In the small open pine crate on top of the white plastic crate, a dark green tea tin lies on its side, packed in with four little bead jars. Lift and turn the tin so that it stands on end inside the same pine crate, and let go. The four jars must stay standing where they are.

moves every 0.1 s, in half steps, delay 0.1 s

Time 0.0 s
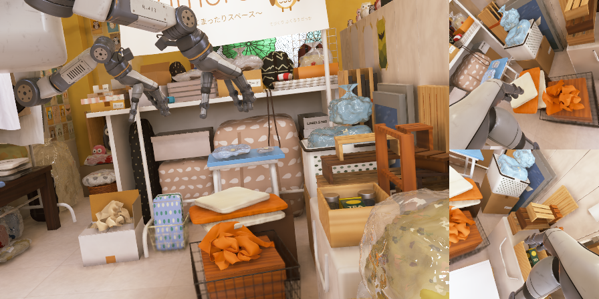C509 R498517500501600500576499564096t515488623i521606624m504606625r487607622l472604602e436455434 L443519563500600500424500435096t515512623i521394624m504394625r487393622l472396602e361492564

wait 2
Ri501500500r500489501l500498501
Ri502500500m501500500r500458494l502476507
Rm502500500r502436467l506446496
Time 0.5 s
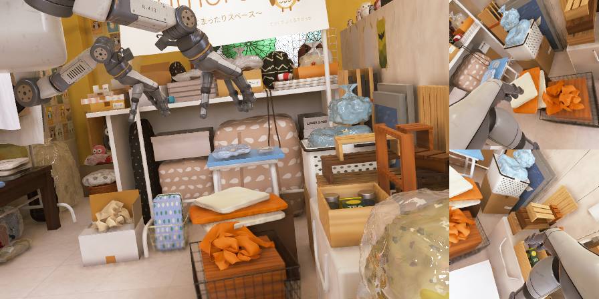C509 R498517500501600500576499564096t515488623i521606624m504606625r487605622l472604603e436455434 L442519563500600500424500435096t515512623i521394624m504394625r487393622l472396602e361492564

Rm502500500r503448447l507438468
Ri501500500r502475456l504461454
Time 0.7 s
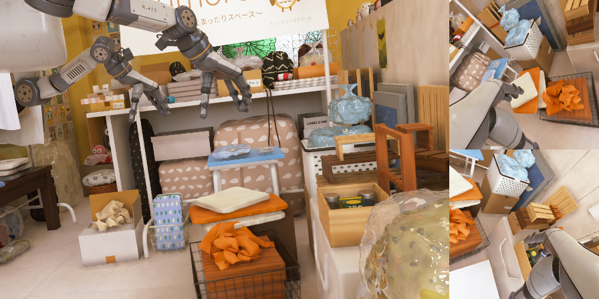C509 R498517500501600500576499564096t515488623i523605624m505606625r488564615l474578609e436455434 L442519563500600500424500435096t515512623i521394624m504394625r487393622l472396602e361492564

Rl502488462
hold
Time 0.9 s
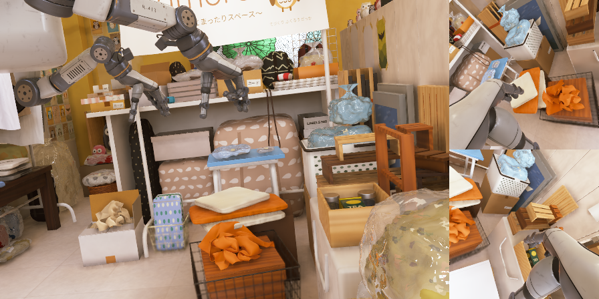C509 R498517500501600500576499564096t515488623i523606624m506606625r490539575l478538577e436455434 L442519563500600500424500435096t515512623i521394624m504394625r487393622l472396602e361492564

Rt500501500i500499500m500499500r500501495l501501494
R515500500496502499500r500500498l500500498
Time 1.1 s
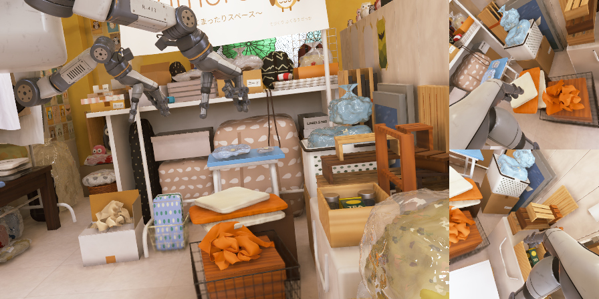C509 R498517500501600500576499564096t515488623i524605624m506606625r490539571l479539562e436455434 L442519563500600500424500435096t515512623i521394624m504394625r487393622l472396602e361492564

R535500497491508497500i500498501r500501496
R558500496485512492500t500503501i500498501m500496500r500500498
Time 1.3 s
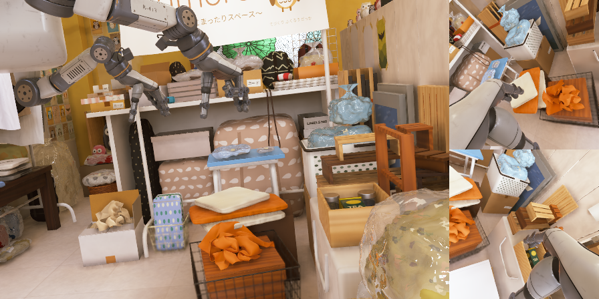C509 R499517499501600499577500564096t515489623i524604624m506606625r490540568l479539560e437455435 L442519563500600500424500435096t515512623i521394624m504394625r487393622l472396602e361492564

R572502496480516492500t500504501i500497501m500499500r500501498
R583500496478520490500t500505501i500495500m500495500
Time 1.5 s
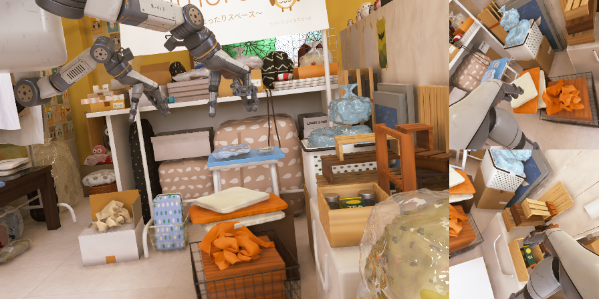C509 R505517499503600494580501560096t515489623i524604625m506605625r490540567l478539560e441456437 L442519563500600500424500435096t515512623i521394624m504394625r487393622l472396602e361492564

R591500494475520489500t500507501i500499500m500498500
R592500493475520489500t500516502i500495501m500493500r500500498l501500498
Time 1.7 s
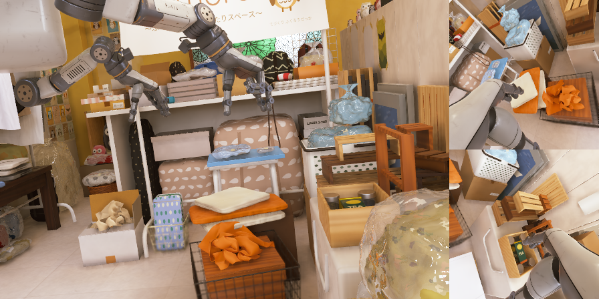C509 R514517498505599485584503554094t515493624i523600626m506603625r490540566l478539560e447458441 L442519563500600500424500435096t515512623i521394624m504394625r487393622l472396602e361492564

R593500495475520489500t500503500i500499500m500499500r501500500l501500500
R587500497477518488500t500509501i500493501m500494500r500500499l500500499
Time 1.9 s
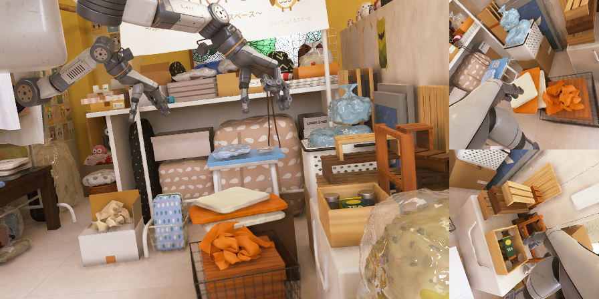C509 R524517497508597475588505547087t515498625i524600626m506600625r490540566l479539559e454460448 L442519563500600500424500435096t515512623i521394624m504394625r487393622l472396602e361492564

R583500496477518488500t500498499i500498499m500495500r500500501l500500501
R571500498482516491500i500497499
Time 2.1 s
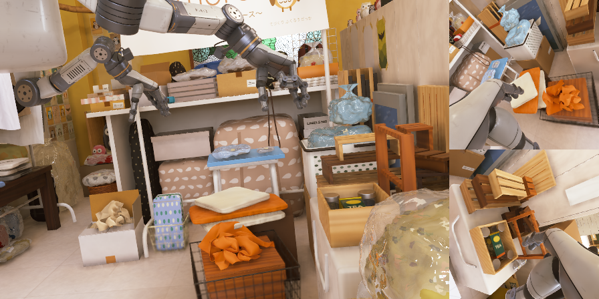C509 R534517496509594466591505540081t515502625i523597626m506598625r490540565l479539559e459463456 L442519563500600500424500435096t515512623i521394624m504394625r487393622l472396602e361492564

R557500501485512492500i500498499m500497500
R536500501490506495500t500504500i500498500m500496500r500500499l500500499
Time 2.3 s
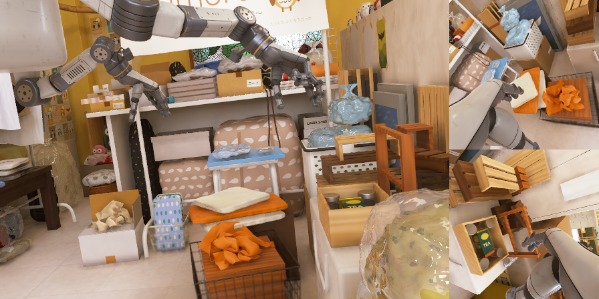C509 R542517495509591459594505533077t515502625i523594626m506594625r490540566l479539559e463465464 L443519563500600500424500435096t515512623i521394624m504394625r487393622l472396602e361492564

Rt500499500m500499500r500500501l501500500
Rr500500501
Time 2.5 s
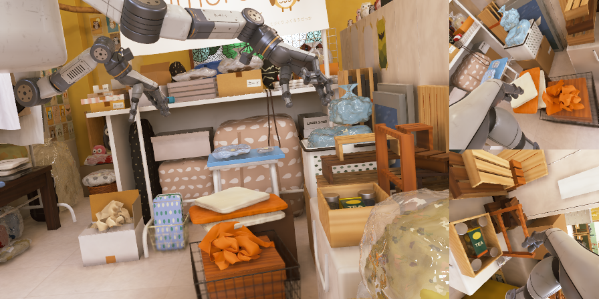C509 R546517495510589455595505530076t515502625i523593625m506592625r490540566l479539559e465466469 L443519563500600500424500435096t515512623i521394624m504394625r487393622l472396602e361492564

Rr500500501l500500501
hold
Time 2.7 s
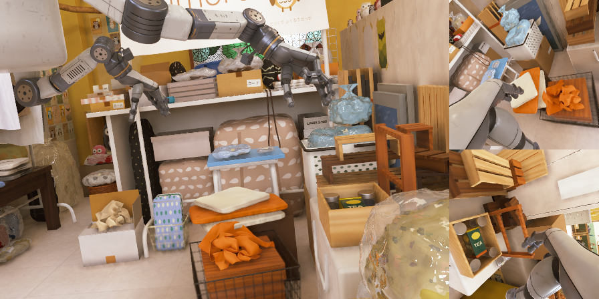C509 R547517495510588455595505530075t515502625i523592625m506592625r490540566l479539559e465466469 L442519563500600500424500435096t515512623i521394624m504394625r487393622l472396602e361492564

hold
L500504500
Re501506497 L500508500e500508500
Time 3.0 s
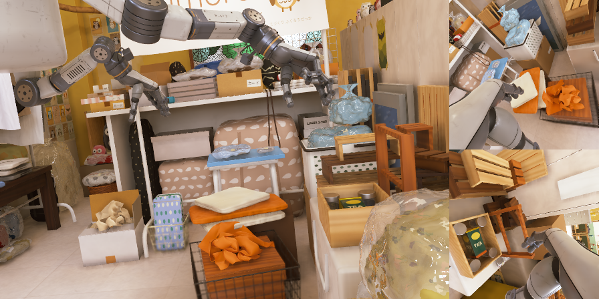C509 R547517495510589455595505531077t515501625i523592626m506592625r490540567l479539560e465466469 L442519563500600500424500435096t515512623i521394624m504394625r487393622l472396602e361492564

L500512500e500514500
Re503512495 L500514500e500518500
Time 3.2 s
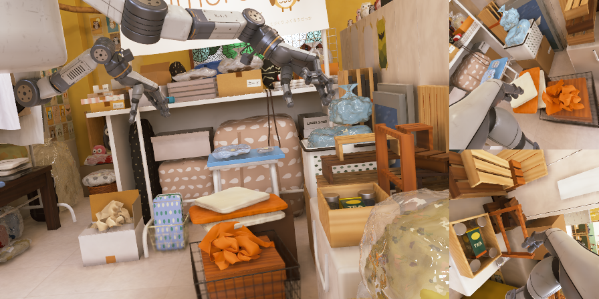C509 R547517495510589455595505531077t515501625i523592626m506592625r490540567l478539560e465466468 L442520563500600500424500435096t515512623i521394624m504394625r487393622l472396602e361493564

R500498500e503512495 L500516500e500518500
Re503516495 L500522500e500522500
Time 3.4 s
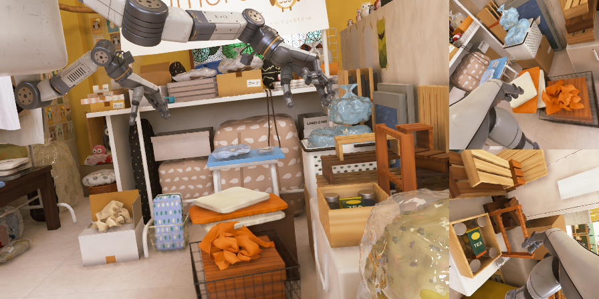C509 R547517495510589455595504531077t515501625i523592626m506592625r490540567l478539560e465468468 L443522563500600500424500435096t515512623i521394624m504394625r487393622l472396602e361495564

Re503518495 L500526500e500526500
Re504520494 L500528500e500530500
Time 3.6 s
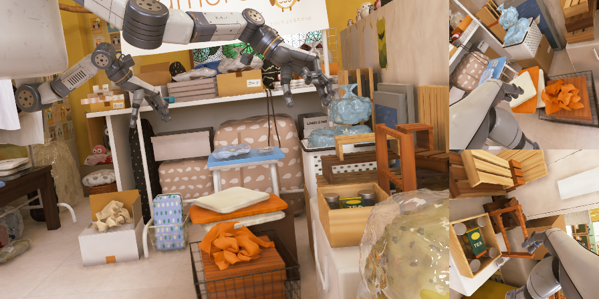C509 R547517495510589455595504531077t515501625i523592626m506592625r490540567l478539560e465469467 L442523563500600500424500435096t515512623i521394624m504394625r487393622l472396602e361497564

Re504520494 L500530500e500532500
Re506522494 L500532500e500534500
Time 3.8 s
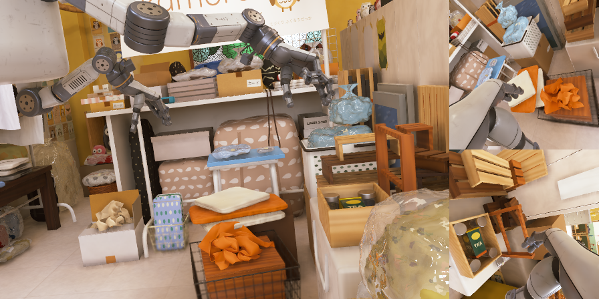C509 R547517495510589455595504531077t515501625i523592626m506592625r490540567l478539560e466471467 L442527563500600500424500435096t515512623i521394624m504394625r487393622l472396602e361500564

Re506524494 L500536500e500536500
Re507526496 L500538500e500540500
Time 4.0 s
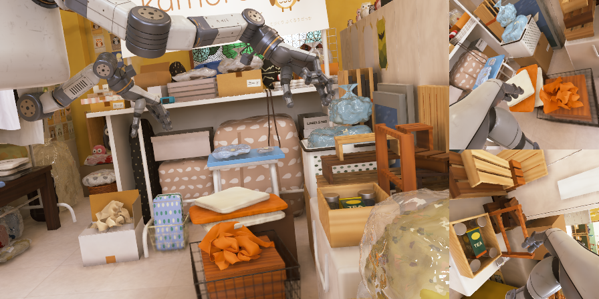C509 R547517495510589455595504531077t515501625i523592626m506592625r490540567l478539560e466474466 L442530563500600500424500435096t515512623i521394624m504394625r487393622l472396602e361504564

R500498500e507528496 L500540500e500540500
Re508528498 L500542500e500542500
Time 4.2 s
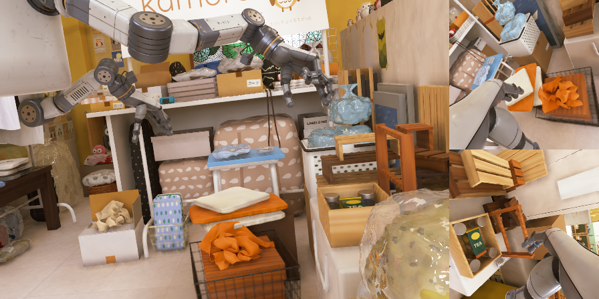C509 R547517495510589455595504531077t515501625i523592626m506592625r490540567l478539560e467477465 L442535563500600500424500435096t515512623i521394624m504394625r487393622l472396602e361508564

R502498499e508528498 L500542500e500542500
Re508528499 L500544500e500542500
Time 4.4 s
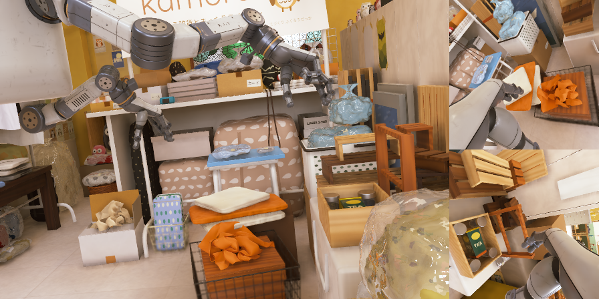C509 R547517495510589455595504531077t515501625i523592626m506592625r490540567l478539560e468480465 L443540563500600500424500435096t515512623i521394624m504394625r487393622l472396602e361512564

Re508528499 L500546500e498542501
Re508528499 L500546500e498542501
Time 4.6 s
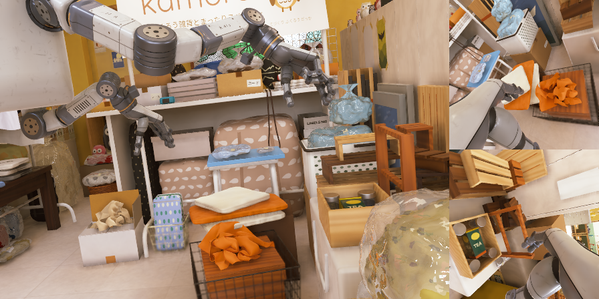C509 R547517495510589455595505531077t515501625i523592626m506592625r490540567l478539560e469483465 L443544563500600500424500435096t515512623i521394624m504394625r487393622l472396602e361517564

Re509528501 L500546500e498542501
Re509528501 L500546500e498542501
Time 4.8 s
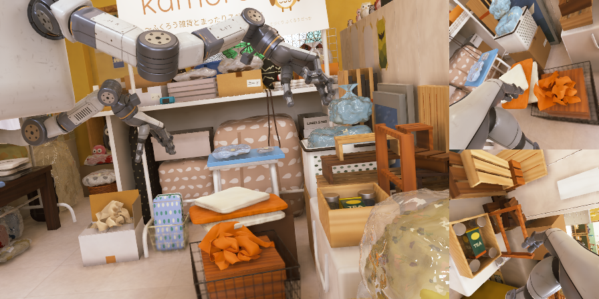C509 R547517495510589455595504531077t515501625i523592626m506592625r490540567l478539560e470486465 L442550563500600500424500435096t515512623i521394624m504394625r487393622l472396602e361522564

Re509528501 L500544500e498542501
Re509528503 L500542500e500542500
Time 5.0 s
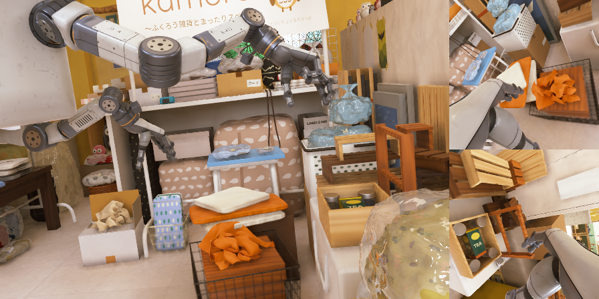C509 R547517495510589455595505531077t515501625i523592626m506592625r490540567l478539560e471489465 L443555563500600500424500435096t515512623i521394624m504394625r487393622l472396602e361526564

Re510528505 L500542500e500542500
Re510528505 L500540500e500542500
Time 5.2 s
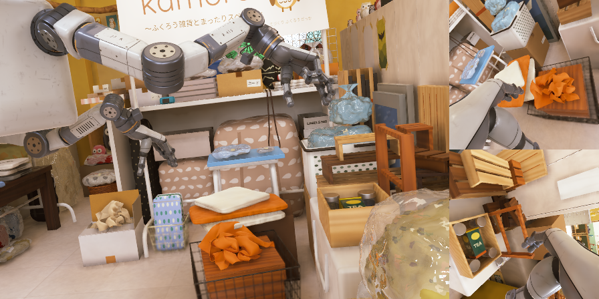C509 R547517495510589455595504531077t515501625i523592626m506592625r490540567l478539560e472492465 L443559563500600500424500435096t515512623i521394624m504394625r487393622l472396602e361531564

R501500502e510528505 L500538500e500542500
Re511528507 L500538500e502542499
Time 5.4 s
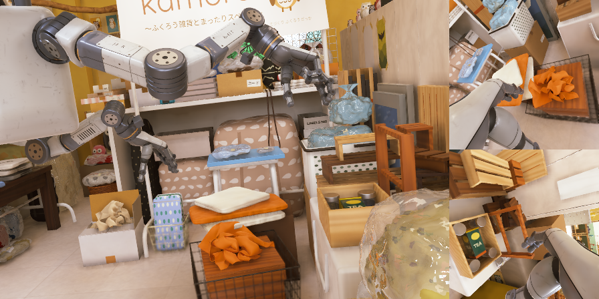C509 R547517495510589455595504531077t515501625i523592626m506592625r490540567l478539560e473495466 L442564563500600500424500435096t515512623i521394624m504394625r487393622l472396602e361535564

Re511528507 L500536500e502542499
Re509528508 L500534500e504542499
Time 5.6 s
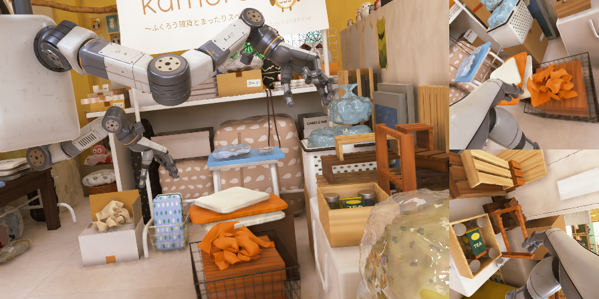C509 R547517495510589455595504531077t515501625i523592626m506592625r490540567l478539560e474498467 L442567563500600500424500435096t515512623i521394624m504394625r487393622l472396602e361540564

R500502500e509524508 L500530500e502536499
Re506520506 L500528500e502530499
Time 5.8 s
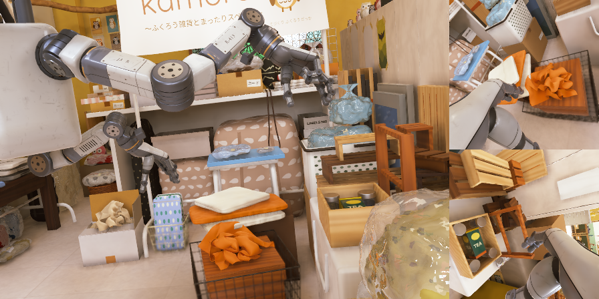C509 R547517495510589455595504531077t515501625i523592626m506592625r490540567l478539560e475501467 L442572563500600500424500435096t515512623i521394624m504394625r487393622l472396602e361545564

Re506516504 L500524500e500524500
Re506514504 L500522500e500522500
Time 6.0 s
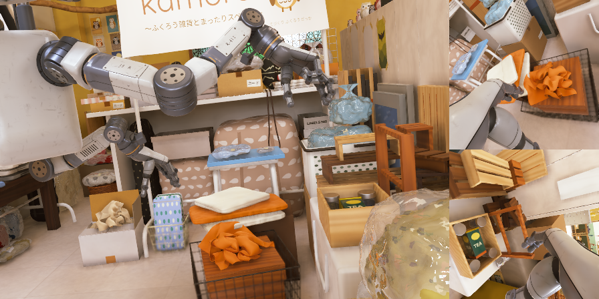C509 R547517495510589455595504530077t515501625i523592626m506592625r490540567l478539560e476503468 L442575563500600500424500435096t515512623i521394624m504394625r487393622l472396602e361548564

Re504512505 L500518500e500518500
L500516500e500514500
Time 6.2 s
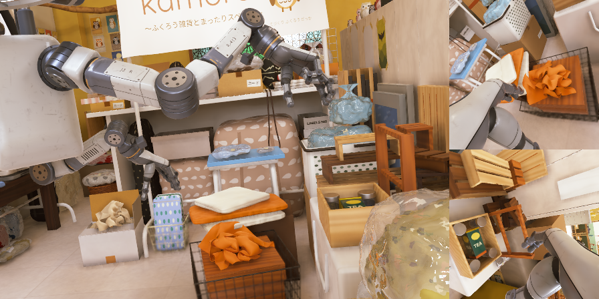C509 R547517495510589455595505530077t515501625i523592626m506592625r490540567l478539560e476505469 L442577563500600500424500435096t515512623i521394624m504394625r487393622l472396602e361550564

L500512500e500510500
R500502500 L500508500e500508500
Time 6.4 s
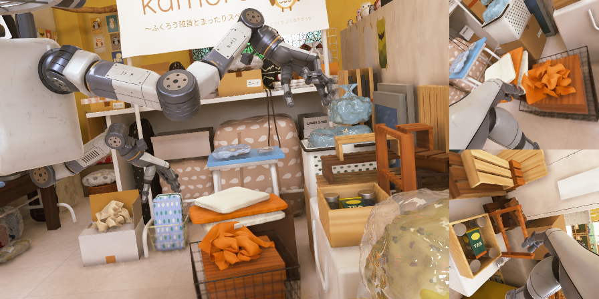C509 R547517495510589455595505530077t515501625i523592626m506592625r490540567l478539560e477506469 L442579563500600500424500435096t515512623i521394624m504394625r487393622l472396602e361552564

L500504500
hold
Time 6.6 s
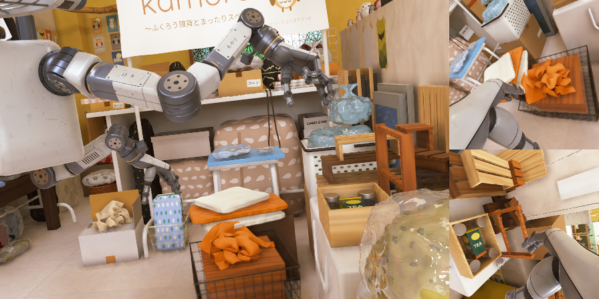C509 R547517495510589455595505530077t515501625i523592626m506592625r490540567l478539560e477506470 L442580563500600500424500435096t515512623i521394624m504394625r487393622l472396602e361553564

hold
hold
R500502500 L500504500
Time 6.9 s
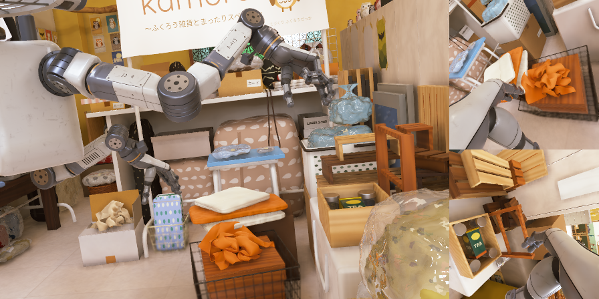C509 R547517495510589455595505530077t515501625i523592626m506592625r490540567l478539560e477506470 L442580563500600500424500435096t515512623i521394624m504394625r487393622l472396602e361553564

R500508500e499508498 L500510500e500508500
R500520500e499520498 L500520500e500520500
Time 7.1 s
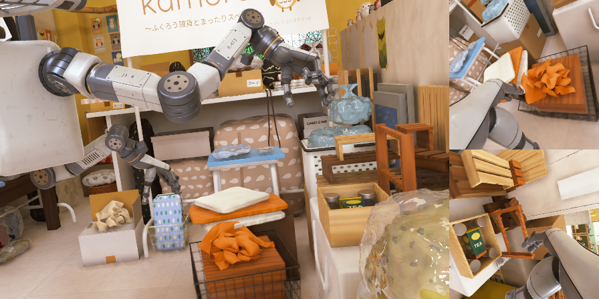C509 R547517495510589455595504530077t515501625i523592626m506592625r490540567l478539560e477506470 L443580563500600500424500435096t515512623i521394624m504394625r487393622l472396602e361553564

R500532500e500532500 L500530500e500532500
R500540500e500540500 L500540500e500538500
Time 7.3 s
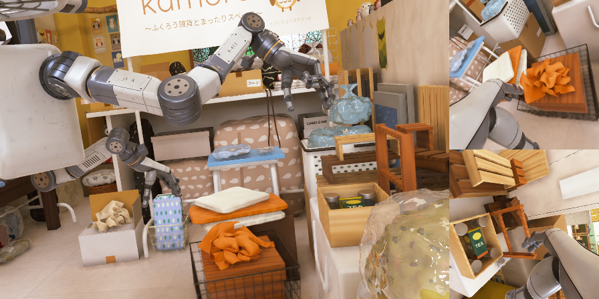C509 R547520495510589455595505530077t515501625i523592626m506592625r490540567l478539560e477508469 L443583563500600500424500435096t515512623i521394624m504394625r487393622l472396602e361555564

R500548500e497544499 L500548500e498542501
R500552500e497546497 L500554500e496542501
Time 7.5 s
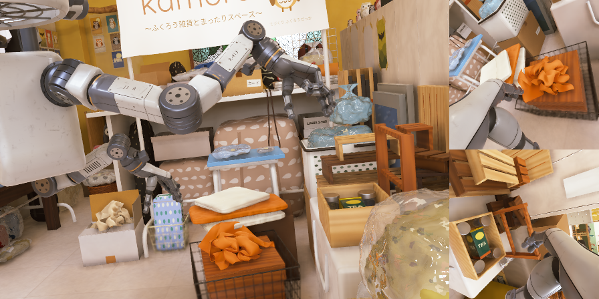C509 R547525495510589455595505530077t515501625i523592626m506592625r490540567l478539560e477513469 L443588563500600500424500435096t515512623i521394624m504394625r487393622l472396602e361559564

R500546500e497544497 L500548500e498542501
R500542500e500542500 L500540500e500542500
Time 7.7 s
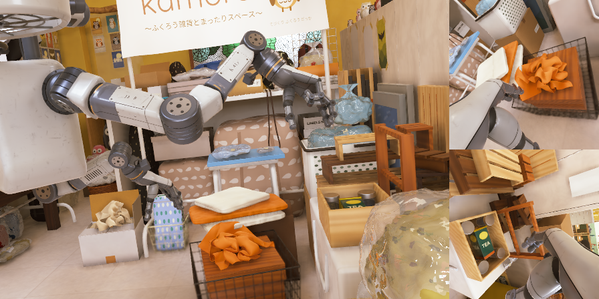C509 R547531495510589455595505530077t515501625i523592626m506592625r490540567l478539560e477518469 L443594563499600500424500435096t515512623i521394624m504394625r487393622l472396602e361564564

R500540500e500542500 L500540500e500542500
R500542500e500542500 L500542500e500542500
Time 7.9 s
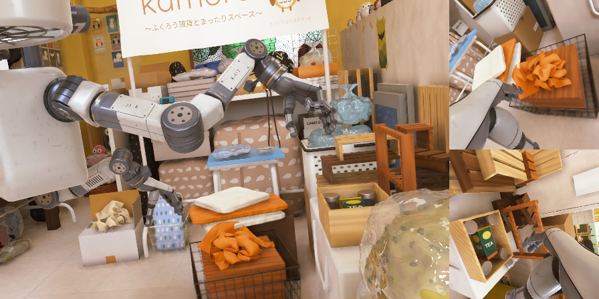C509 R547535495510589455595504530077t515501625i523592626m506592625r490540567l478539560e476522469 L442598563500600500424500435096t515512623i521394624m504394625r487393622l472396602e361568564

R500542500e500542500 L500542500e500542500
R500540500e500542500 L500540500e500542500
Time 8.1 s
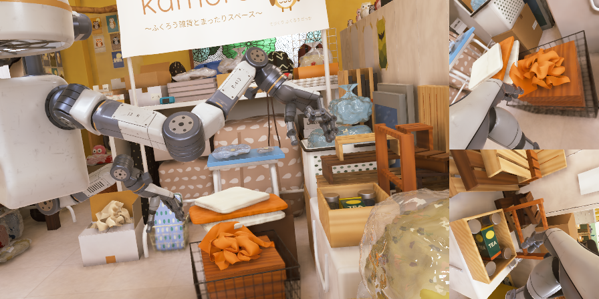C509 R547540495510589455595505530077t515501625i523592626m506592625r490540567l478539560e476527469 L443603563500600500424500435096t515512623i521394624m504394625r487393622l472396602e361573564

R500540500e500542500 L500540500e500540500
R500542500e500542500 L500540500e500540500
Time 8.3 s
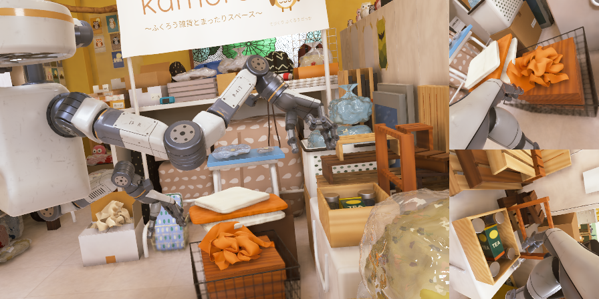C509 R547544495510589455595504530077t515501625i523592626m506592625r490540567l478539560e476531469 L442607563500600500424500435096t515512623i521394624m504394625r487393622l472396602e361577564

R500542500e499542498 L500542500e500540500
R500540500e500540500 L500542500e500542500
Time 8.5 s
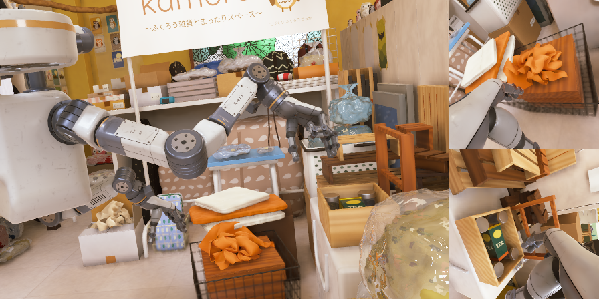C509 R547549495510589455595505530077t515501625i523592626m506592625r490540567l478539560e476536469 L443612563500600500424500435096t515512623i521394624m504394625r487393622l472396602e361582564

R500542500e500542500 L500542500e500542500
R500542500e500542500 L500540500e500542500
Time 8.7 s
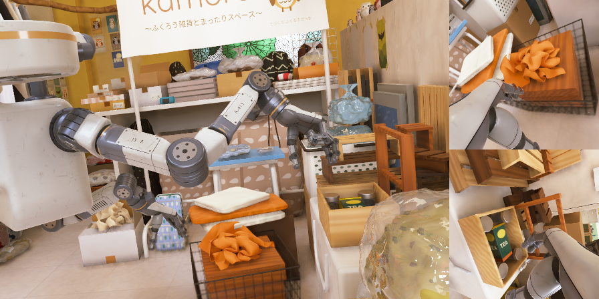C509 R547553495510589455595504530077t515501625i523592626m506592625r490540567l478539560e476541469 L443616563500600500424500435096t515512623i521394624m504394625r487393622l472396602e361586564

R500540500e500542500 L500540500e500542500
R500540500e500540500 L500540500e500542500
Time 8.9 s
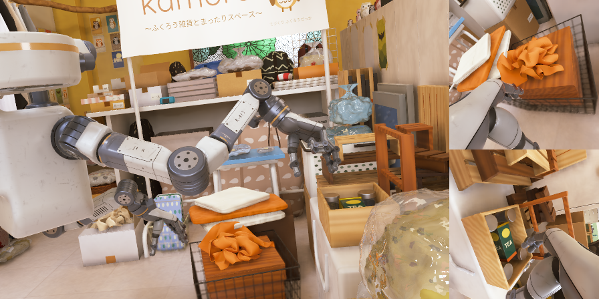C509 R547558495510589455595505530077t515501625i523592626m506592625r490540567l478539560e476545469 L442621563500600500424500435096t515512623i521394624m504394625r487393622l472396602e361591564

R500538500e500540500 L500538500e500542500
R500532500e503538501 L500532500e504542499
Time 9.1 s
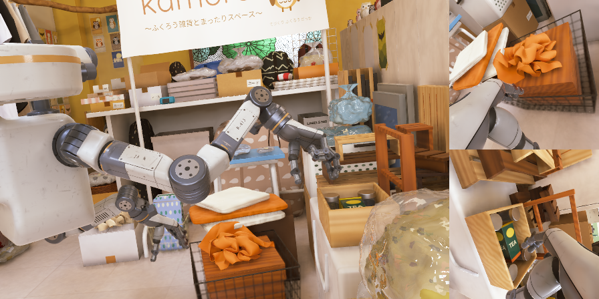C509 R547562495510589455595505530077t515501625i523592626m506592625r490540567l478539560e476550469 L442625563500600500424500435096t515512623i521394624m504394625r487393622l472396602e361595564

R500522500e503530503 L500522500e504534499
R500512500
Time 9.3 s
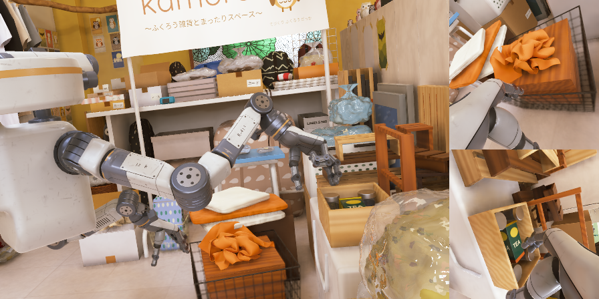C509 R547566495510589455595504530077t515501625i523592626m506592625r490540567l478539560e477554469 L442628563500600500424500435096t515512623i521394624m504394625r487393622l472396602e361600564

L500504500
hold
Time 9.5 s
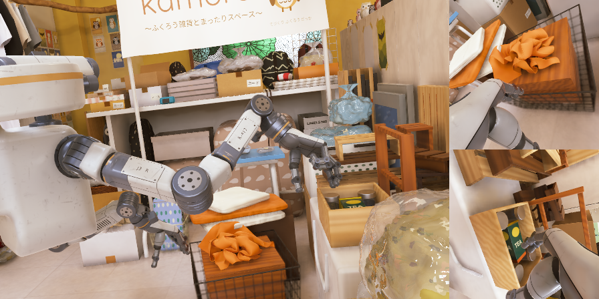C509 R547566495510589455595505530077t515501625i523592626m506592625r490540567l478539560e477556470 L442629563500600500424500435096t515512623i521394624m504394625r487393622l472396602e361602564

hold
hold
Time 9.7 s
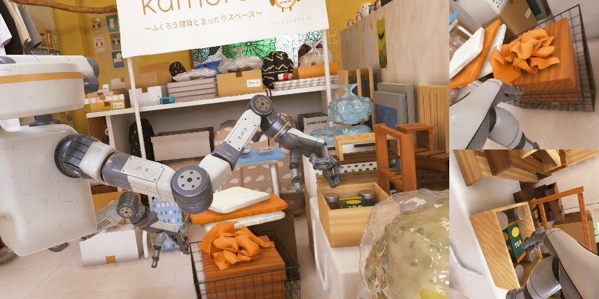C509 R547566495510589455595505530077t515501625i523592626m506592625r490540567l478539560e477555470 L443629563500600500424500435096t515512623i521394624m504394625r487393622l472396602e361602564

R510484499495504497500m500499500
R519468500490508495500t500506500i500497500m500496500r500500498l500500499
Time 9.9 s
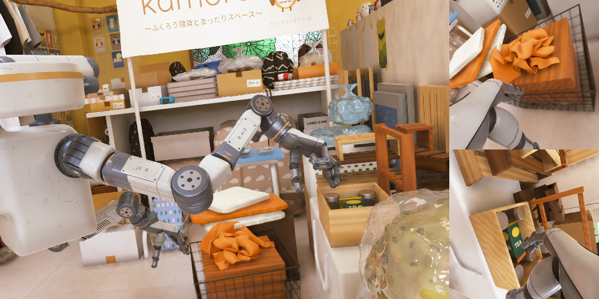C509 R547566495510588454595505530077t515501625i523592626m506592625r490540567l478539560e477555470 L442629563500600500424500435096t515512623i521394624m504394625r487393622l472396602e361602564

R525466500485514492500t500503500m500497500r500500499 L500500500
R529478499480518492500t500508500i500495500m500495499r500500498
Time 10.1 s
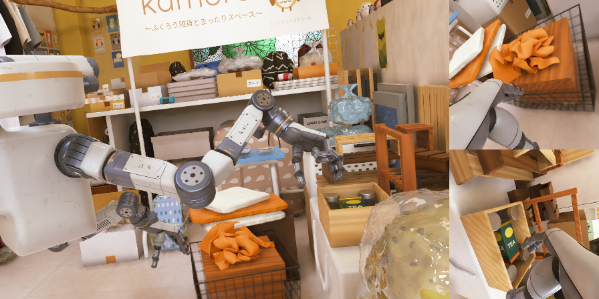C509 R549562495510586450596503526072t515503625i523591626m506590625r490540566l478539559e479554473 L442629563500600500424500435096t515512623i521394624m504394625r487393622l472396602e361602564

R531488498476520491500t500501500i500498500m500498500r500500501l501500500
R532496500475520489500t500507500i500496500m500496500r500500499l501500500
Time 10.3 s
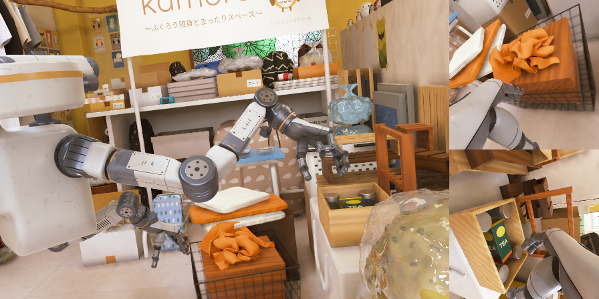C509 R553560495509582443598502519067t515506625i523588625m506588625r490540565l478539559e480552477 L442629563500600500424500435096t515512623i521394624m504394625r487393622l472396602e361602564

R536506501475520487500t500499500i501500500m500500501r500500501
R542516499475518489500t500508500i500496500m500495500r500500499l500500499
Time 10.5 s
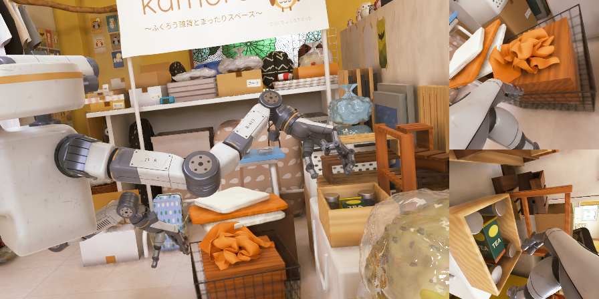C509 R556559494507576435599500511063t515508625i523587625m506586625r490540565l479539559e482550482 L442629563500600500424500435096t515512623i521394624m504394625r487393622l472396602e361602564

R545532496480514492500t500498500i501500500m501501500r500500501l500500501
R547542495487510494500i500501500
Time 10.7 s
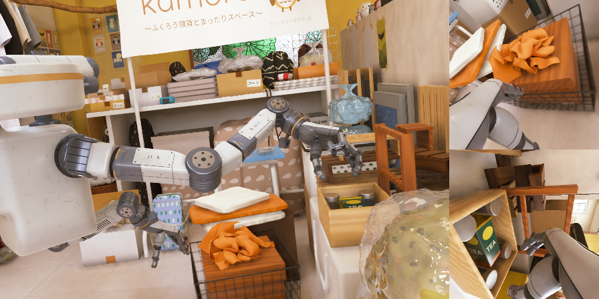C509 R561561494505569428600497504060t515510625i524586626m506585625r490540565l479539559e483549488 L442629563500600500424500435096t515512623i521394624m504394625r487393622l472396602e361602564

R537540497i500501500l500500501
R525532498m500501500
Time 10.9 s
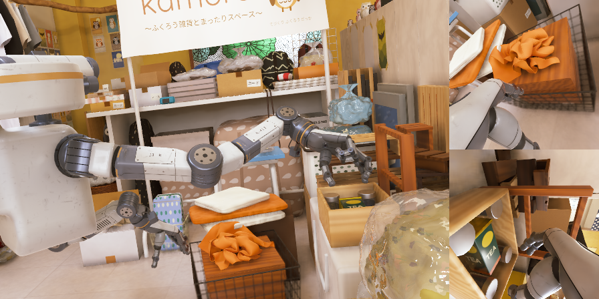C509 R565566494504566425600495501063t515508625i524587626m507586625r490540566l479539560e483548494 L442629563500600500424500435096t515512623i521394624m504394625r487393622l472396602e361602564

R513520500
hold
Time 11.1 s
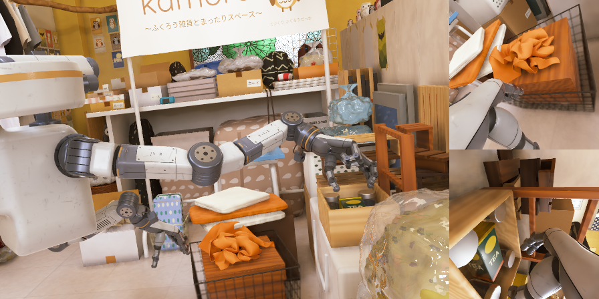C509 R567569493504566425600495501064t515507625i524587626m507587625r490540566l479539560e483547497 L442629563500600500424500435096t515512623i521394624m504394625r487393622l472396602e361602564

hold
R499516498
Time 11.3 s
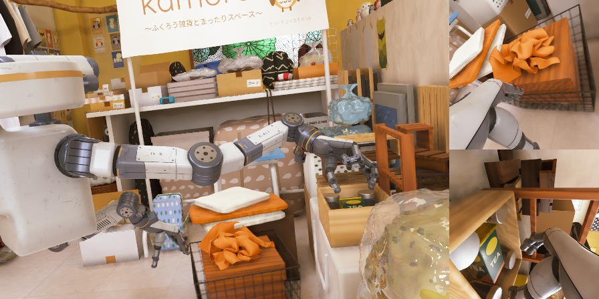C509 R568569494504566425600495501065t515507625i524587626m507587625r490540566l479539560e483547497 L442629563500600500424500435096t515512623i521394624m504394625r487393622l472396602e361602564

R499530498
R500544500
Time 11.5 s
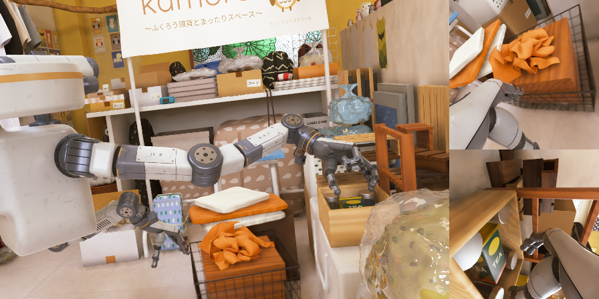C509 R568571493504566425600495501065t515507625i524587626m507587625r490540566l479539560e483548497 L442629563500600500424500435096t515512623i521394624m504394625r487393622l472396602e361602564

R500550500
R500552500
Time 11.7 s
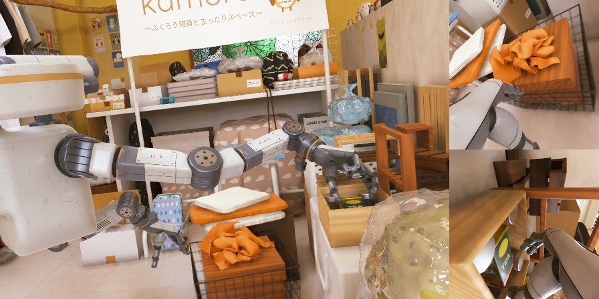C509 R568576493504566425600495501065t515507625i524587626m507587625r490540566l479539560e482550497 L442629563500600500424500435096t515512623i521394624m504394625r487393622l472396602e361602564

R500546500
R500534500
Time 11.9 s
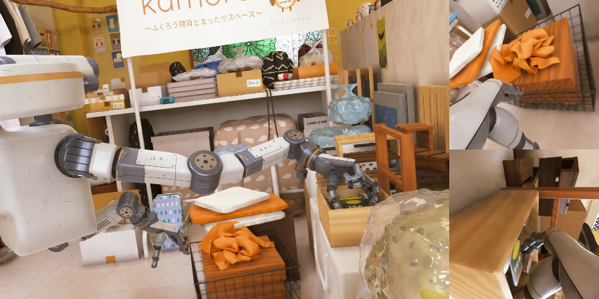C509 R568581493504566425600495501065t515507625i524587626m507587625r490540566l479539560e482552497 L442629563500600500424500435096t515512623i521394624m504394625r487393622l472396602e361602564

R500524500
R500512500
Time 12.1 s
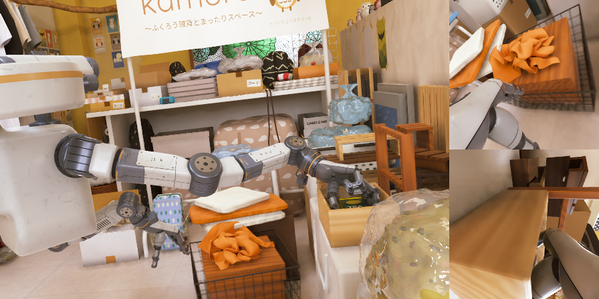C509 R568584493504566425600495501065t515507625i524587626m507587625r490540566l479539560e481554497 L442629563500600500424500435096t515512623i521394624m504394625r487393622l472396602e361602564

hold
hold
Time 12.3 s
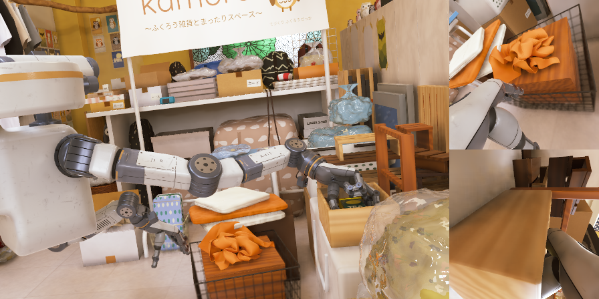C509 R568586493505566425600495501065t515507625i524587626m507587625r490540566l479539560e481554497 L442629563500600500424500435096t515512623i521394624m504394625r487393622l472396602e361602564

Rt500504500i500494500m500494500
Rt500510500i500488500m500488500
Rt500510500i500488500m500488500
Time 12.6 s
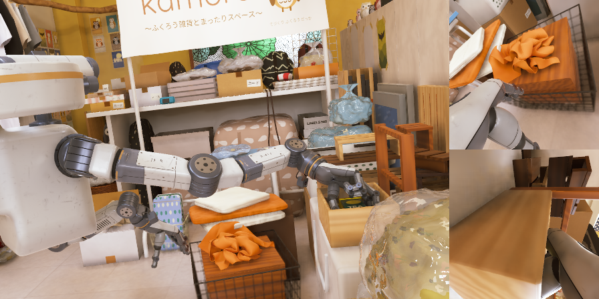C509 R568586493505566425600495501060t515509625i524583626m507584625r490540566l479539560e481554497 L442629563500600500424500435096t515512623i521394624m504394625r487393622l472396602e361602564

Rt500510500i500495500m500495500
Rt500499500
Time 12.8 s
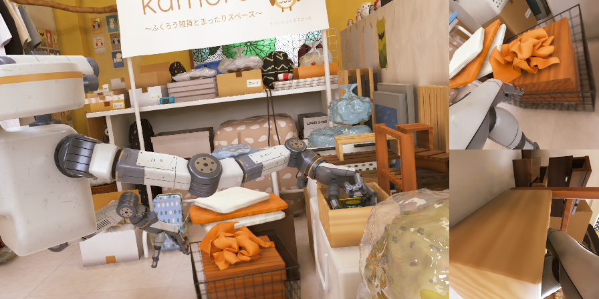C509 R568586493505566425600495501048t515514625i524577626m507577625r490540566l479539560e481554497 L442629563500600500424500435096t515512623i521394624m504394625r487393622l472396602e361602564

Rt501510498i499495499m500496498r500500498l500500499
Rt501521496i499489498m499490497r500500497l501500497
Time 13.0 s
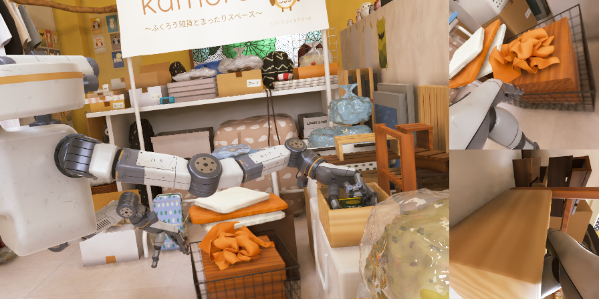C509 R568586493504566425600495501048t515514625i524577626m507577625r490540566l479539560e481554497 L442629563500600500424500435096t515512623i521394624m504394625r487393622l472396602e361602564

Rt502529493i499485497m499487496
Rr500500497l501501497
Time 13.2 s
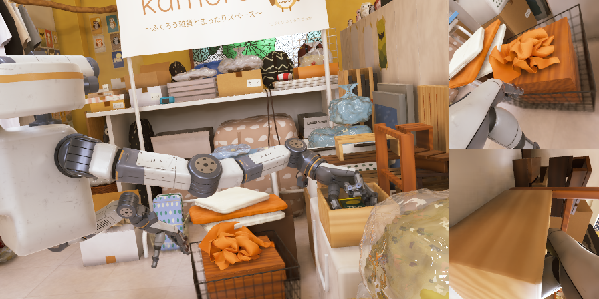C509 R568586493504566425600495501046t515516624i524577625m506576625r490540565l479539559e481554497 L442629563500600500424500435096t515512623i521394624m504394625r487393622l472396602e361602564

Rt502529493i498483497m500485496r500500497l501500497
hold
Rr500500497l500500498
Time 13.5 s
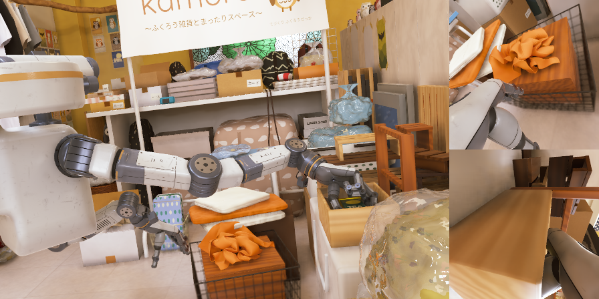C509 R568586493504566425600495501045t515517624i524576625m506576625r490540562l479540556e481554497 L442629563500600500424500435096t515512623i521394624m504394625r487393622l472396602e361602564

Rt502528493i499484497l500500498
R501498502t502525494i499486497m499487497r500501497l500500498
R501486502t502524495i499487497m499488497l500501498
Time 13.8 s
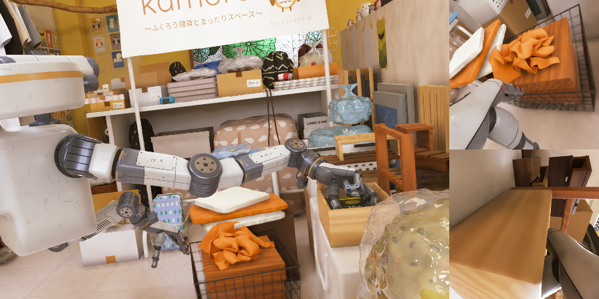C509 R568586493504566425600495501044t515516625i523576626m507575625r490540560l479540554e481554497 L442629563500600500424500435096t515512623i521394624m504394625r487393622l472396602e361602564

R500470500t502523495m499489497
R500450500t501522496i499488498r499501498l500501499
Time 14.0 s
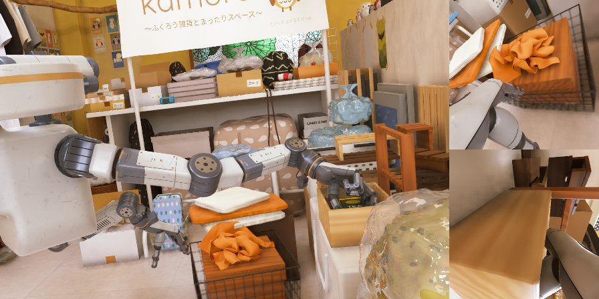C509 R568585493504566425600495501045t515516624i524575625m506575625r491540558l479540553e481554497 L442629563500600500424500435096t515512623i521394624m504394625r487393622l472396602e361602564

R500436500l500501499
R500430500506502498500r499501499
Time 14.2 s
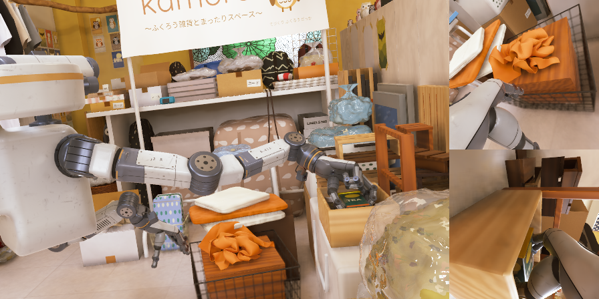C509 R568580493505566425600495501045t515515624i524575625m506575625r490541557l479540552e482552497 L442629563500600500424500435096t515512623i521394624m504394625r487393622l472396602e361602564

R500430500513504496500
R499440498523506493500m500490498r500502499
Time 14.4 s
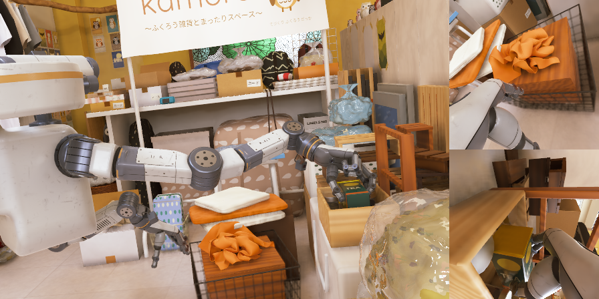C509 R568573493505568426600494501045t515515625i524575625m506575625r490541556l478541551e482549496 L442629563500600500424500435096t515512623i521394624m504394625r487393622l472396602e361602564

R499454496530506490500
R501468497533506491500
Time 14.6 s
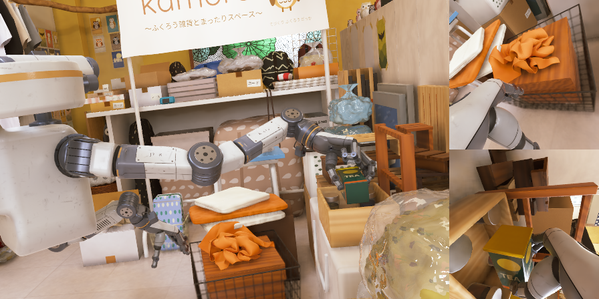C509 R568566493505573432600492498045t515515625i524575625m506575625r490542556l478541551e483547495 L442629563500600500424500435096t515512623i521394624m504394625r487393622l472396602e361602564

R502474499535506491500
R501480502535506491500
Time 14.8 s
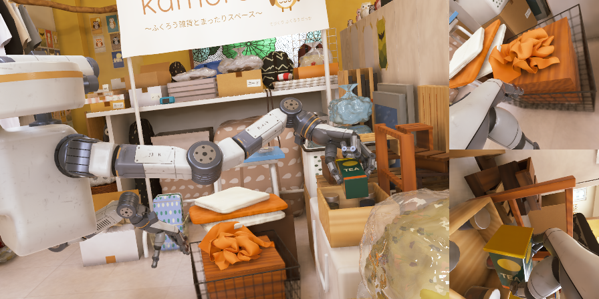C509 R568563493506581442599489495045t515515625i524575625m506575625r490543556l478541551e483546493 L442629563500600500424500435096t515512623i521394624m504394625r487393622l472396602e361602564

R501486504534508489500t501521496i499489498l500501500
R503488503534508489500
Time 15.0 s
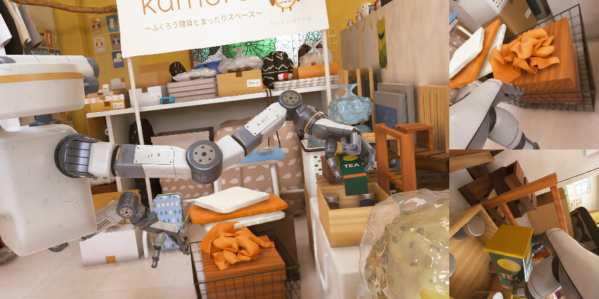C509 R568561494508588453599487491045t515515625i524575625m506575625r490543556l478541551e483545491 L442629563500600500424500435096t515512623i521394624m504394625r487393622l472396602e361602564

R504490505535506491500m500491498
R504492505535506491500e497504478
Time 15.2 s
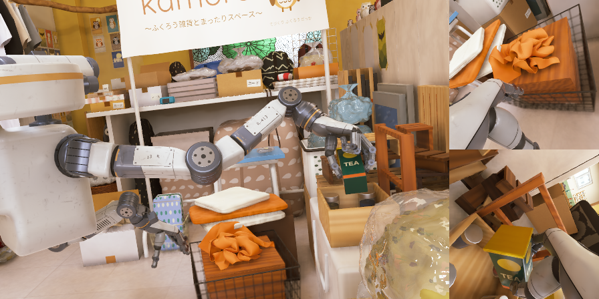C509 R568560495510593464598484486045t515515625i524575625m506575625r490543556l478542551e483546489 L442629563500600500424500435096t515512623i521394624m504394625r487393622l472396602e361602564

R504494505534508489500
R502498506537508490500
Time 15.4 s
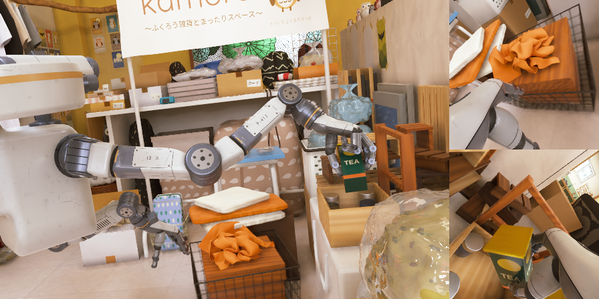C509 R569559496513596477597483482045t515515624i524575625m507575625r490543556l478542551e483546487 L442629563500600500424500435096t515512623i521394624m504394625r487393622l472396602e361602564

R502498508537506490500
R504498507534506489500
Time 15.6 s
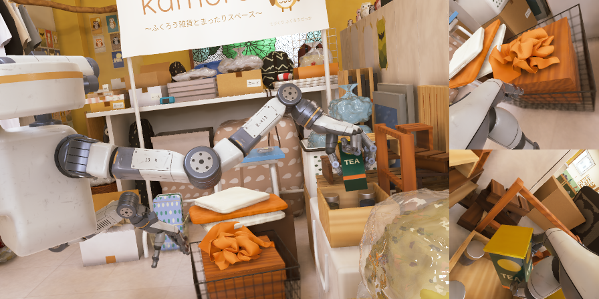C509 R569559497516598490596482477045t515515624i524575625m507575625r490543556l478542551e483548485 L442629563500600500424500435096t515512623i521394624m504394625r487393622l472396602e361602564

R504500505534506489500
R504500505535506491500
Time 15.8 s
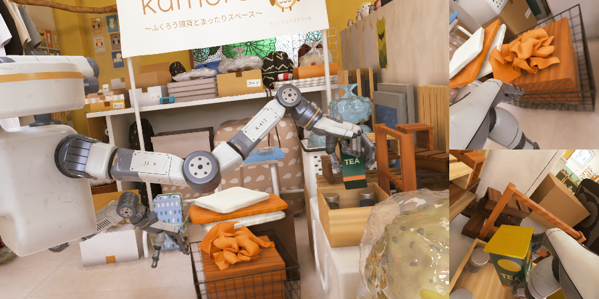C509 R570559498520598502594482472045t515515624i524575625m507575625r490543556l478542551e482550483 L442629563500600500424500435096t515512623i521394624m504394625r487393622l472396602e361602564

R502500506535508491500
R501500504535508491500
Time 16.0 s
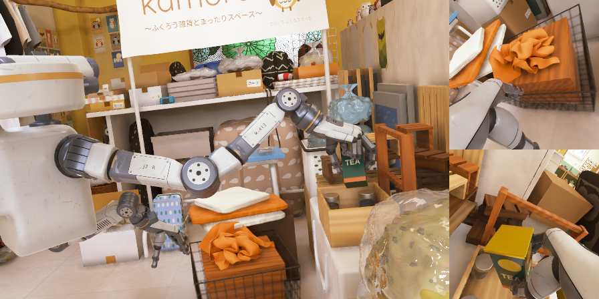C509 R570559499523596515593483468045t515515624i524575625m507575625r490543556l478542551e481552481 L442629563500600500424500435096t515512623i521394624m504394625r487393622l472396602e361602564

R501502502535506491500
R501500502534506489500
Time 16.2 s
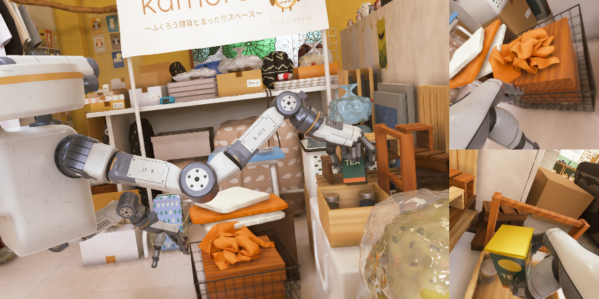C509 R571559500527593527591484462045t515515624i524575625m507575625r490543556l478542551e480555479 L442629563500600500424500435096t515512623i521394624m504394625r487393622l472396602e361602564

R501502502532506490500
R500502500529506493500
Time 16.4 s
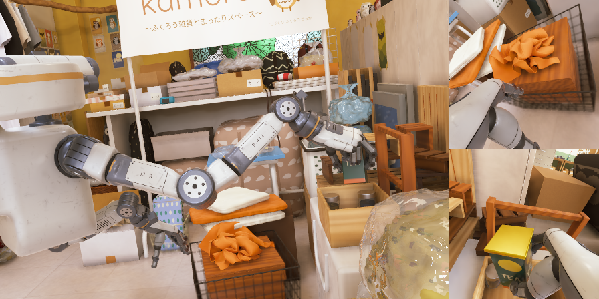C509 R571559501530589535590485460045t514515624i524575625m507575625r490543556l478542551e478558478 L442629563500600500424500435096t515512623i521394624m504394625r487393622l472396602e361602564

R499502498525506494500
R499500498515502495500
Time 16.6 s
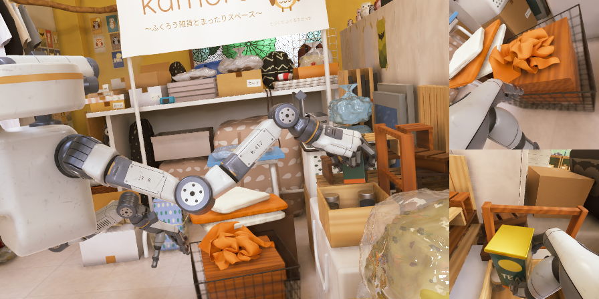C509 R571559501535581547589488455045t514515624i524575625m507575625r490543556l478542551e477561477 L442629563500600500424500435096t515512623i521394624m504394625r487393622l472396602e361602564

hold
R500498500500500500500
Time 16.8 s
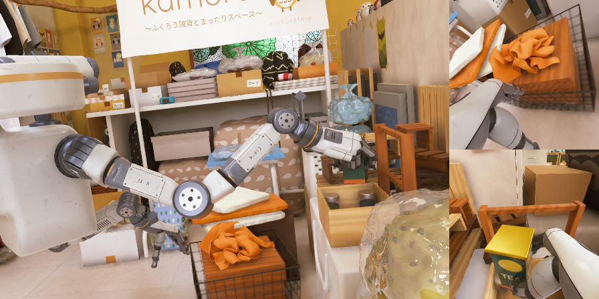C509 R571559501537578551588489453045t514515624i524575625m507575625r490543556l478542551e476563476 L442629563500600500424500435096t515512623i521394624m504394625r487393622l472396602e361602564

hold
R500502500t503521496m499490497
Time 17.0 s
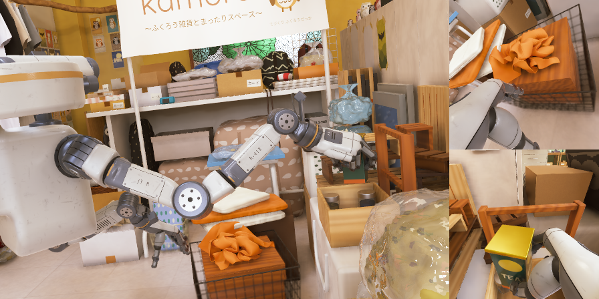C509 R571559501537577552588489453045t514515624i524575625m507575625r490543556l478542551e476563476 L442629563500600500424500435096t515512623i521394624m504394625r487393622l472396602e361602564

R499518498
R499534496
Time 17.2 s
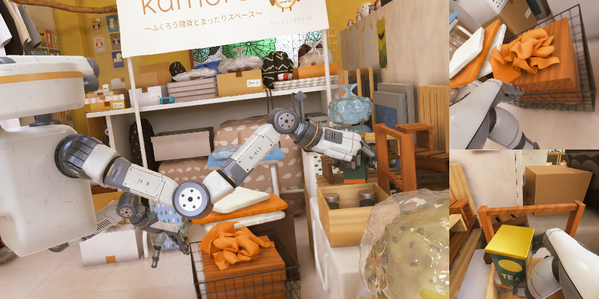C509 R571559501537577551588489453045t514515624i524575625m506575625r490543556l478542551e476563477 L442629563500600500424500435096t515512623i521394624m504394625r487393622l472396602e361602564

R499550496503502501500
R499560496505502503500t502523496i499488498m500490497
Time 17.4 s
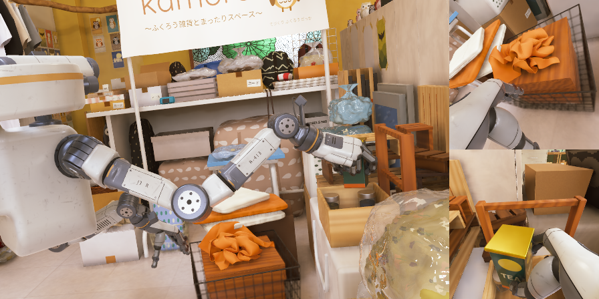C509 R571563501537578551588489453045t515515624i524575625m506575625r490543556l478542551e475565476 L442629563500600500424500435096t515512623i521394624m504394625r487393622l472396602e361602564

R499566496
R499562496502502499500
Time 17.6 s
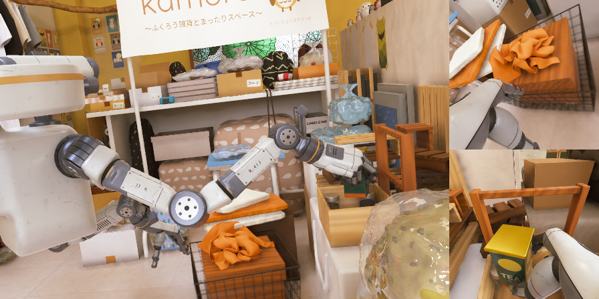C509 R571569500536577552587491452045t515515625i524575625m506575625r490543556l478542551e473568476 L442629563500600500424500435096t515512623i521394624m504394625r487393622l472396602e361602564

R499554498
R499544498
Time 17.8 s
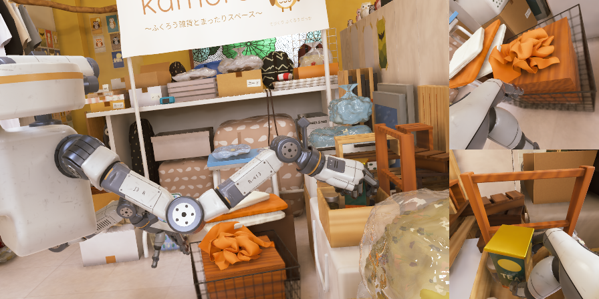C509 R571576500537576553587491452045t515515625i524575625m506575625r490543556l478542551e471572475 L442629563500600500424500435096t515512623i521394624m504394625r487393622l472396602e361602564

R500532500
R500522500
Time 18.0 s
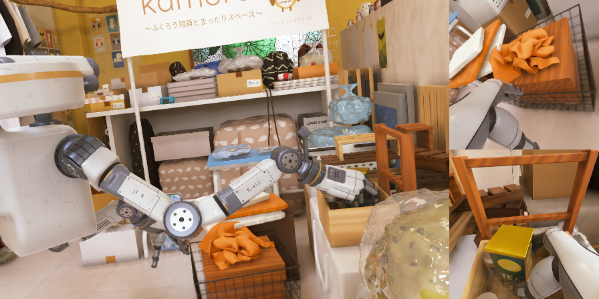C509 R571581500537576553587491452045t515515625i524575625m506575625r490543556l478542551e469574475 L442629563500600500424500435096t515512623i521394624m504394625r487393622l472396602e361602564

R500512500
R500506500
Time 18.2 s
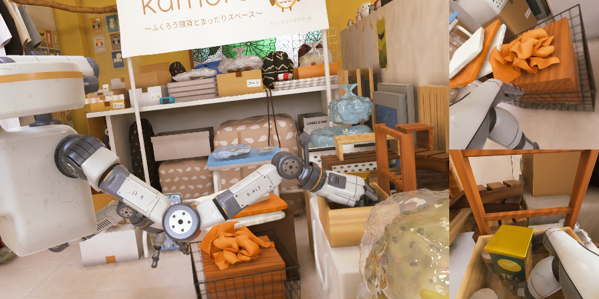C509 R571584500537576553587491452045t515515625i524575625m506575625r490543556l478542551e469575475 L442629563500600500424500435096t515512623i521394624m504394625r487393622l472396602e361602564

R500502500
hold
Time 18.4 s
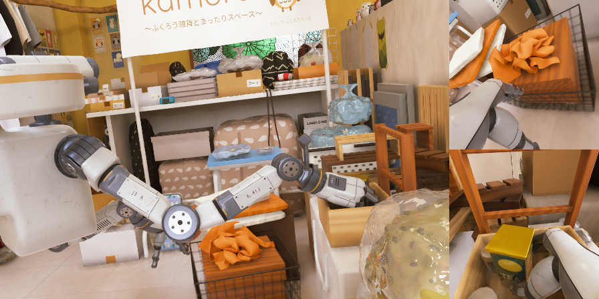C509 R571584500537576553587491451046t515514625i524575625m507575625r490543556l478542551e468575476 L442629563500600500424500435096t515512623i521394624m504394625r487393622l472396602e361602564

hold
R500502500t501512499i499494499m500495499
Rt499500500i500499500m500499500
Rt500498500i500502500m500502500
Rt500497500i500505500m500505500
Rt500491500i500512500m500511500r500499502l500499501
Rt500490500i500512500m500512500r500496503l501498505
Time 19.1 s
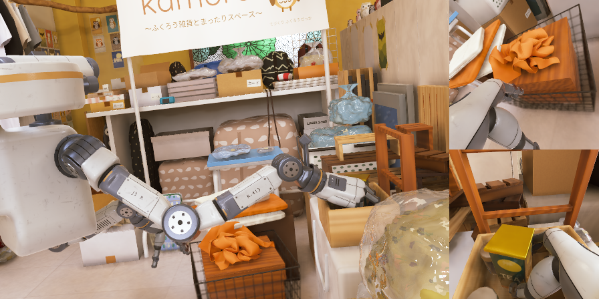C509 R571585500537576553587491451050t515512625i524577626m507577625r490543556l478542551e468575476 L442629563500600500424500435096t515512623i521394624m504394625r487393622l472396602e361602564

Rt500494500i500508500r500499505l500499503
Rr500499503l501498505
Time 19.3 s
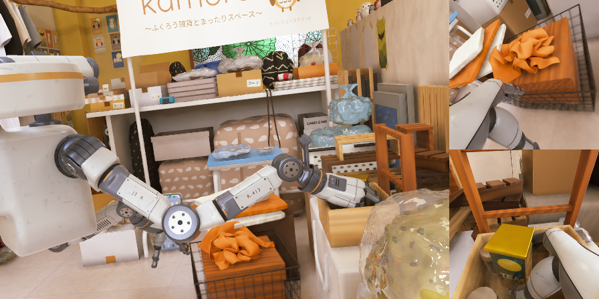C509 R571585500537576553587491451060t515508625i524583626m507582625r490542557l478542552e468575476 L442629563500600500424500435096t515512623i521394624m504394625r487393622l472396602e361602564

R499492498t500501500m500501500r500501505l501499504
R496478495r500499505
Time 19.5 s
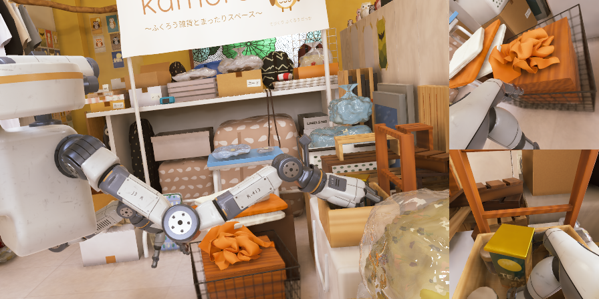C509 R571585500537576553587491451069t515504625i524588626m507588625r490541560l478540555e468575476 L442629563500600500424500435096t515512623i521394624m504394625r487393622l472396602e361602564

R494462489r500499505l500500502
R491452484r500500502l500500502
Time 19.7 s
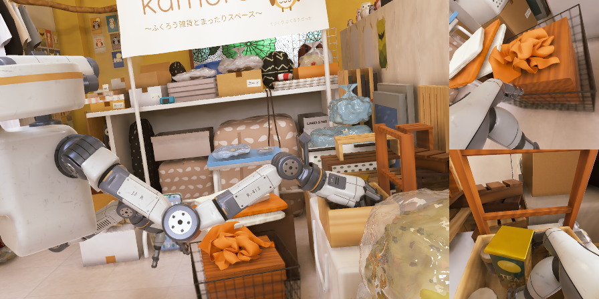C509 R571583500537576553587491452069t515505625i524588626m507589625r490541563l479539558e469575475 L442629563500600500424500435096t515512623i521394624m504394625r487393622l472396602e361602564

R488444476t500499500i500501500m500501500r500500501e505478475
R485436467
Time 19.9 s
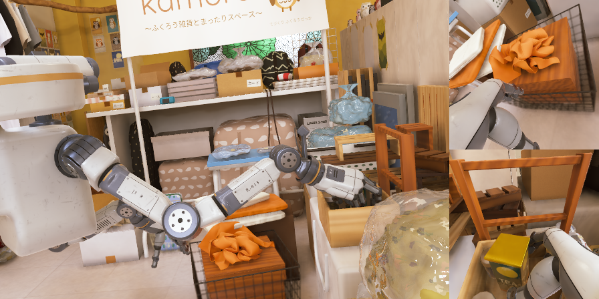C509 R570578498537576553587491451069t515505625i524588626m507589625r490540566l478539559e469573474 L442629563500600500424500435096t515512623i521394624m504394625r487393622l472396602e361602564

R483436459t500497500i500504500m500504500
R483436455
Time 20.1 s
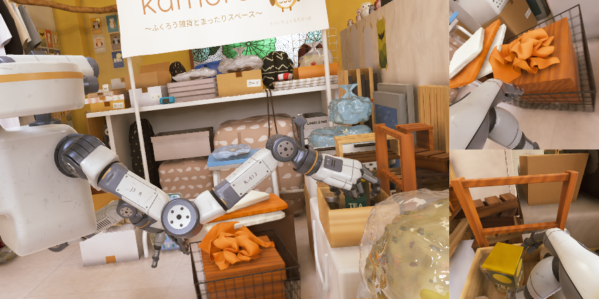C509 R568571494537576553587491451070t515504625i524589626m507589625r490540566l479539560e470570471 L443629563500600500424500435096t515512623i521394624m504394625r487393622l472396602e361602564

R485442452t500496500i500504500m500504500
R487446452
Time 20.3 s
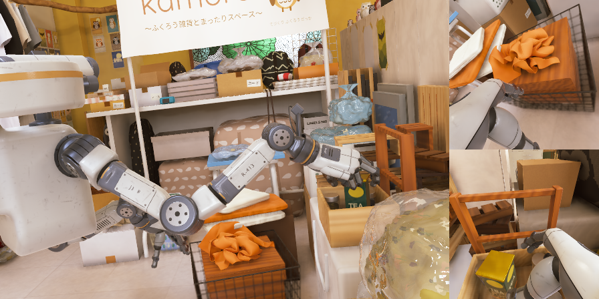C509 R566564490537576553587491451074t515503625i524592626m507592625r490540566l479539560e470568468 L442629563500600500424500435096t515512623i521394624m504394625r487393622l472396602e361602564

R488456456
R490464461
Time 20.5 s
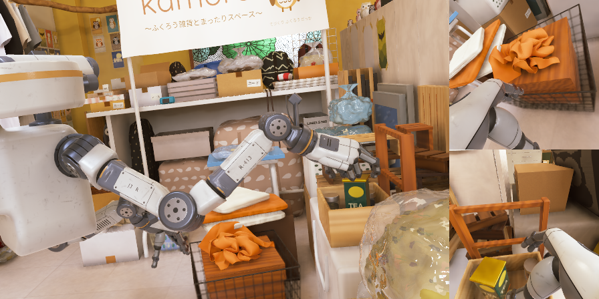C509 R565558484537576553587491451078t515500625i524593626m507593625r490540566l479539560e471565465 L442629563500600500424500435096t515512623i521394624m504394625r487393622l472396602e361602564

R494478475
R498490488
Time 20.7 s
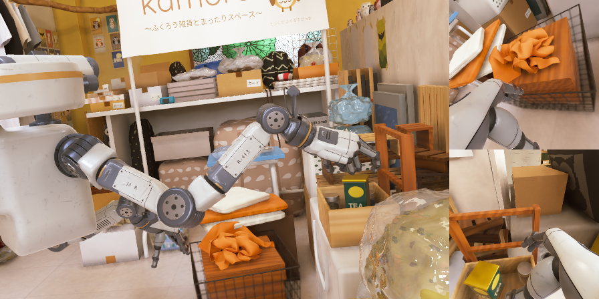C509 R564554480537576553587491451079t515500625i524594626m507594625r490540566l479539560e471562463 L442629563500600500424500435096t515512623i521394624m504394625r487393622l472396602e361602564

hold
hold
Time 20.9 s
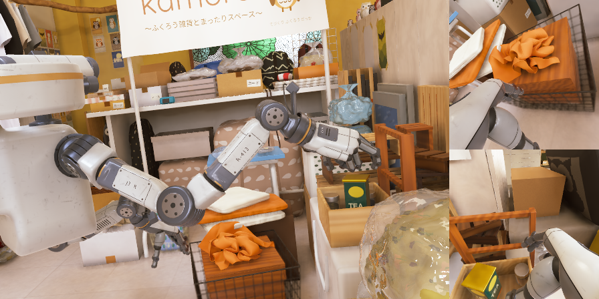C509 R563553478537576553587491452079t515500625i524594626m507594625r490540566l479539560e471562462 L442629563500600500424500435096t515512623i521394624m504394625r487393622l472396602e361602564

hold
hold
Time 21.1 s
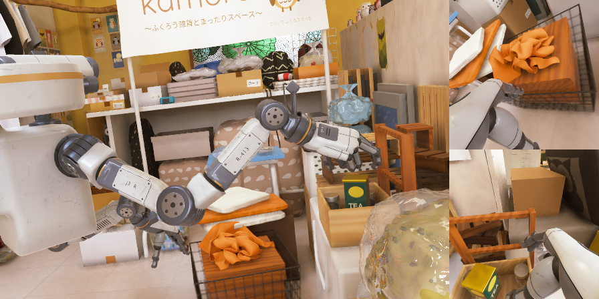C509 R563553478537576553587491451079t515500625i524594626m507594625r490540566l479539560e471562462 L442629563500600500424500435096t515512623i521394624m504394625r487393622l472396602e361602564

hold
hold
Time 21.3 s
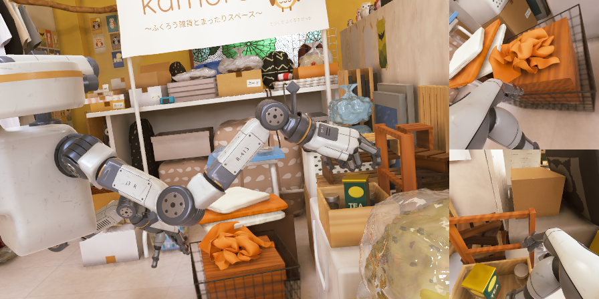C509 R563553478537576553587491451079t515500625i524594626m507594625r490540566l479539560e471562462 L442629563500600500424500435096t515512623i521394624m504394625r487393622l472396602e361602564

hold
hold
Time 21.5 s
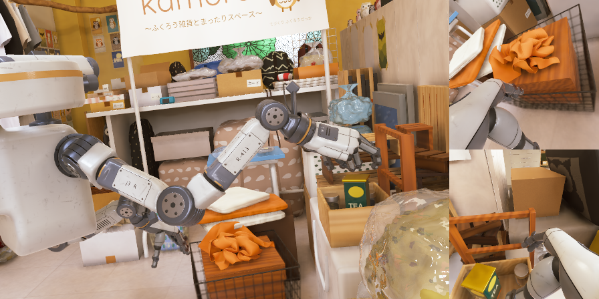C509 R563553478537576553587491451079t515500625i524594626m507594625r490540566l479539560e471562462 L442629563500600500424500435096t515512623i521394624m504394625r487393622l472396602e361602564

hold
hold
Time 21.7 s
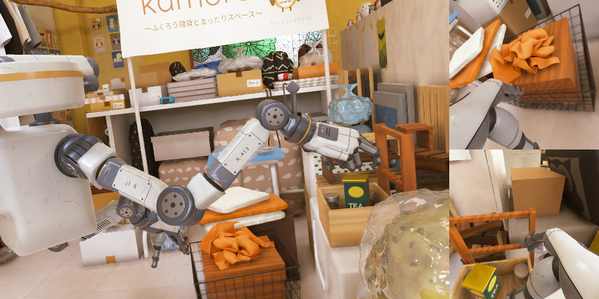C509 R563553478537576553587491451079t515500625i524594626m507594625r490540566l479539560e471562462 L442629563500600500424500435096t515512623i521394624m504394625r487393622l472396602e361602564

done
